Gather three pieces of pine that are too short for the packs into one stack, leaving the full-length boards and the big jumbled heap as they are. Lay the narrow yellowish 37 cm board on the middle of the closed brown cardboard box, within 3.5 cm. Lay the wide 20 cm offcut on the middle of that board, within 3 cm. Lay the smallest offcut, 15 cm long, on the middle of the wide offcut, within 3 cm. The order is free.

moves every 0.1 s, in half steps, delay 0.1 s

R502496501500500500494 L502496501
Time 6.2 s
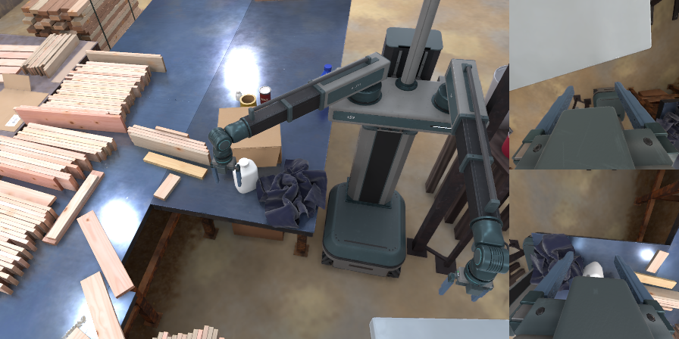C550 R456789472500600500403500524080e477726485 L636789354499600500403499524080e642726379

R491496514499506502500 L504496507494500501500
R473496531496514507500 L506496515488500503500
R455496552495522512500 L506494525482500504500
R442494567493528514500 L507492527479500505500
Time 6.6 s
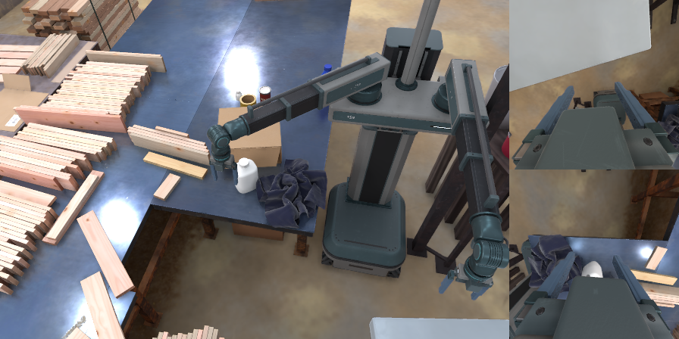C550 R452789477497600498405498530074e476726488 L636789356498600494403500524080e642726383

R435492573492532516500 L507490527479500505500
R433492574492534518500 L508488525479500505500
R435490573492534518500 L508486525479500505500
R437488571492534518500 L508486525477500506500
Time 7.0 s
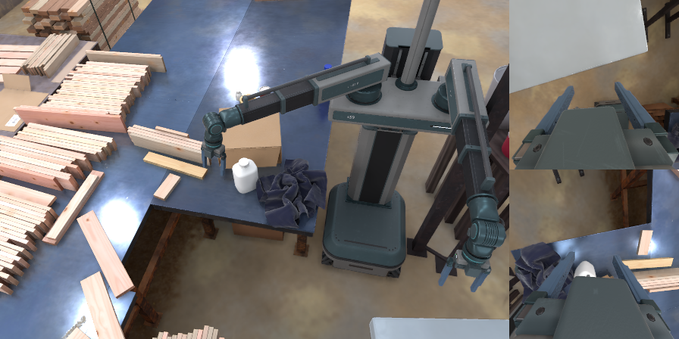C550 R439788491485599495415489552074e472726502 L637787361494598479403500523080e646726397

R439488570490534519500 L508484525477500506500
R440486568490534519500 L508482527479500505500
R440484568492536516500 L508480527479500505500
R442484565492536516500 L506478525479500505500
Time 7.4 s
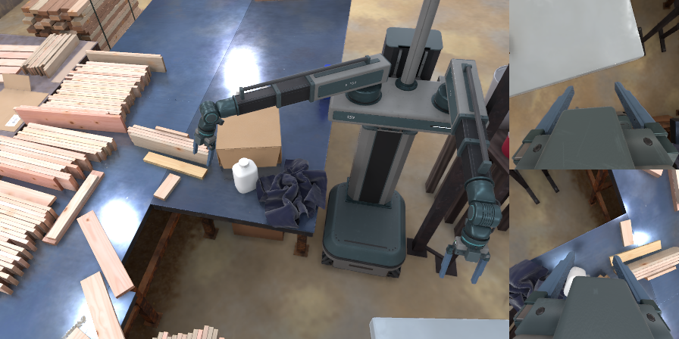C550 R425786506471595494432484572074e468726515 L639784367491593464403500523080e650726412

R442482565492534518500 L506476525479502505500
R442480567492534518500 L508474525479502505500
R442480565492534518500 L508472527477500506500
R442480565492534518500 L508470527479500505500
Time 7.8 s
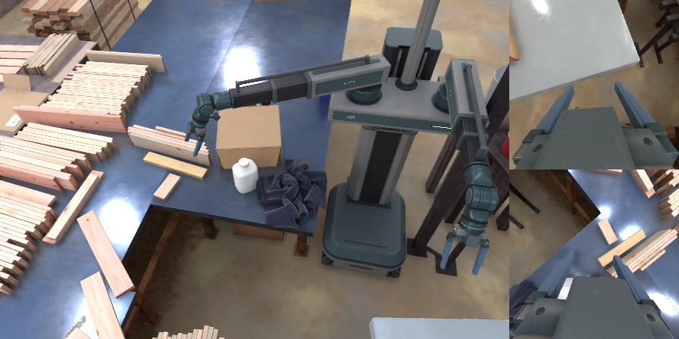C550 R413783520458591498455482587074e464726525 L640779371487585450403500524080e653726425

R442478565492534518500 L507470527479500505500
R444478565492534518500 L508468525479500505500
R442476567492534518500 L508468523479500505500
R440476566492534518500 L507470521482500504500
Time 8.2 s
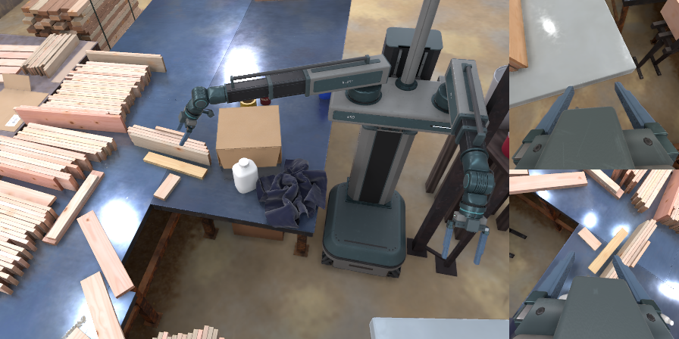C550 R400779533447585504481483597074e458726533 L641773377484576437403500524080e656726439

R440476568492534518500 L506480515486500503500
R438476568492534516500 L504490507
R439476570492534516500 L502496501
R437474571492534516500
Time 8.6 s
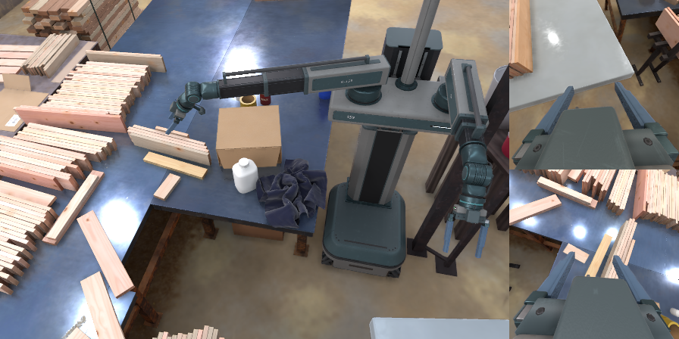C550 R387775548439578513507488599074e451726540 L642770379483571431403500524080e658726446

R435474571492534518500
R435476573492534518500
R445480563493530514500
R458482549495522512500
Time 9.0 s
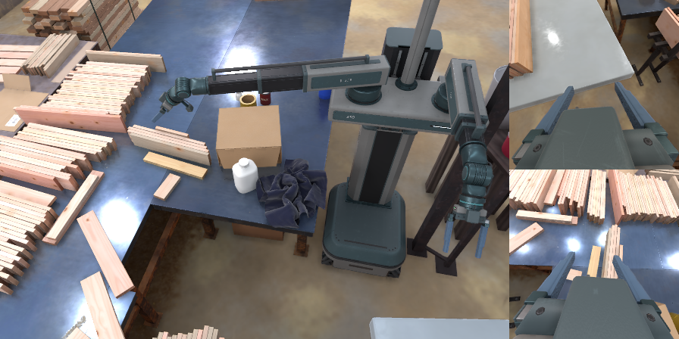C550 R373771563435572525532497595074e440726547 L641770379483571431403500524080e658726446

R476486530496512507500
R493492512499506504500
R500494502
hold
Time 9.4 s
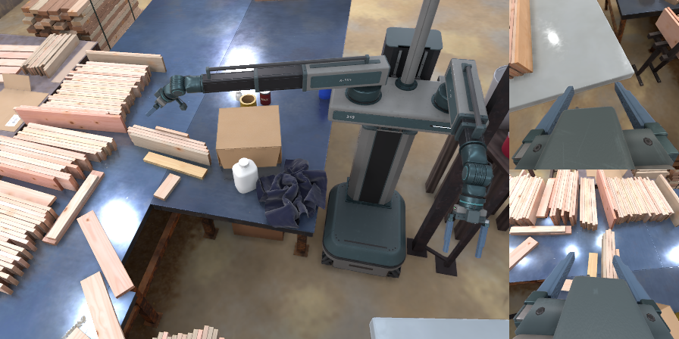C550 R368770568434570529540500592074e434726550 L641770379483571431403500524080e658726446

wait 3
R506496501 L506498501
hold
hold
L502498501
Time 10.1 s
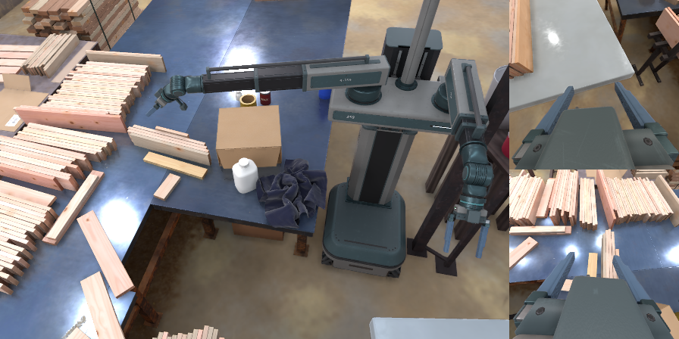C550 R369770568434569529540500592074e435726550 L642770379483571431403500524080e658726446

R502496501
hold
R502498501 L502502501
R502504501 L502508501
R502512501e500516500 L502516501e500516500
R502520501e500524500 L502522501e500524500
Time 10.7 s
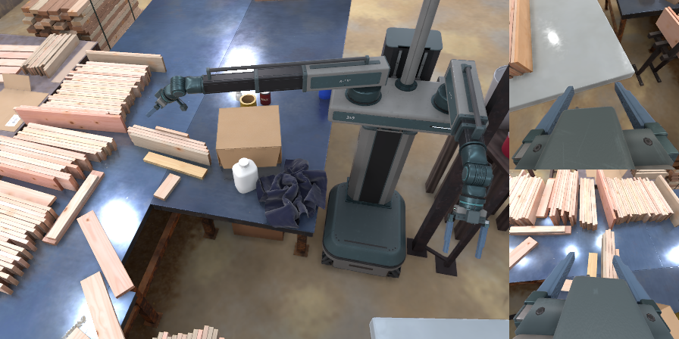C550 R369771568434569529540500592074e435726550 L642771379483571431403500524080e658726446

R504528501e500532500 L504530501e500532500
R504534499e500538500 L504536499e500538500
R502540500e498542500 L502542500e500542498
R502546500e496544501 L502548501e499544496
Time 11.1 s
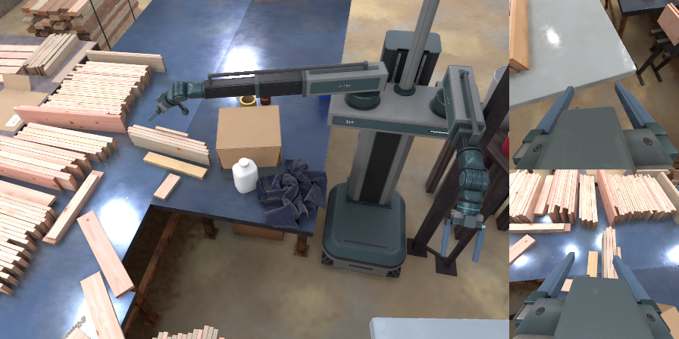C550 R369778568434569529540500592074e435733550 L642778379483571431403500524080e658733446

R502554501e495546503 L502556501e499546494
R502552501e495546503 L504556501e499546494
R502550501e497546503 L502552501e499546496
R504548501e498546500 L502550501e500546498
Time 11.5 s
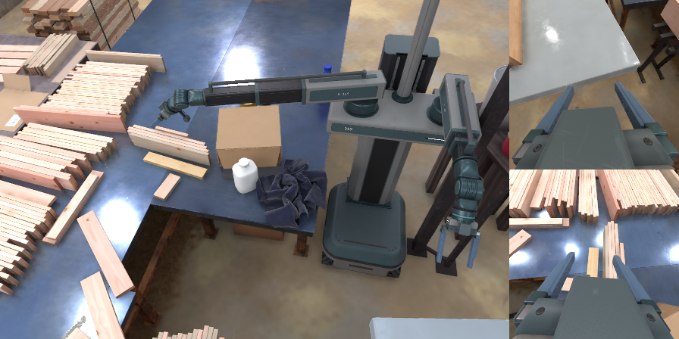C550 R369788568435570528540500592074e434743550 L642789379483572432403500524080e658743446

R504550501e499546502 L502552501e499546496
R502548501e498546500 L502552500e499546496
R502548501e498546500 L502550500e500546498
R502548501e500546500 L502550501e500546500
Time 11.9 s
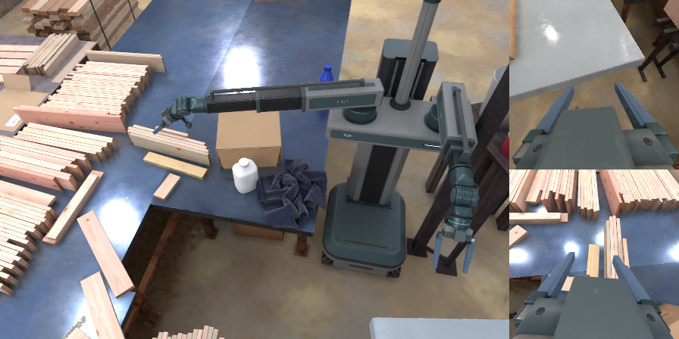C550 R369799568435571528540500592074e434753550 L642799379483572433403500524080e658753446

R502548500e500546500 L504550501e500546500
R502548500e500546500 L504550501e500546498
R504548499e500546500 L502552501e500546498
R504550501e500546502 L502552501e500546498
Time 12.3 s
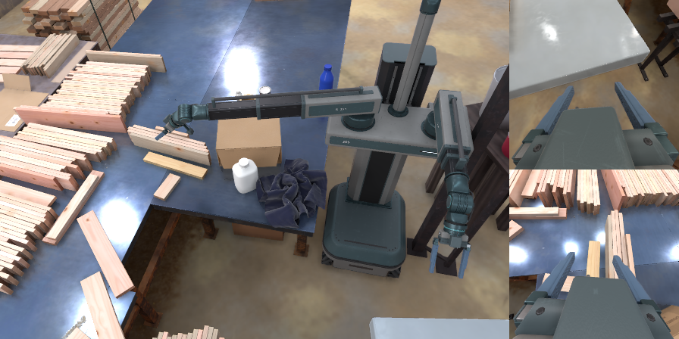C550 R369809568435571528540500592074e434763550 L642809379483572432403500524080e658763446

R502550501e499546502 L502552500e499546496
R502550501e498546500 L502552500e499546496
R502546500e500546500 L502550501e500546500
R502546500e500546500 L502550501e500546500
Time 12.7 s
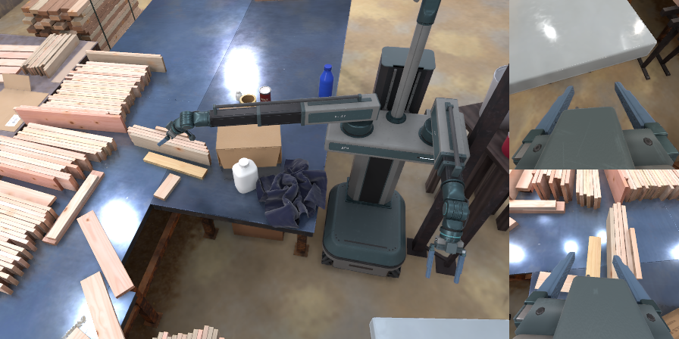C550 R369819568435571528540500592074e434773550 L642819379483572433403500524080e658773445

R502548501e500546500 L502550501e500546500
R502548501e499546502 L502550500e500546498
R502548501e500546502 L502550501e500546498
R502550500e498546500 L502552501e500546498
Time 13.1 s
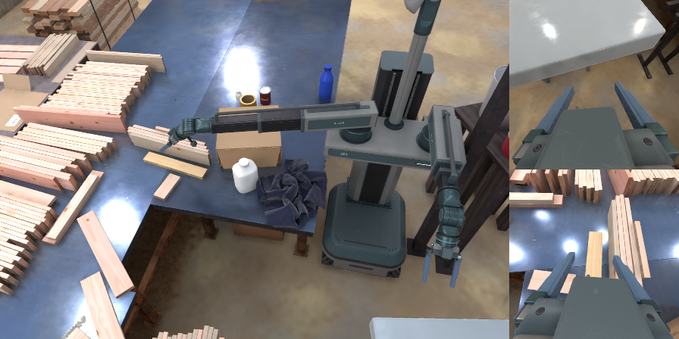C550 R369829568435571528540500592074e434783550 L642829379483572432403500524080e658783446

R502548500e498546500 L502552501e500546498
R502550501e498546500 L502552500e499546496
R502546501e500546502 L502550500e500546498
R502546501e500546500 L502550500e500546500
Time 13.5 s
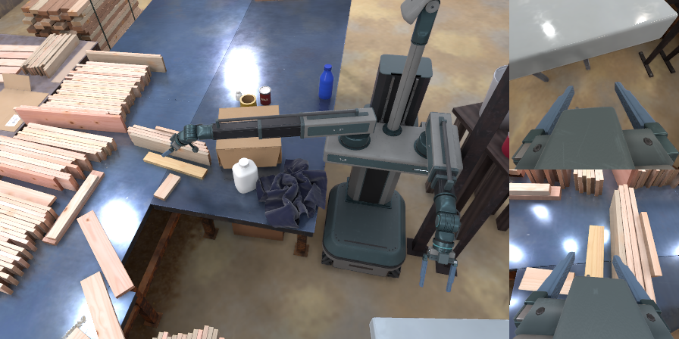C550 R369839568435571528540500592074e434793550 L642839379483572433403500524080e658793446

R502548500e500546500 L502550501e500546500
R502550500e498546500 L502552501e500546498
R502548500e500546500 L502550501e500546500
R502548501e500546502 L502550500e500546498
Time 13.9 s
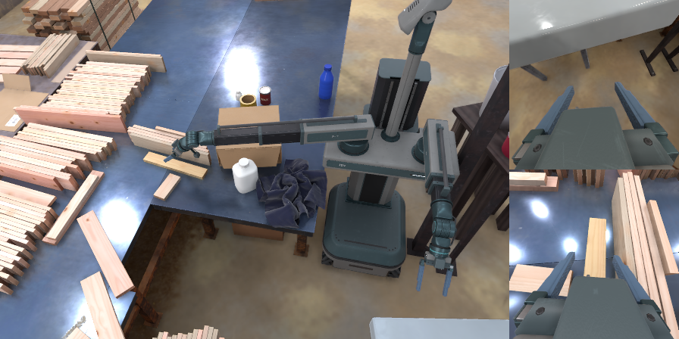C550 R369849568435571528540500592074e434803550 L642849379483572433403500524080e658803446

R502546501e500546502 L502548500e500546500
R502542501e502546500 L502544501e500546502
R502536500e506546499 L502538501e501546506
R502526500e504534499 L502530501e501534504
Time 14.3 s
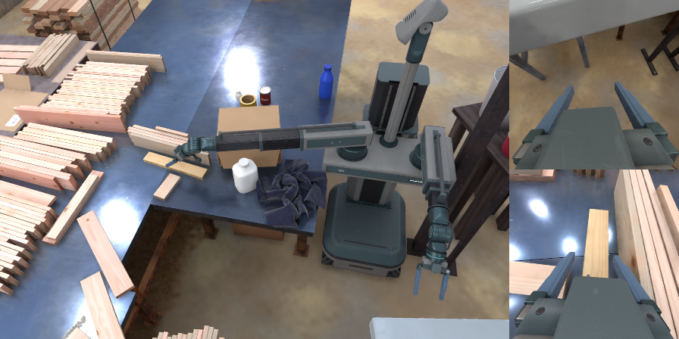C550 R369858568434570529540500592074e434813550 L642859379483571432403500524080e658813446

R502516500e502522500 L502520500e500522500
R502508501e500512500 L502510500e500512500
hold
hold
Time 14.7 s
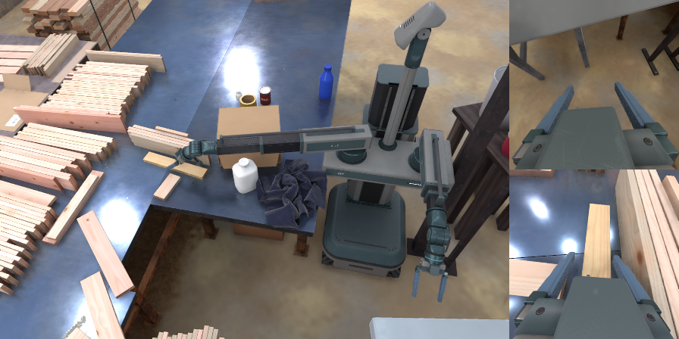C550 R369862568434569529540500592074e435818550 L642863379483571431403500524080e658818446

L502498501
hold
R502496500
hold
R503506505497500495500
R504516509495500489500
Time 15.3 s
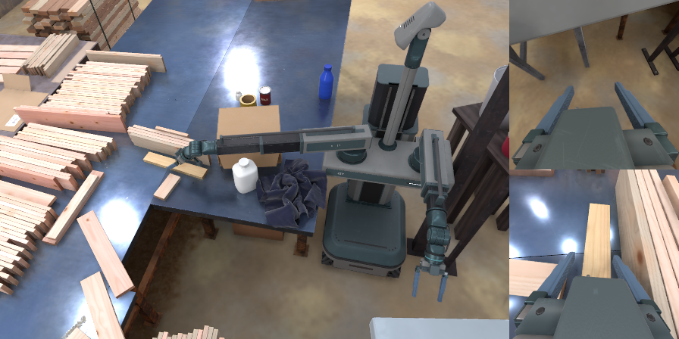C550 R369862568434570529540500592074e435818550 L642863379483571431403500524080e658818446

R504522509494500483500
R503524505491500481500
R503520503492500483500
R502514501495500487500
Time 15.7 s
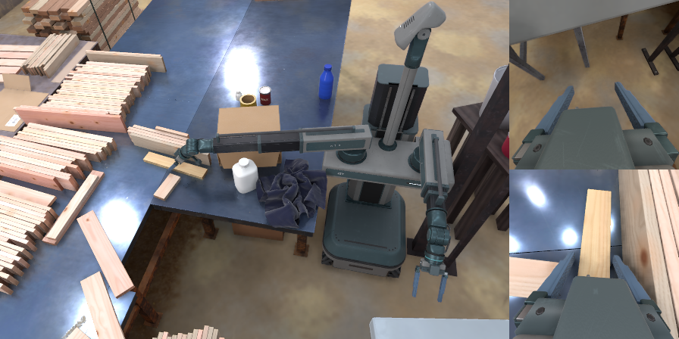C550 R369868570443578525540500592074e430818553 L642863379483571431403500524080e658818446

R502506500
R502500501
hold
R502496500498500500472
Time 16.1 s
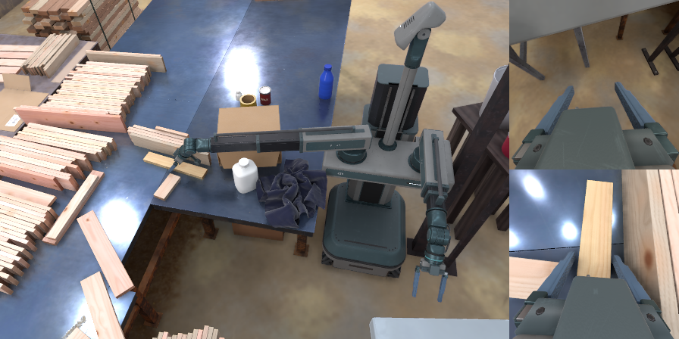C550 R369870570446581523540500592074e427818554 L642863379483571431403500524080e658818446

hold
hold
R502496501
hold
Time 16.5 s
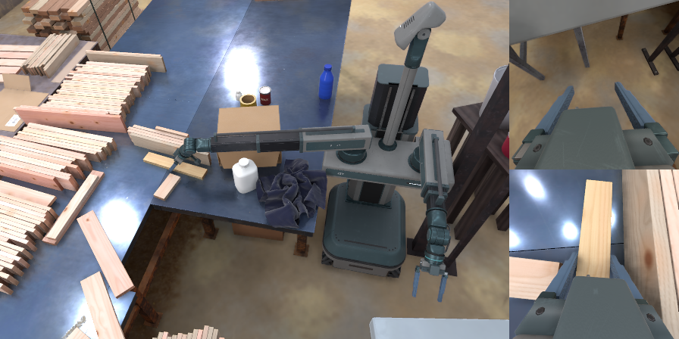C550 R369870570446581523540501592059e427818555 L642863379483571431403500524080e658818446

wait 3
R502494500 L502496500
R502486500e500490500 L502488500e500490500
R502472500e500476500 L502474501e500476500
R502456501e500462500 L502460501e500462500
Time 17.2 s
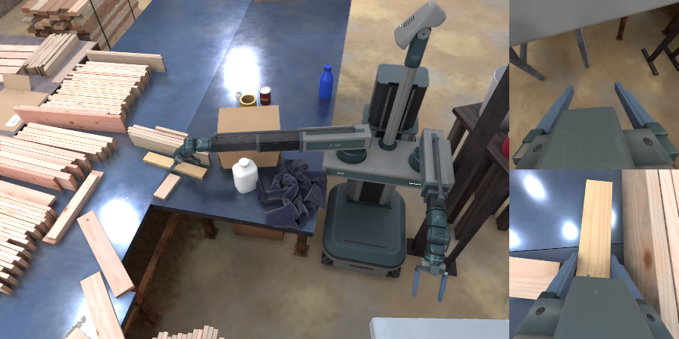C550 R369869570446581523540501592059e427818555 L642861379483571431403500524080e658818446

R502444501e504456499 L502450501e500456502
R502436501e507454496 L502440500e501454506
R502438500e505454497 L502442500e501454506
R502440500e503454497 L502444501e501454504
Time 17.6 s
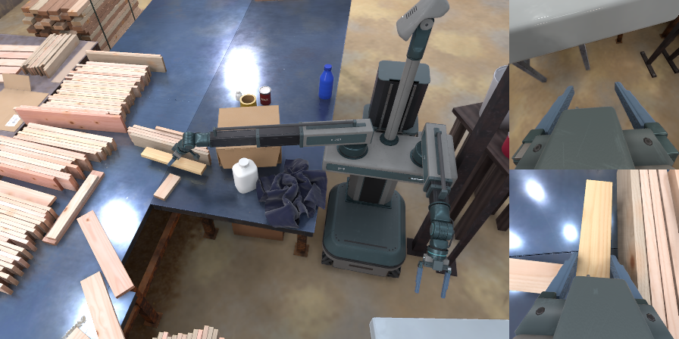C550 R369858570445580523540500592059e428809554 L642851379483569430403500524080e658809447

R502440500e501454498 L502444501e501454504
R502442501e502454500 L502446501e500454502
R502442501e500454500 L502446500e500454500
R502442501e502454500 L502446500e500454500
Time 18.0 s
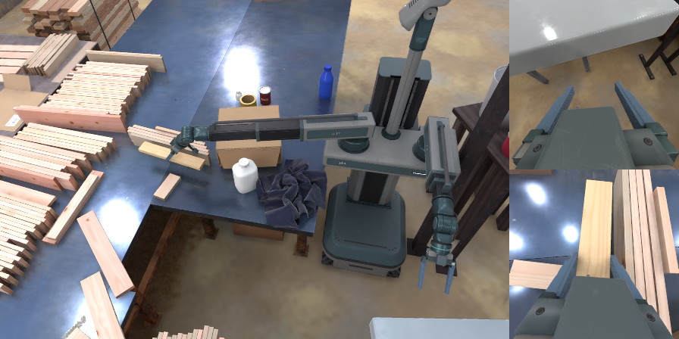C550 R369848570445580523540500592059e428799554 L642841379483569430403500524080e658799447

R502442500e501454498 L502446501e500454502
R502442500e500454498 L502446501e500454502
R502442500e500454500 L502446501e500454500
R502444501e500454500 L502448500e500454500
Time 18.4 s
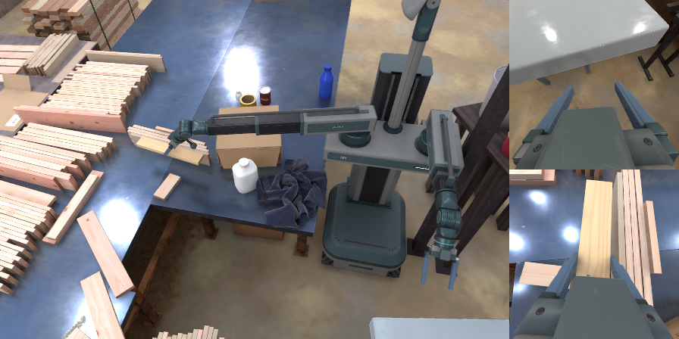C550 R369838569445580523540501592059e428789554 L642831379483569430403500524080e658789447

R502450501e496454501 L502456500e499454496
R502462501e494464501 L502468501e499464494
Re496482501 L502484501e500482498
hold
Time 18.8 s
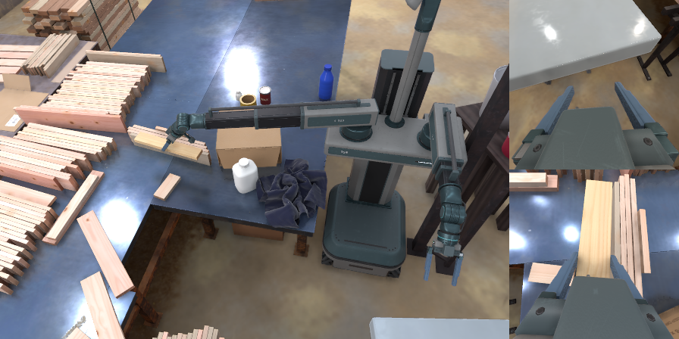C550 R369830570446581523540500592059e428780555 L642824379483571431403500524080e658780446

hold
hold
hold
R529494510500502500500
R557494521500506500500
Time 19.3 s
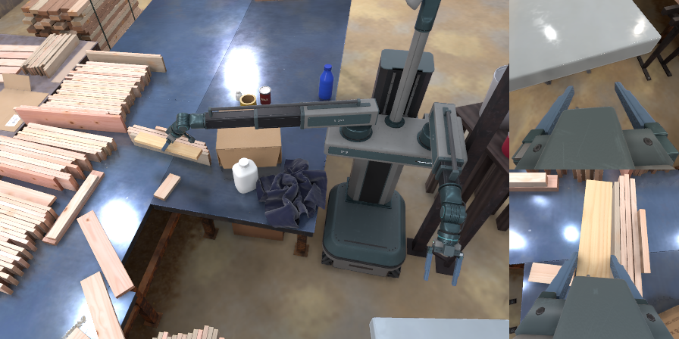C550 R369831570446581523540501592059e428779555 L642824379483571431403500524080e658779446

R586494531500508500500
R599494536500510500500
R606494540500512500500
R609494542500512500500
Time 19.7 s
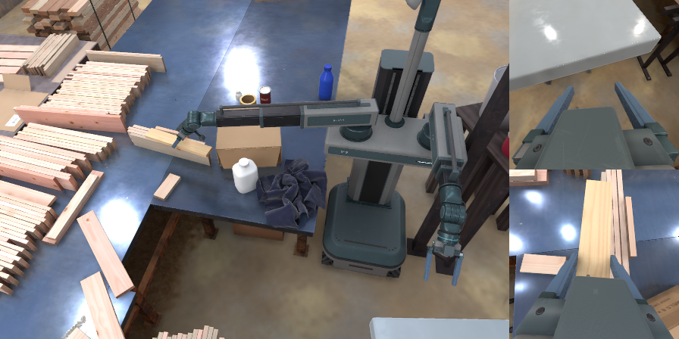C550 R385830575447581526545500589059e442779558 L642824379483571431403500524080e658779446

R608496540500512500500
R608496540500512498500
R606496540500512498500
R608496540500512500500
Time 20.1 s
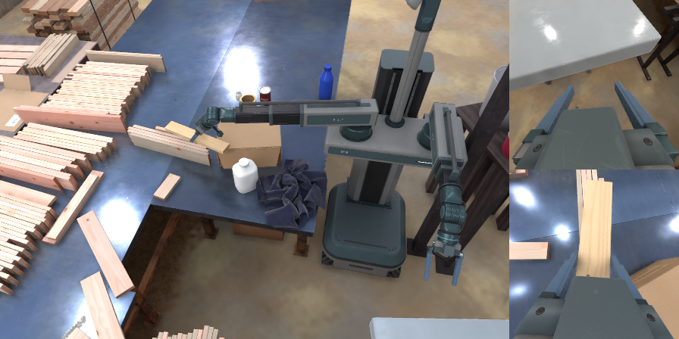C550 R407830583450581530552501585059e463779562 L642824379483571431403500524080e658779446

R610496539500512500500
R611496541500512500500
R606496540502512500500
R608496540502512500500
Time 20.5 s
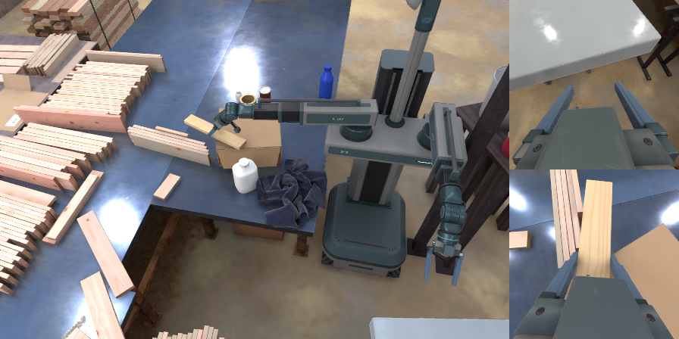C550 R430830591453581534559501580059e484779567 L642824379483571431403500524080e658779446

R608496540500512500500
R608496540500512500500
R606496540500512500500
R601498537500510498500
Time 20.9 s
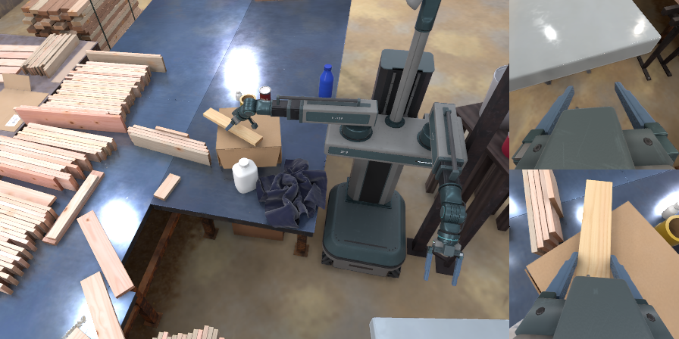C550 R452830599456581539566500575059e504779571 L642824379483571431403500524080e658779446

R583498529500508498500
R558496521500506500500
R529496511500504500500
R512496505
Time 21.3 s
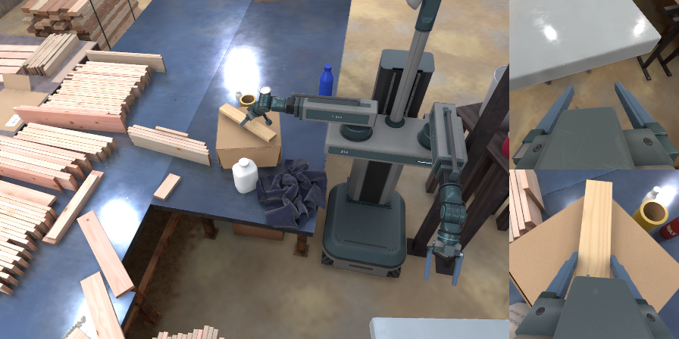C550 R470830605458581541570500571059e520779573 L642824379483571431403500524080e658779446

hold
hold
R500498500
R502506500e500510498 L502508500e500510500
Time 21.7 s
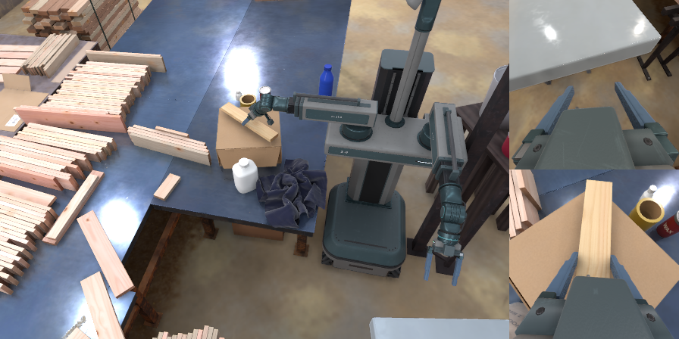C550 R471830606459581542571500570059e521779574 L642824379483571431403500524080e658779446

R502520500e500524498 L500522500e500524500
R502530500e500534498 L500532500e500534500
R500526500e500530498 L502528500e500530500
hold
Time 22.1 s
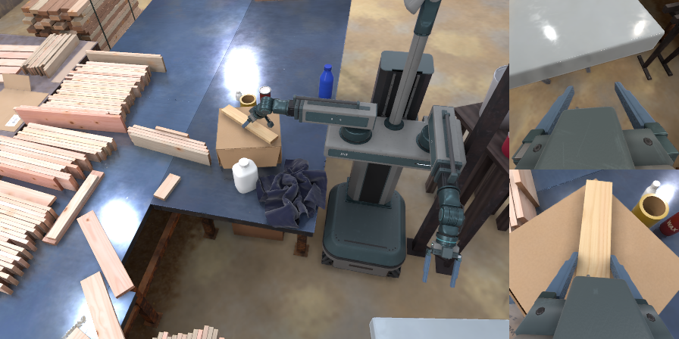C550 R471835606459581541571500570059e520783574 L642828379483571431403500524080e658783446

L502500501
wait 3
R502498501500500500519
hold
hold
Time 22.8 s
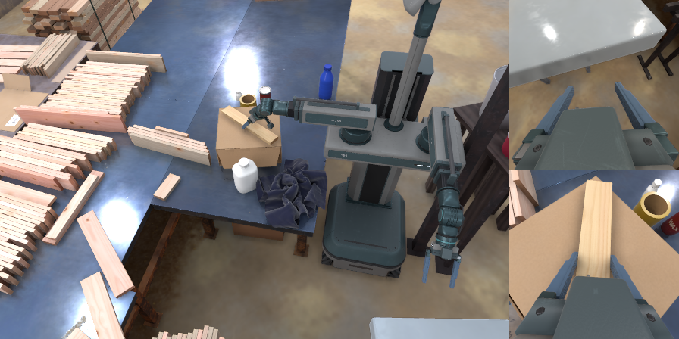C550 R471836606459581542571500570059e520785574 L642829379483571431403500524080e658785446

hold
hold
hold
hold
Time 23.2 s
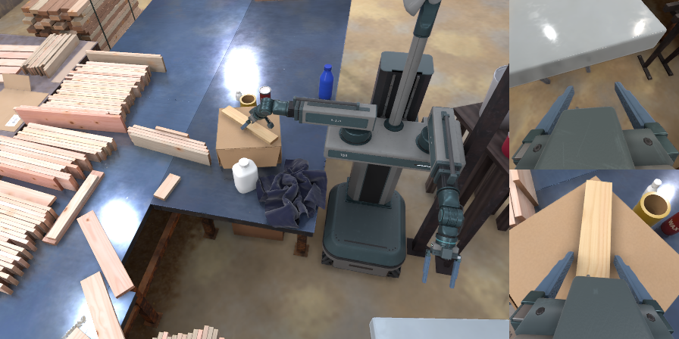C550 R471836606459581542571500570078e520785574 L642829379483571431403500524080e658785446

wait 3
R500498500
hold
hold
R499496502
R490486511506500507500
R480472521513500513500
R470456530521500520500
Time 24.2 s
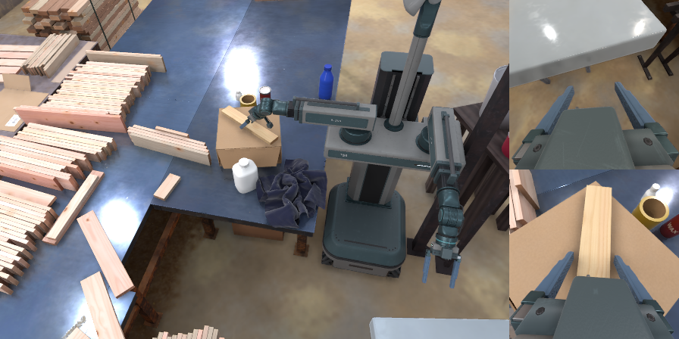C550 R469834607456579544571500570078e520785574 L642829379483571431403500524080e658785446

R459446536524500525500
R436444534523496525500
R414452527519494520460
R397468514511490512460
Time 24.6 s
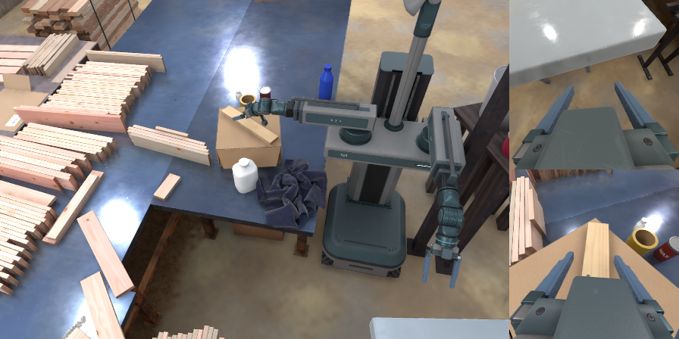C550 R458824614444563554570500572078e518785574 L642829379483571431403500524080e658785446

R388484504506488507460
R386494496500486502462
R388498494500486500500
R388498494500486500500
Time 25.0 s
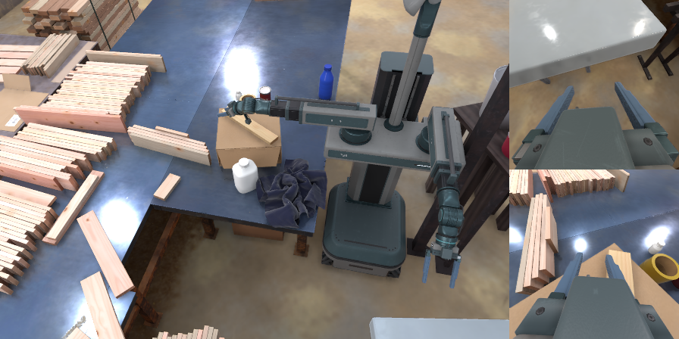C550 R435822615437559551563500577037e500785577 L642829379483571431403500524080e658785446

R388498494500486500500
R388500494500486500500
R388500494500486500500
R388498496498486500500
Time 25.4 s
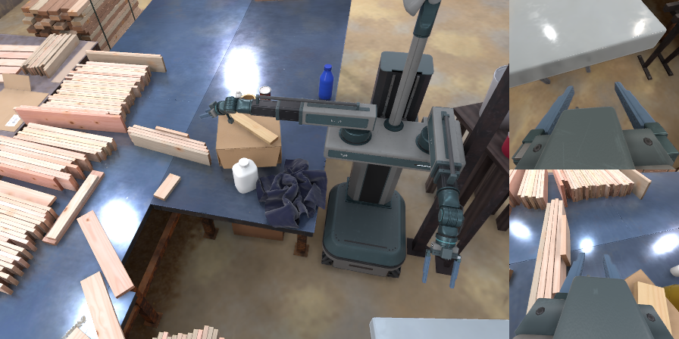C550 R411822614433559545556499583035e479785580 L642829379483571431403500524080e658785446

R388498496498486500500
R388498496500486500500
R389498494500486500500
R392498495500486500500
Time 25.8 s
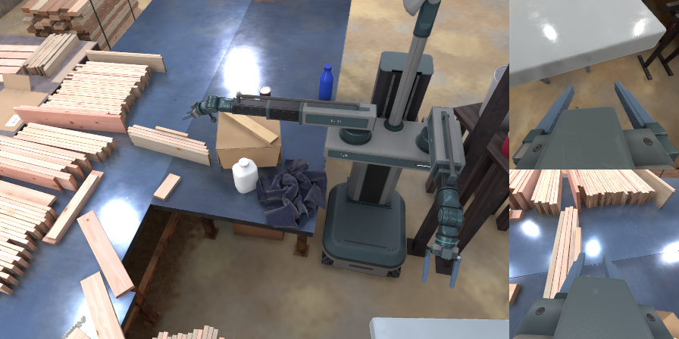C550 R386823613429560538547500588035e457785584 L642829379483571431403500524080e658785446

R396498496500486500500
R417498497500490500500
R442496497498492500500
R471496499
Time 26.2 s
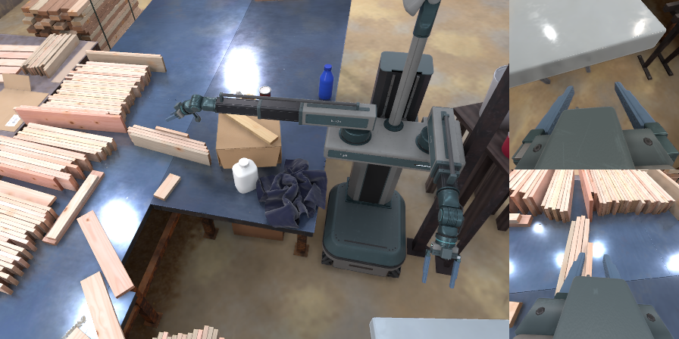C550 R366823613427561532539500592035e437785587 L642829379483571431403500524080e658785446

hold
R502494500
hold
hold
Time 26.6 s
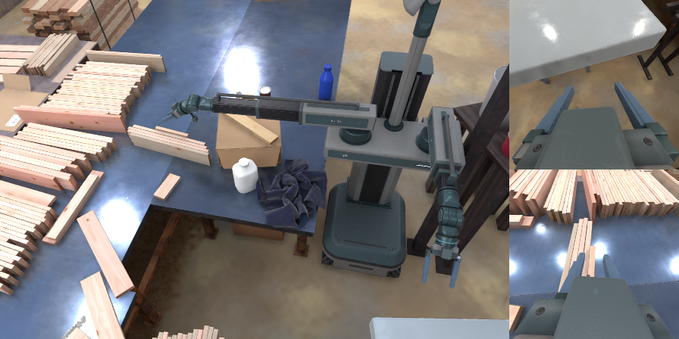C550 R364823613426560530538500592035e434785588 L642829379483571431403500524080e658785446

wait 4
R502500501 L502504500
R502512501e500518500 L502516500e500518500
R502530501e500532500 L502532500e500532500
R502544500e498542499 L502548500e499542496
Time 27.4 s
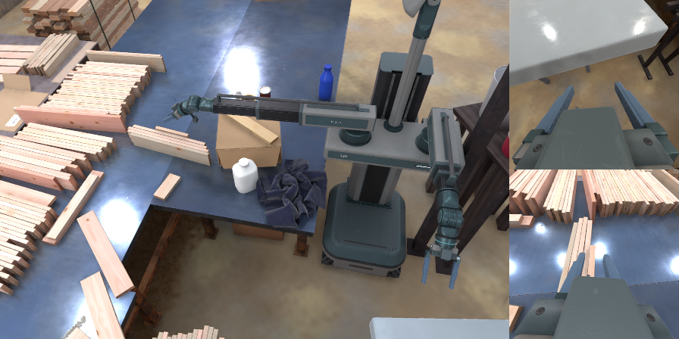C550 R364825613426560530538500592035e434786588 L642832379483571431403500524080e658786446

R502552500e496546501 L502556500e499546494
R502552500e496546501 L502556501e499546494
R502550501e498546500 L502554501e500546498
R502542501e502546500 L502544501e500546502
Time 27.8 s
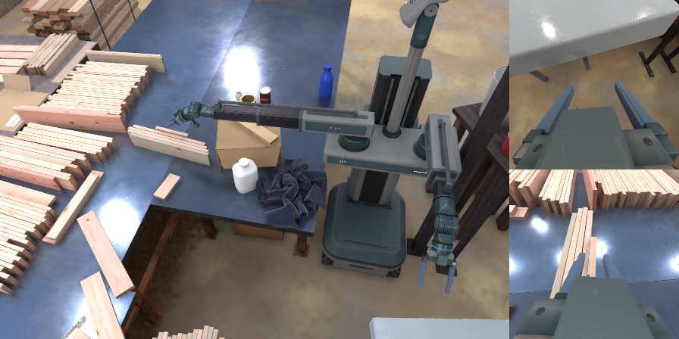C550 R364836613427561530538500592035e433796588 L642842379483572432403500524080e658796446

R502526500e505538497 L502530500e501538506
hold
hold
hold
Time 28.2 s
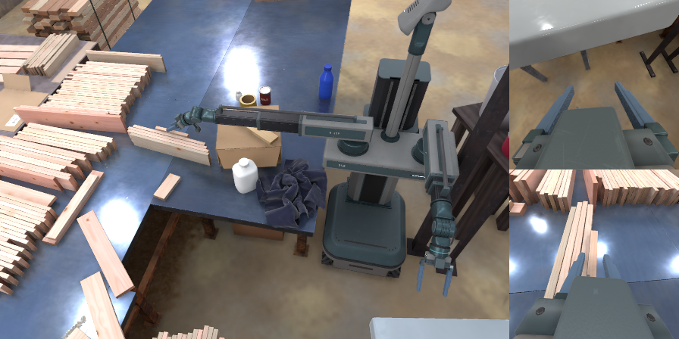C550 R364841613426560530538500592035e434803588 L642848379483571431403500524080e658803446

hold
R502496501
R502500501500500498500
R502510500498500492500
R500518498495500489500
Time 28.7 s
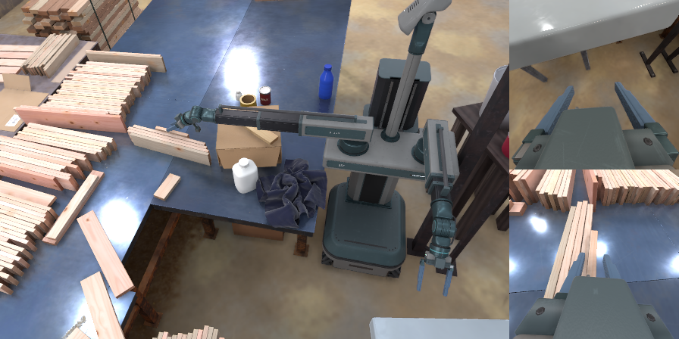C550 R364842613427561530538500592035e434803588 L642847379483571431403500524080e658803446

R500520498495500487500
R502516500495500489500
R502514500498500490500
R502510501498500492500
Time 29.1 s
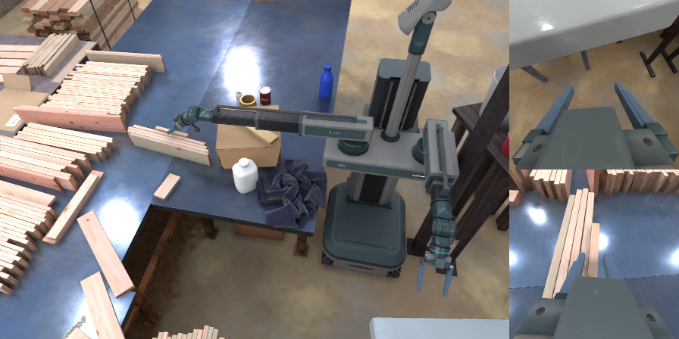C550 R364846612432568528538500592035e430803589 L642847379483571431403500524080e658803446

hold
hold
R502498500500500500465
hold
hold
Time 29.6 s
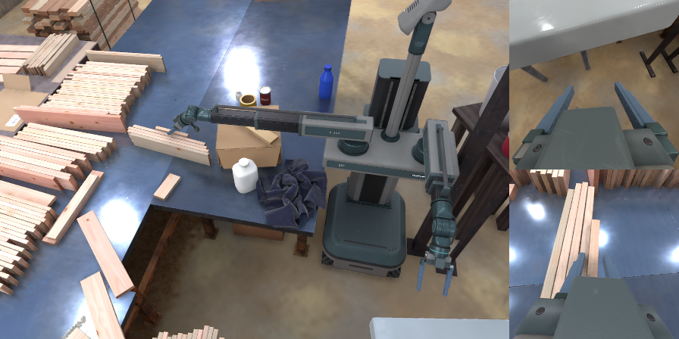C550 R364848613435571527538499592035e429803590 L642847379483571431403500524080e658803446

hold
hold
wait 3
R502492500 L502496501
R502480500e500486502 L502484501e500486500
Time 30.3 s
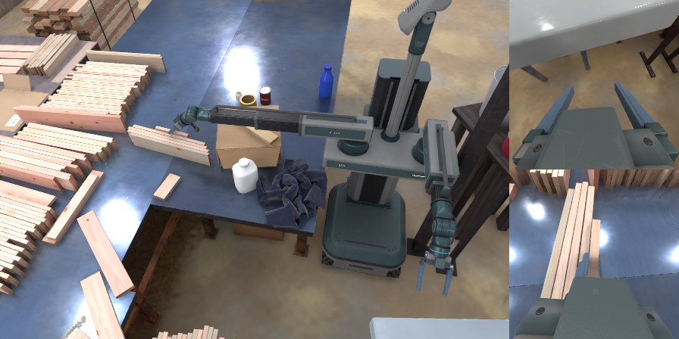C550 R364848612435571527538499592018e428803590 L642847379483571431403500524080e658803446

R502464501e500470502 L502468500e500470500
R502454501e500458502 L502456500e500458498
R502454501e500460502 L502458500e500460500
R502468500e500472500 L502472501e500472500
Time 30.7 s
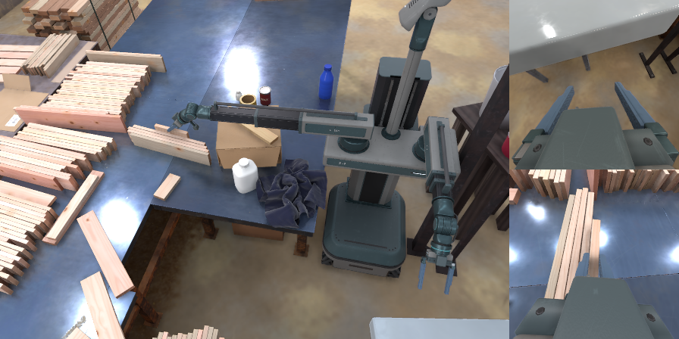C550 R364843613435571527538499592018e429798590 L642842379483570431403500524080e658798446

hold
hold
hold
hold
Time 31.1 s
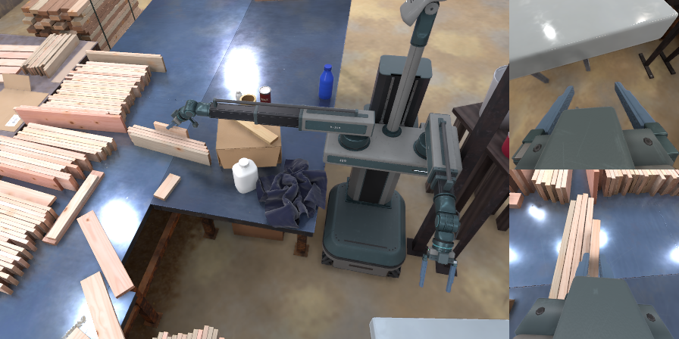C550 R364839612435571527538499592018e429794590 L642839379483571431403500524080e658794446

R502496500507502496500
R502498500516506490500
R502498500523508484500
R502496500528510481500
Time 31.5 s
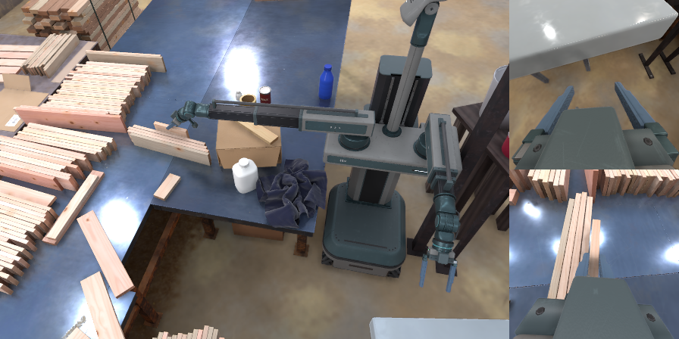C550 R364839612438571532540493592018e427795587 L642839380483571431403500524080e658795446

R504492499532510480500
R504486499532510480500
R508480500532510480500
R512476499530510480500 L502498500
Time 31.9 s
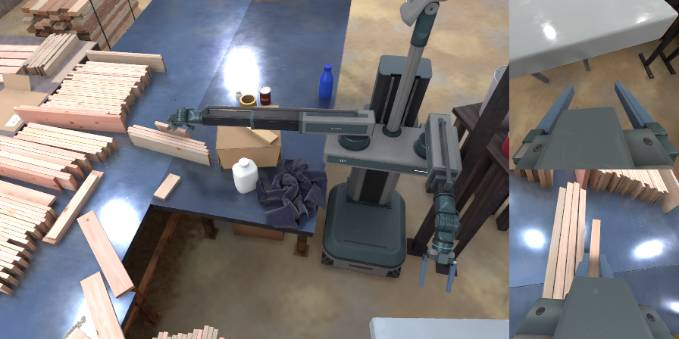C550 R364839612451570552543468584018e419795576 L642839379483571431403500524080e658795446

R518470498532510480500
R524466496532510480500
R530462497532510480500
R538456497532510480500
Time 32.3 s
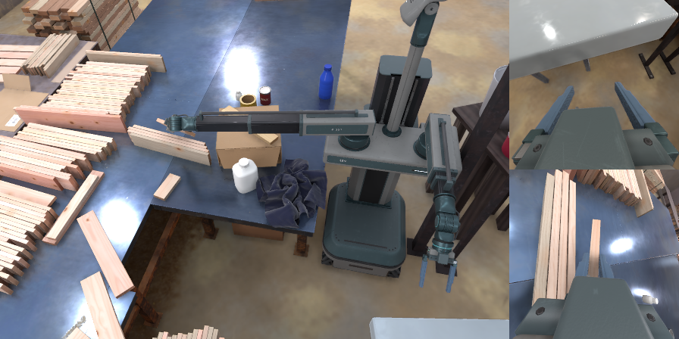C550 R367834612466562570542443571018e413795566 L642839379483571431403500524080e658795446

R548452495532510480500
R560448494532510478500
R576444490532510480500
R590442491530510480500
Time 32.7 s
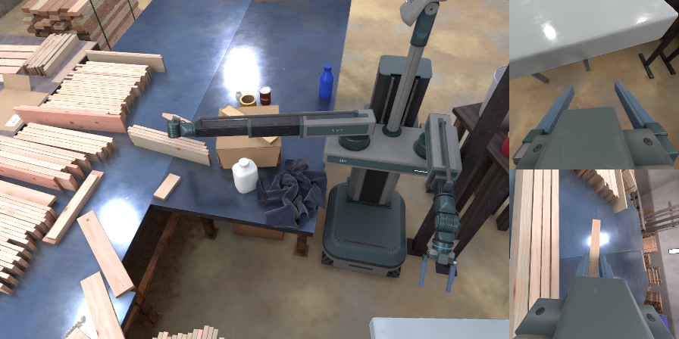C550 R377825611480549585536423553018e414795557 L642839379483571431403500524080e658795446

R602446488527510483500
R608450488523508484500
R612458488520506487500
R614464487516506490500
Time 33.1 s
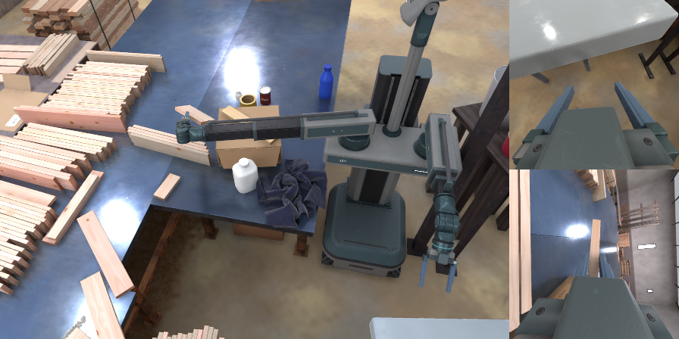C550 R397815608491533594527410534018e427795549 L642839379483571431403500524080e658795446

R614470487513506493500
R614476487511504493500
R614480487507502494500
R616484487505502497500
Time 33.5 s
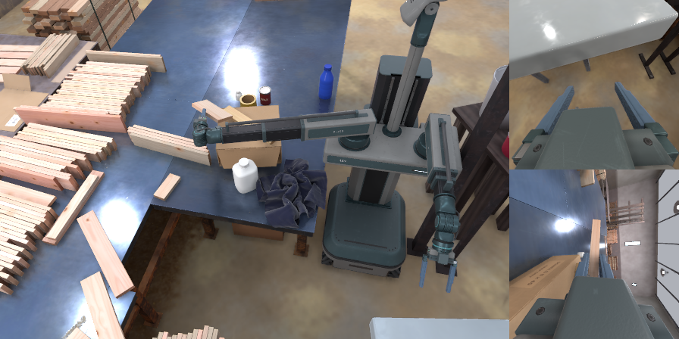C550 R420810605496524597523406524018e447795545 L642839379483571431403500524080e658795446

R616486487503502497500
R614488487503502497500
R614492487
R608494488
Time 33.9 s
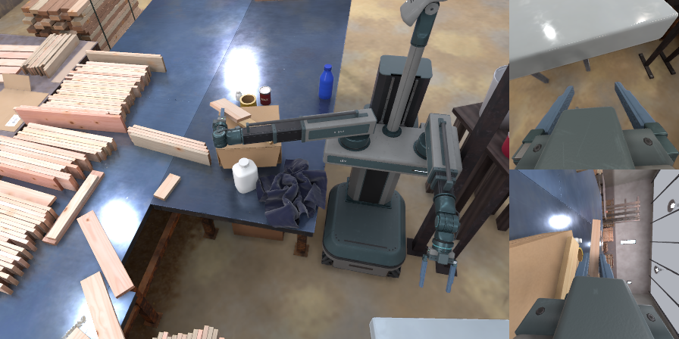C550 R444808602497521598520404521018e470795542 L642839379483571431403500524080e658795446

R588496491
R562496493
R532496496
hold
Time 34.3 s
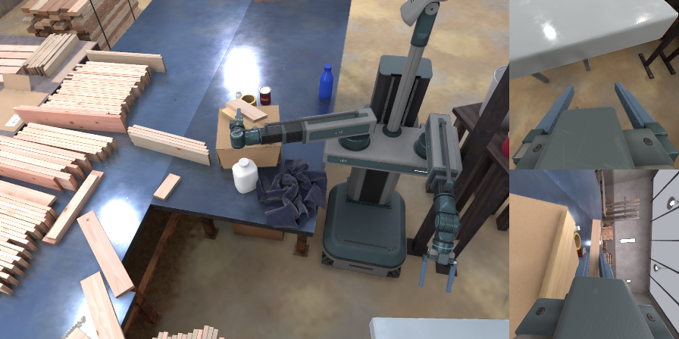C550 R463808599498521598520404521018e488795541 L642839379483571431403500524080e658795446

hold
hold
hold
R502506501e500510500 L500508502e500510500
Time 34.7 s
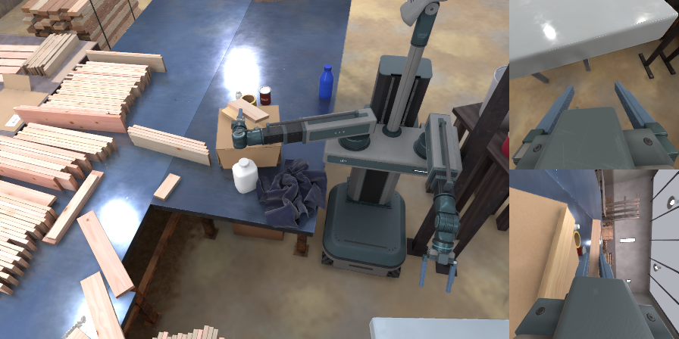C550 R464808599498521598520404521018e489795541 L642839379483571431403500524080e658795446

R502522501e500526500 L500524502e500526500
R502538500e500540500 L502542500e500540498
R502548500502500500500e500546500 L502552500e499546494
R502554500e500546500 L502556500e499546494
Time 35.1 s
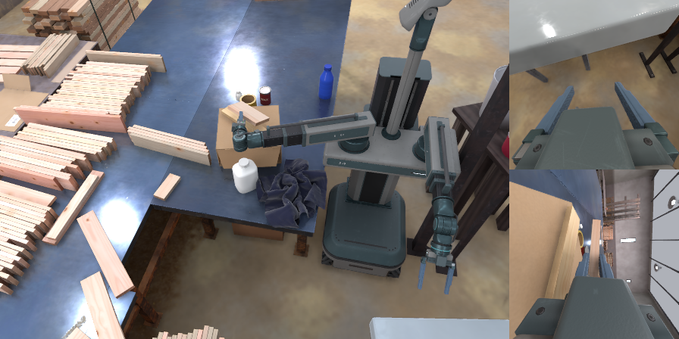C550 R464814599498521598520404521018e489799541 L642845379483571431403500524080e658799446

R502552501e500546502 L502554501e499546496
R502542501e500546500 L502544501e500546502
R502526501e500536498 L502530501e501536506
Le501516504
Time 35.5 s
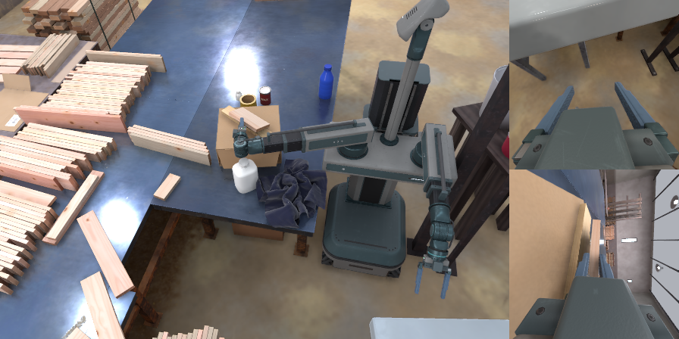C550 R464824599498521598520404521018e489809541 L642855379483571432403500524080e658809446

hold
hold
L500496500
hold
R502496500500500500540
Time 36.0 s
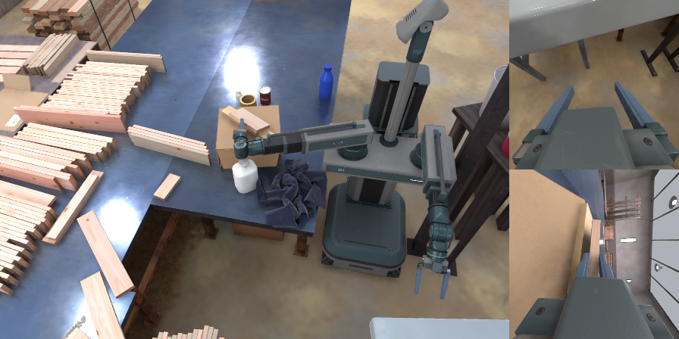C550 R464825599498520598520404520018e489812541 L642856379483570431403500524080e658812446

R502496500500500500540
R502496500500500500540
R500496502500500500540
R500496502500500500540
R502496501500500500529
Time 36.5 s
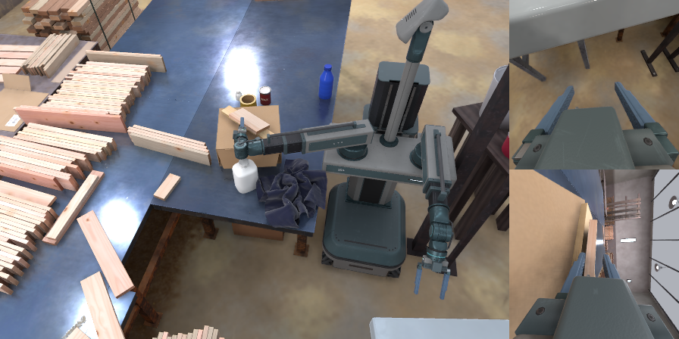C550 R464825599498520598520404520040e489812541 L642856379483570431403500524080e658812446

hold
hold
hold
hold
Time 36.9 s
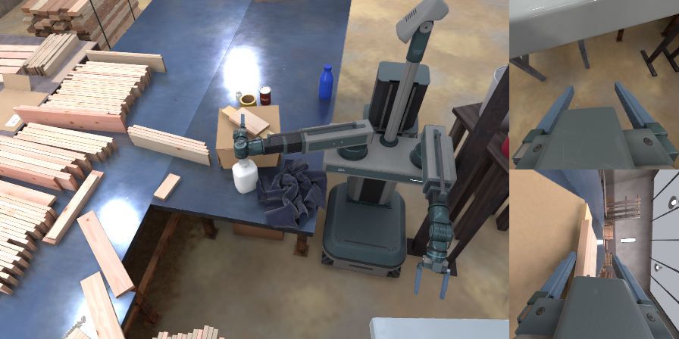C550 R464824599498520598520404520070e489812541 L642856379483570431403500524080e658812446

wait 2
R489498490
R478498478
R476498475
R483498481
R491498490 L502498501
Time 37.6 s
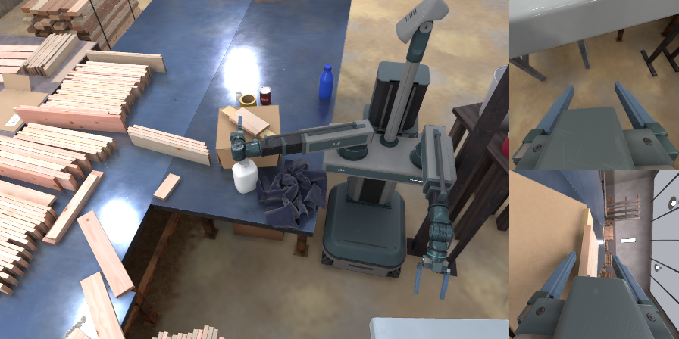C550 R460825596498520598520404520069e486812538 L642856379483570431403500524080e658812446

hold
hold
hold
R500492500e500494500 L502492500e500494498
R500480500e500482500 L502480500e500482498
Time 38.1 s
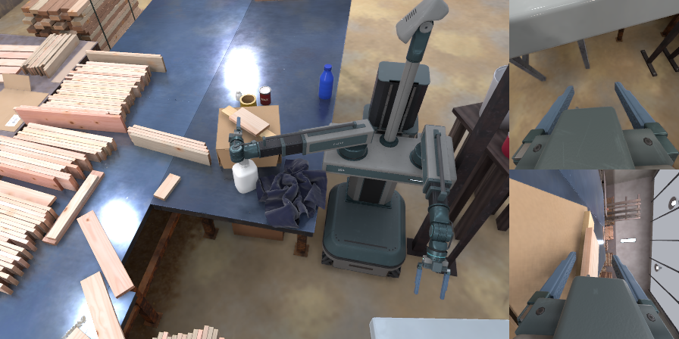C550 R459825594498520598520404520069e484812536 L642856379483570431403500524080e658812446

R502466500e500466500 L500466502e500466500
R502460501e500460500 L500460502e500460500
R502466501e500466500 L502466501e500466500
R502480501e500482500 L502482500e500482498
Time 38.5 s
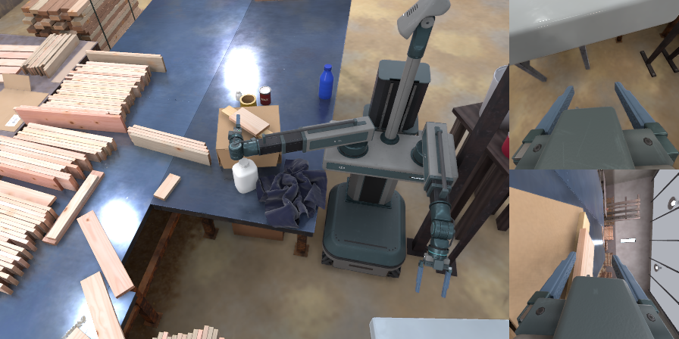C550 R459819594498520598520404520069e484806536 L642850379483571431403500524080e658806447

hold
hold
hold
hold
R478500485498498500510
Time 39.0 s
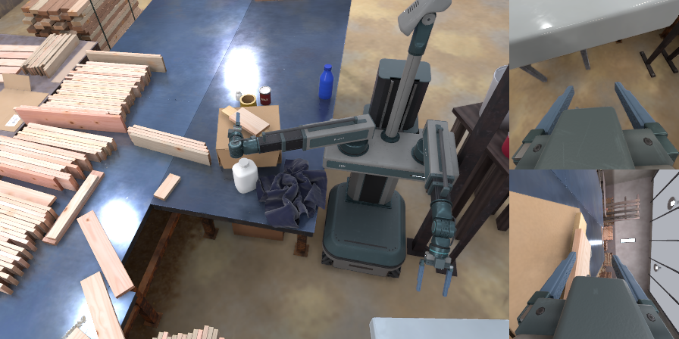C550 R459817594498520598520404520069e484804536 L642848379483571431403500524080e658804446

R451504468
R426506450496496499500
R414508442496496499500
R407508436494494499500
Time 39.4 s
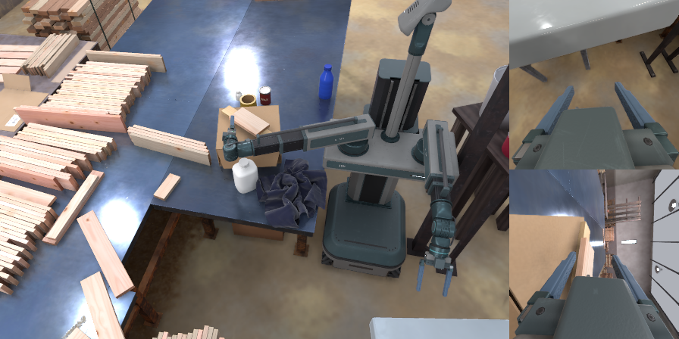C550 R450818588496522598520405522070e476804531 L642848379483571431403500524080e658804446

R405510436494494499500
R407514436492492500500
R407518436489490498500
R407522436487486499500
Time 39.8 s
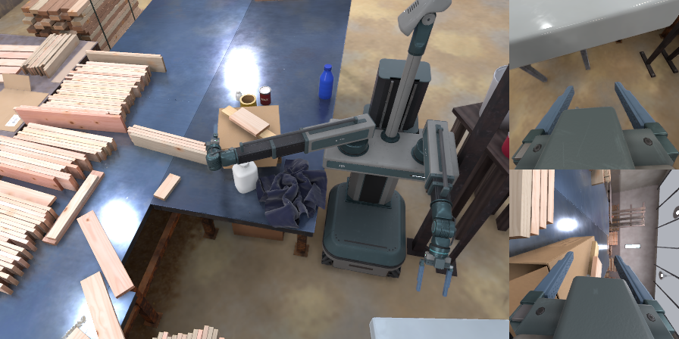C550 R429821575492526596518406527079e458804520 L642848379483571431403500524080e658804446

R407526436485484499500
R407532438483480498500
R407538438479476497500
R414544440475472498500
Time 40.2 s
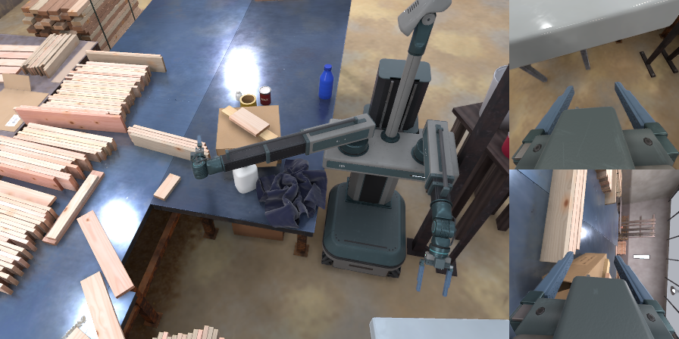C550 R409827562482536592513409538079e444804510 L642848379483571431403500524080e658804446

R421548445472472496500
R433546452472470496500
R441544461472470496500
R451542467472470496500
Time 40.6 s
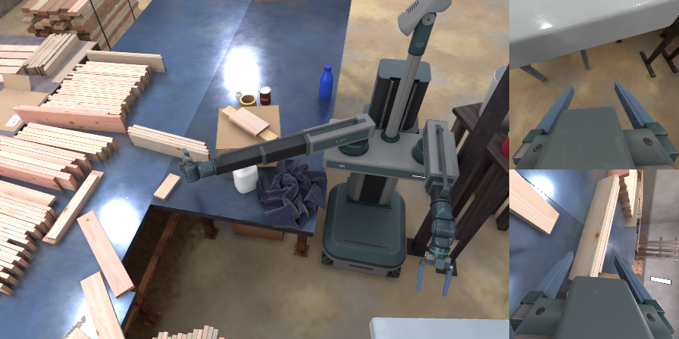C550 R391837550466552578502417556079e436804507 L642848379483571431403500524080e658804446

R456540469470470497500
R461536474470470497500
R466532479472470496500
R471528480472470496500
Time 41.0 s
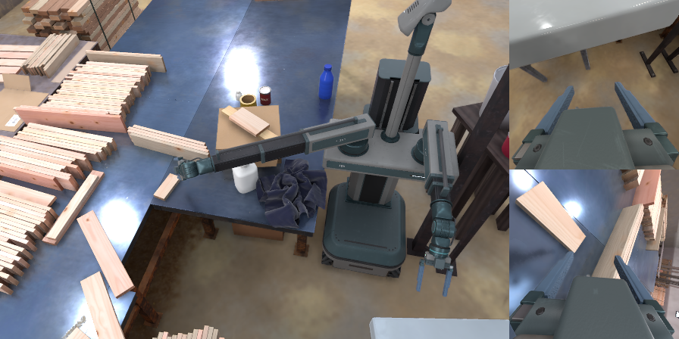C550 R381846543453567558487430570079e435804513 L642848379483571431403500524080e658804446

R473526482472470496500
R475522483472472496500
R478518485472472496500
R480514486472470496500
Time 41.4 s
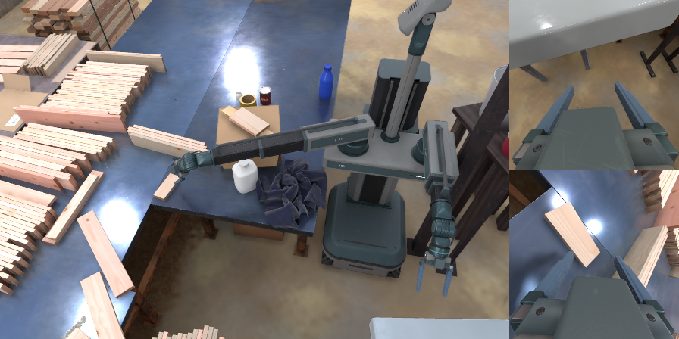C550 R375853539445577533469445578079e434804523 L642848379483571431403500524080e658804446

R483508488472470496500
R485504489472470496500
R486502491472472496500
R487496491472470496500
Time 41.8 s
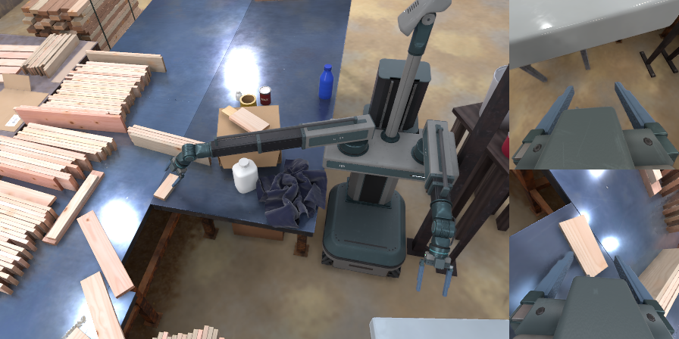C550 R371856536443582505451461578079e431804535 L642848379483571431403500524080e658804446

R487492491472470496500
R490488492472470496500
R490484492472470496500
R492480494472470496500
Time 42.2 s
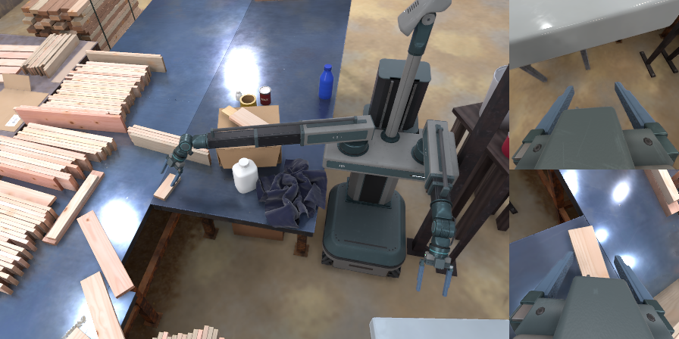C550 R368855534446581477435477572079e426804549 L642848379483571431403500524080e658804446

R493476496472472496500
R494472493472472496500
R495470495474472496500
R497474497479476497500
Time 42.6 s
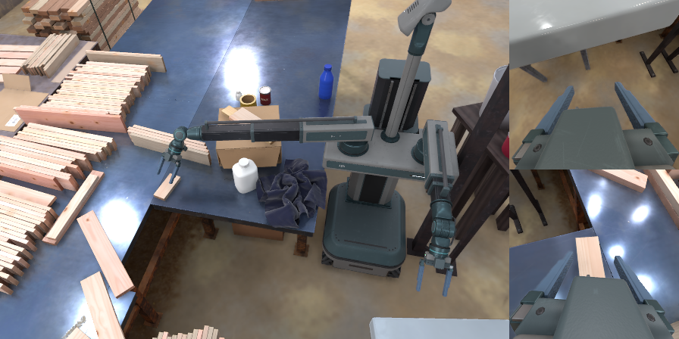C550 R366851533456575451420492560079e418804562 L642848379483571431403500524080e658804446

R498478499485484497500
hold
hold
R502494501500500500500
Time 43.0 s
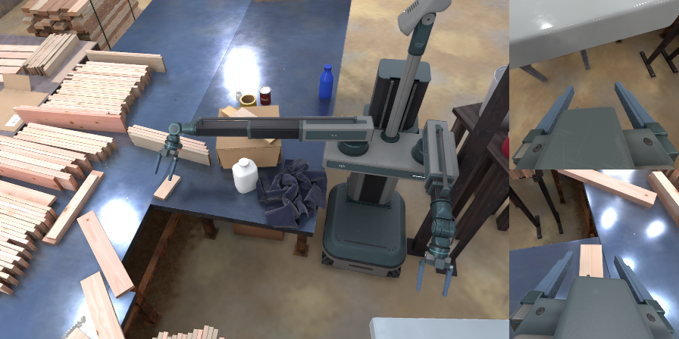C550 R365848532464569438413500550079e412804569 L642848379483571431403500524080e658804446

hold
R502496501
R502506500e498510500 L502508501e500510500
R502522500e498526500 L502524501e500526500
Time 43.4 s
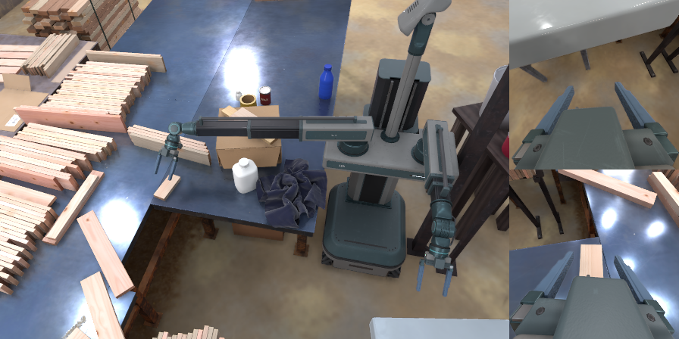C550 R365848533464569438413500550079e412804569 L642848379483571431403500524080e658804446

R502538500e498540499 L502542500e500540498
R502548500e498546499 L500550500e499546496
R502546500e498546499 L502550500e499546496
R500538502e499544502 L502542501e500544502
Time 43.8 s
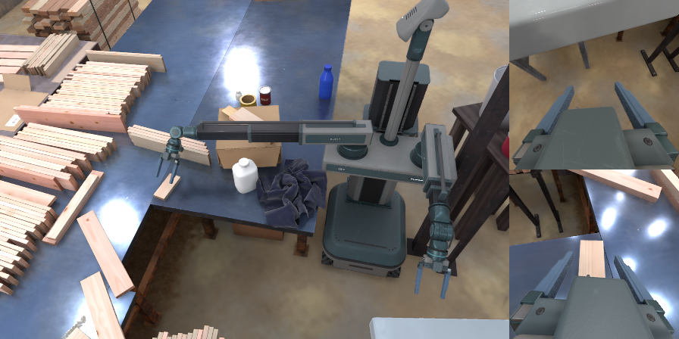C550 R365855532464570438413500550079e412811569 L642856379483571432403500524080e658811446

R500522502e499528504 L502526501e500528502
hold
hold
hold
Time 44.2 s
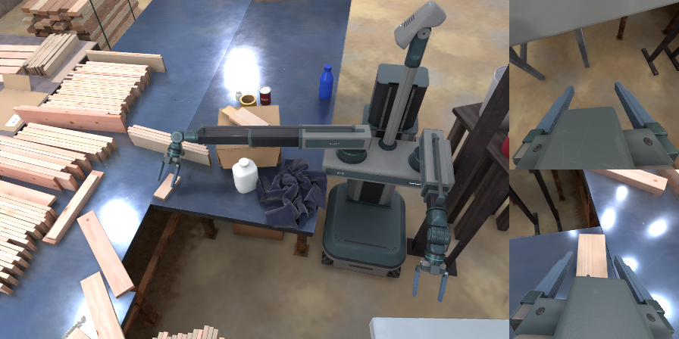C550 R365862532464569438413500550079e412818569 L642862379483571431403500524080e658818446

hold
R504506499507500496500
R505518497515498492500
R505526495518498490500
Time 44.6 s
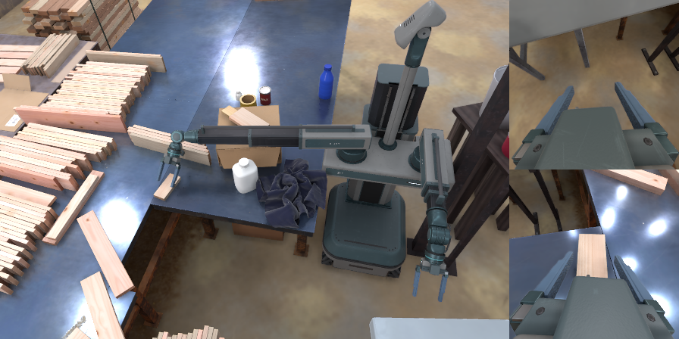C550 R365862532465571439413500550079e411817568 L642862379483571431403500524080e658817446

R503526497520500489500
R504522499519500491500
R502516501515500492500
hold
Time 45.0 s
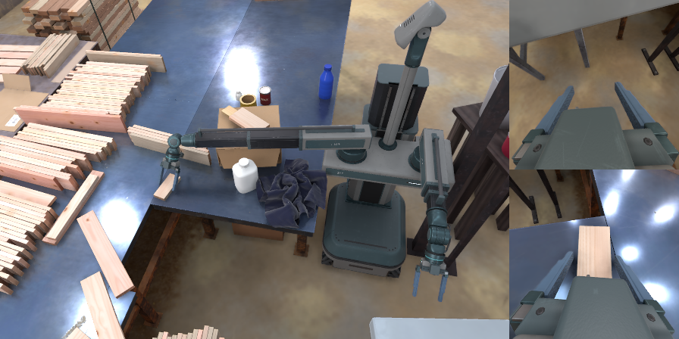C550 R365868532471580448413500549079e408817562 L642862379483571431403500524080e658817446

hold
R502496501
R502496500502500500471
hold
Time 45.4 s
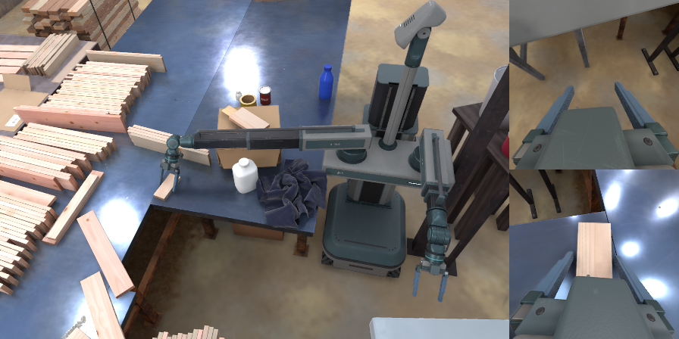C550 R365870532472583451413500549079e407817561 L642862379483571431403500524080e658817446

hold
hold
hold
hold
hold
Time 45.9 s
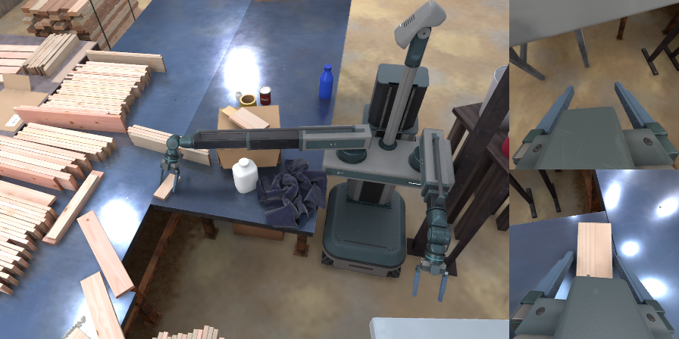C550 R365870532472583451413500550077e407817561 L642862379483571431403500524080e658817446

hold
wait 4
R502492501 L502496500
R502484501e499490502 L502488500e500490500
R502472501e499478502 L502476501e500478500
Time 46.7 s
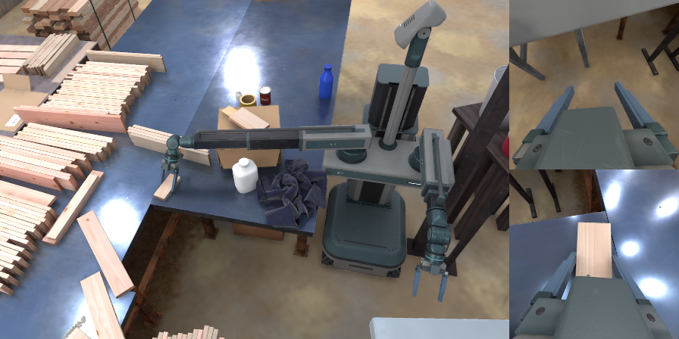C550 R365870532472583451413500549065e407817561 L642862379483571431403500524080e658817446

R502460501e498466500 L502464501e500466500
R500450502e500458502 L502454501e500458502
R500440500e501454506 L502444500e501454504
R502436500e504454507 L502440500e501454506
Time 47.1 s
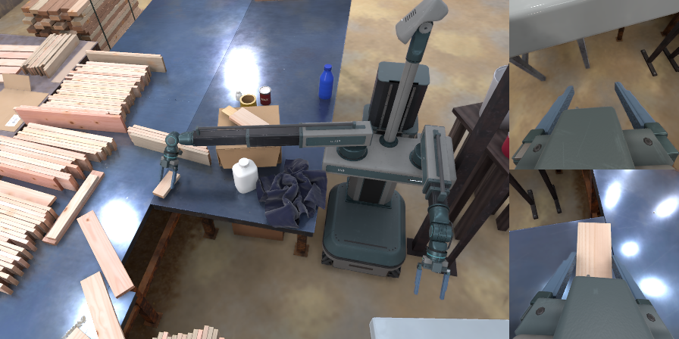C550 R365863532472583451413500550065e407811561 L642855379483571431403500524080e658811446

R502436501e503454505 L500442502e501454506
R502438501502500500500e503454505 L500444502e499454504
R502440501e500454502 L502446501e500454502
R502442500e500454500 L502446500e500454500
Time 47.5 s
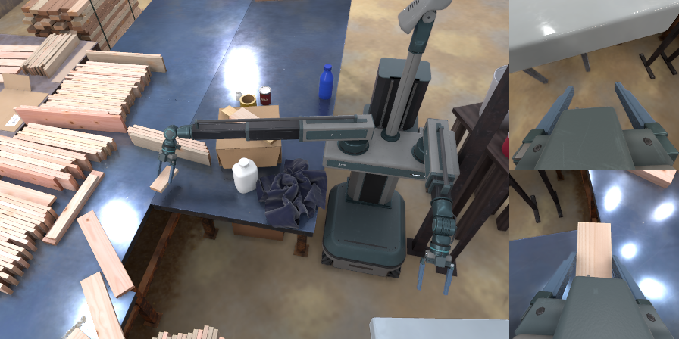C550 R365852532471582450413500549065e408801562 L642844379483569430403500524080e658801447

R502440500e498454500 L502444500e500454502
R502442500e498454500 L502446500e500454502
R502442501e498454500 L502448501e500454500
R500442502e498454500 L502446501e500454500
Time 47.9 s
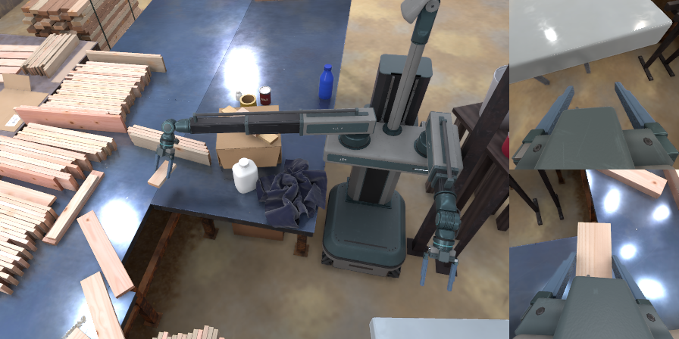C550 R365842532471581450413500549065e408791561 L642834379483569430403500524080e658791447

R500442502e498454500 L502446501e500454502
R502444501e498454500 L502448501e500454500
R502442501e500454502 L502446500e500454500
R502442500e500454500 L502446500e500454500
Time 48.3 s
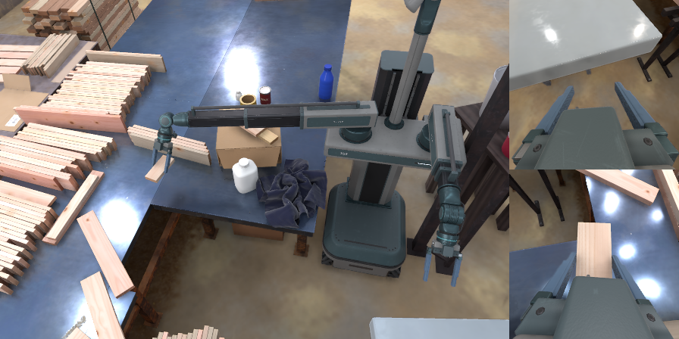C550 R365832532471582450413500549065e408781562 L642824379483569430403500524080e658781447

R502446500e498454499 L502450501e500454500
R502454500e497454495 L502458501e499454494
R502466501e497466495 L502470501e499466494
R502480501e498484499 L502484500e500484498
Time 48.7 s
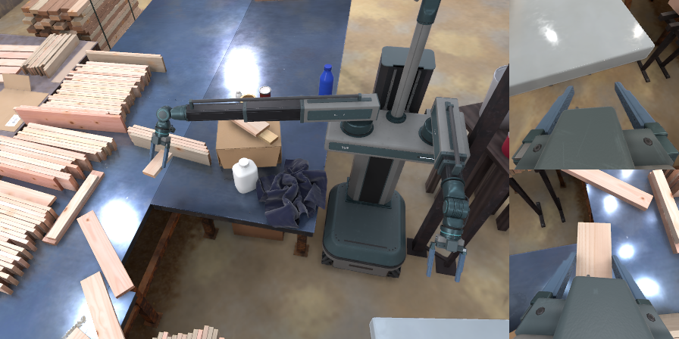C550 R365823532472582451413500550065e407771561 L642815379483570431403500524080e658771447

hold
hold
R507496502
R525496517500510500500
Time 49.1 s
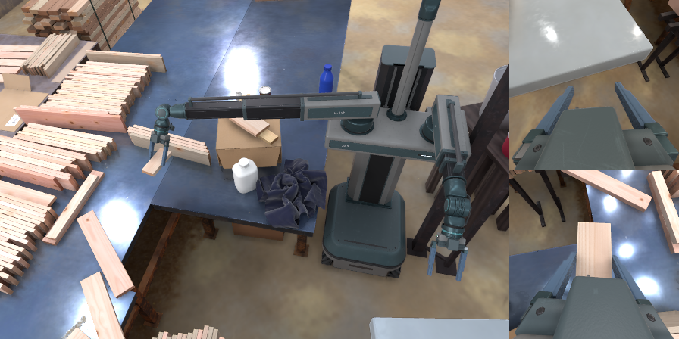C550 R365821532472583451413500549065e407769561 L642813379483571431403500524080e658769446

R545494532500520500500
R567494548500530500500
R579494555500536500500
R584494558500540500500
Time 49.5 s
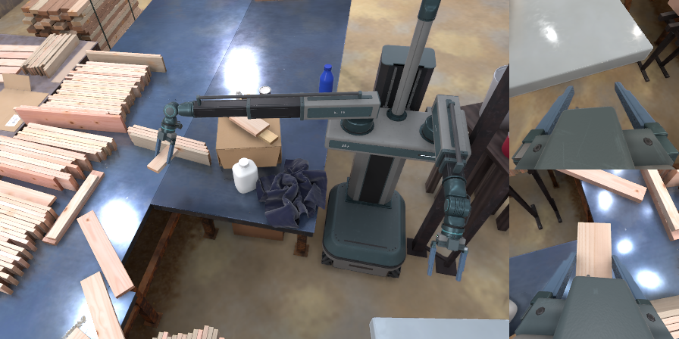C550 R373821537466583455420500560065e419769564 L642813379483571431403500524080e658769446

R581496557500540500500
R579496557502540500500
R578496558502540500500
R577496556500540500500
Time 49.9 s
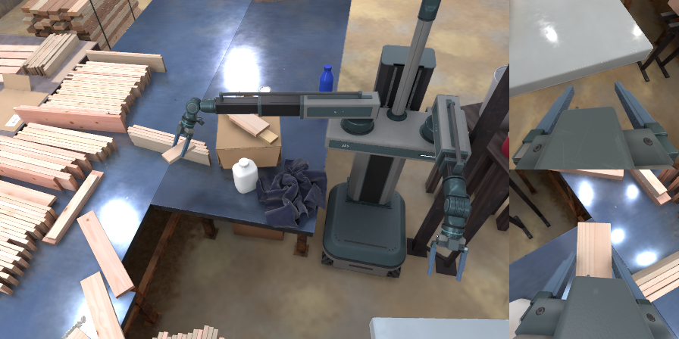C550 R390821549455583467441500581065e443769567 L642813379483571431403500524080e658769446

R574496552500540500500
R576496552500540500500
R574496552502540500500
R574496552502540500500
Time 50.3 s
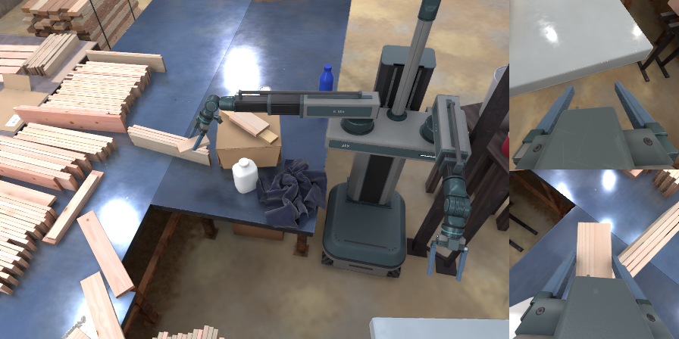C550 R406821560447583481467500594065e464769569 L642813379483571431403500524080e658769446

R574496552500540500500
R574496552500540500500
R572496553500540500500
R572496551500540500500
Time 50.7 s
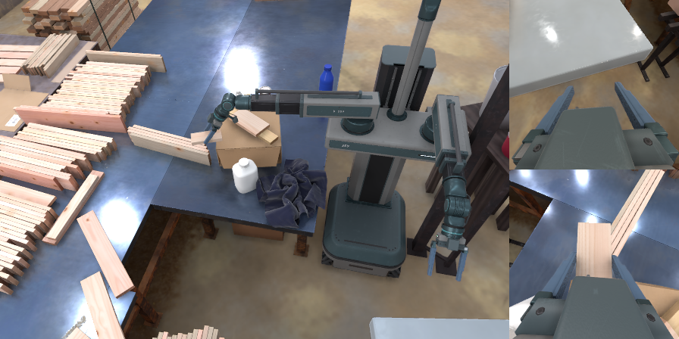C550 R421821571444583497495500600065e481769569 L642813379483571431403500524080e658769446

R574498552500540500500
R576498552500542498500
R577498554500542500500
R577496554500540500500
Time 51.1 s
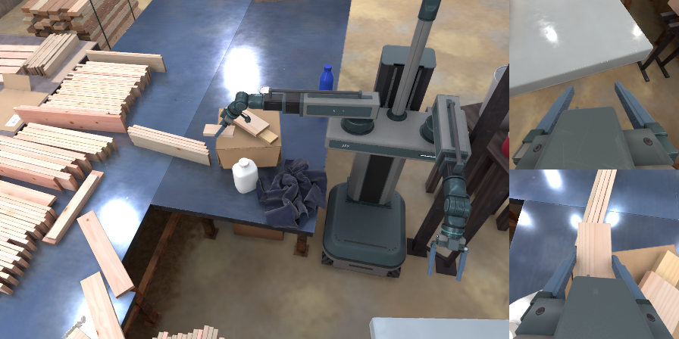C550 R437821581445583514525500597065e495769569 L642813379483571431403500524080e658769446

R577496556500540500500
R579498555500540500500
R579498557500540498500
R582498559501540498500
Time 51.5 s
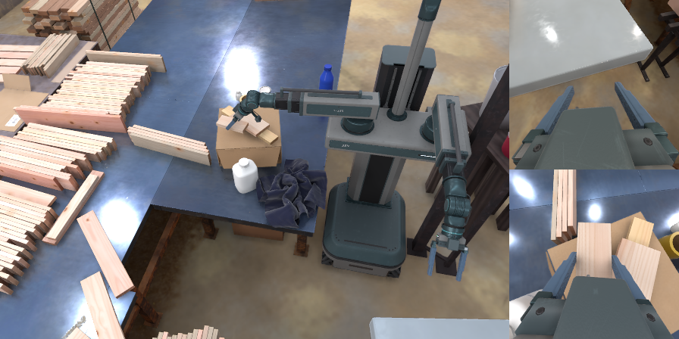C550 R453821593451583529552500586065e507769570 L642813379483571431403500524080e658769446

R579496557502538500500
R566496546500530500500
R549498533500522500500
R527498518500512500500
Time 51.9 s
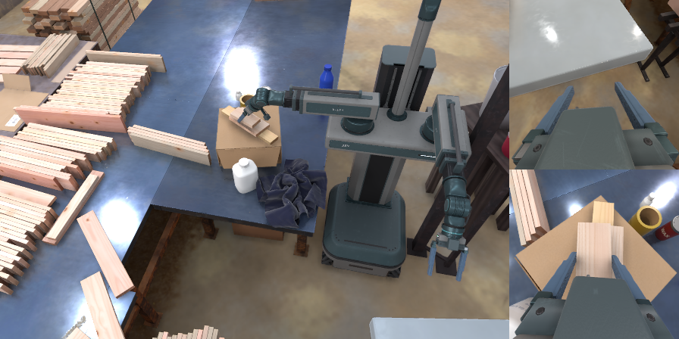C550 R469821604461583541572500569065e517769573 L642813379483571431403500524080e658769446

hold
hold
hold
R500498500500500500500
hold
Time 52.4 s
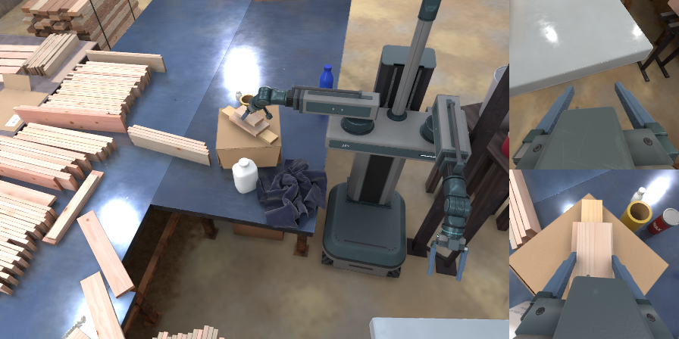C550 R472821606463583543576500565065e519769573 L642813379483571431403500524080e658769446

R502506500e500510500 L502508501e500510500
R502520500e500522500 L502522501e500522500
R502530500e500532500 L500530500e500532500
R500524500e500528500 L500526500e500528500
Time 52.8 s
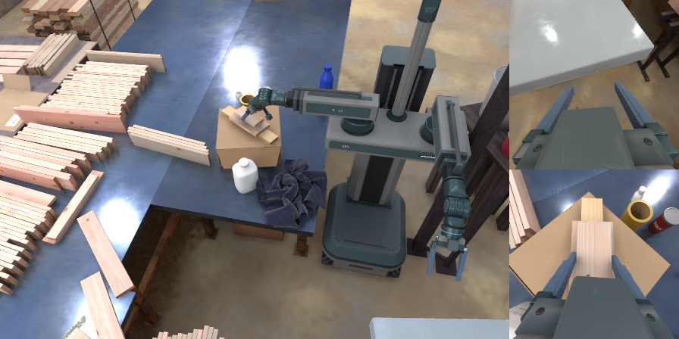C550 R472823606463583543576500565065e519771573 L642815379483571431403500524080e658771446

R502512501
R502500501
hold
hold
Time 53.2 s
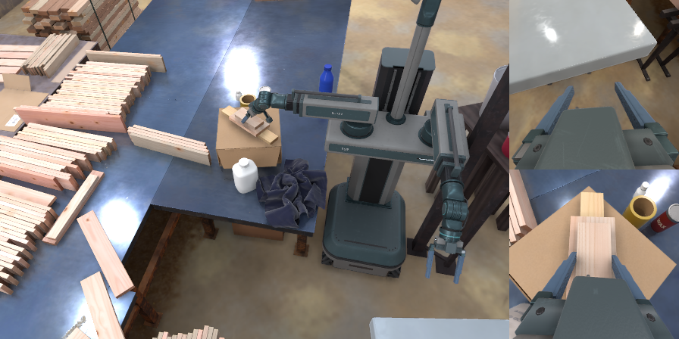C550 R472826606463583543576500565065e519774573 L642819379483571431403500524080e658774446

R502498500500500500515
hold
hold
R500498500
hold
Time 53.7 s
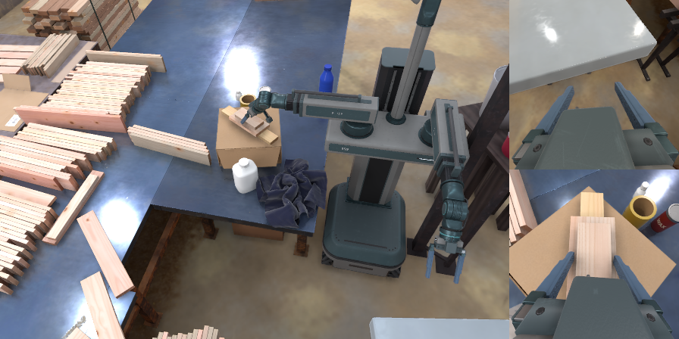C550 R472826606463583543576500565080e519774573 L642819379483571431403500524080e658774446

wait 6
L502498500
R500488500e500490500 L502488500e500490500
R500472500e500474500 L502474500e500474500
R502454501e501462498 L500456502e500462502
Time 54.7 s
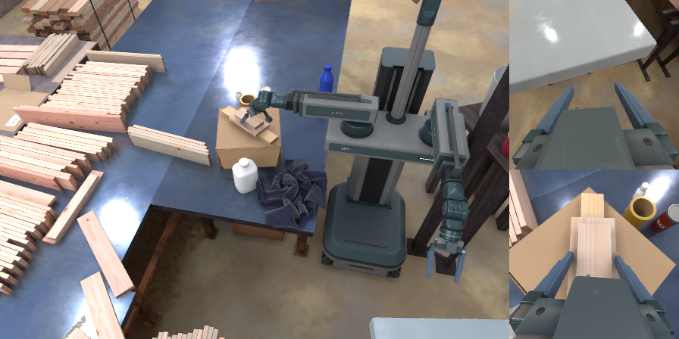C550 R472825606463583543576500565080e518774573 L642817379483571431403500524080e658774446

R502444501e505454497 L500444502e501454506
R502438501e505454495 L502438500e501454506
R502440500e505454495 L502442500e501454504
R502442500e501454498 L502446500e500454502
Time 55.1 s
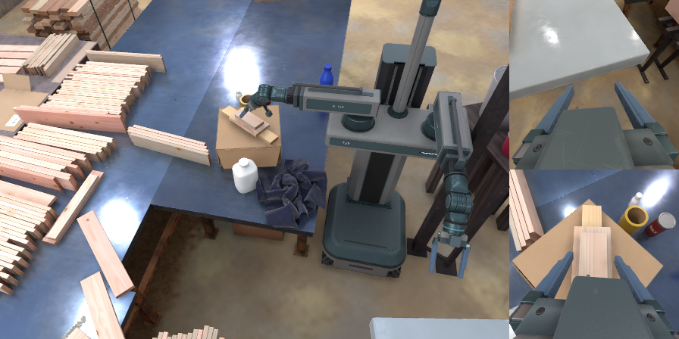C550 R472815606462582544576500565080e519765573 L642807379483569430403500524080e658765447

R500446500e500454500 L500448502e500454500
R500450500e497454503 L502452501e500454498
R502462501e495460505 L502464501e499460494
R502480501e497478503 L502482500e499478494
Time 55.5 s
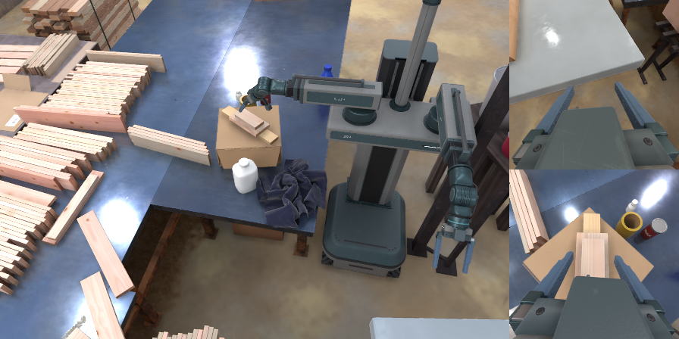C550 R472805606463582543576500565080e519755573 L642797380483570431403500524080e658755447

hold
L500500500
hold
hold
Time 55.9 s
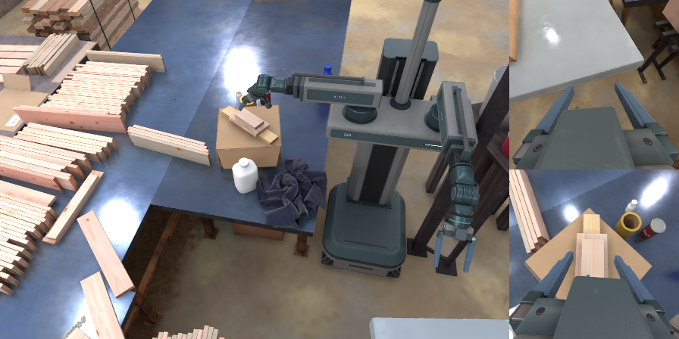C550 R472804606463583543576500565080e518752573 L642796379483571431403500524080e658752446

hold
hold
hold
hold
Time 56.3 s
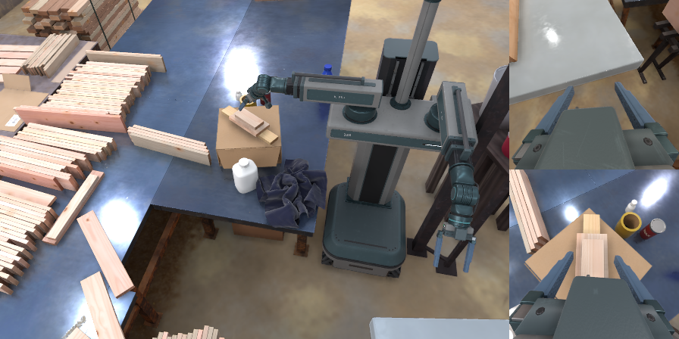C550 R472804606463583543576500565080e519752573 L642796379483570431403500524080e658752446

hold
hold
hold
hold
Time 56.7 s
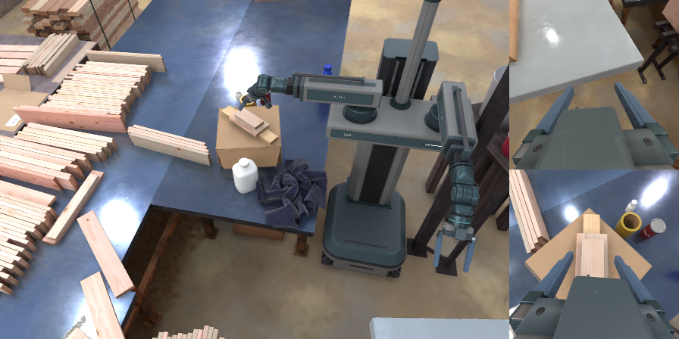C550 R472804606463583543576500565080e519752573 L642796379483570431403500524080e658752446

done
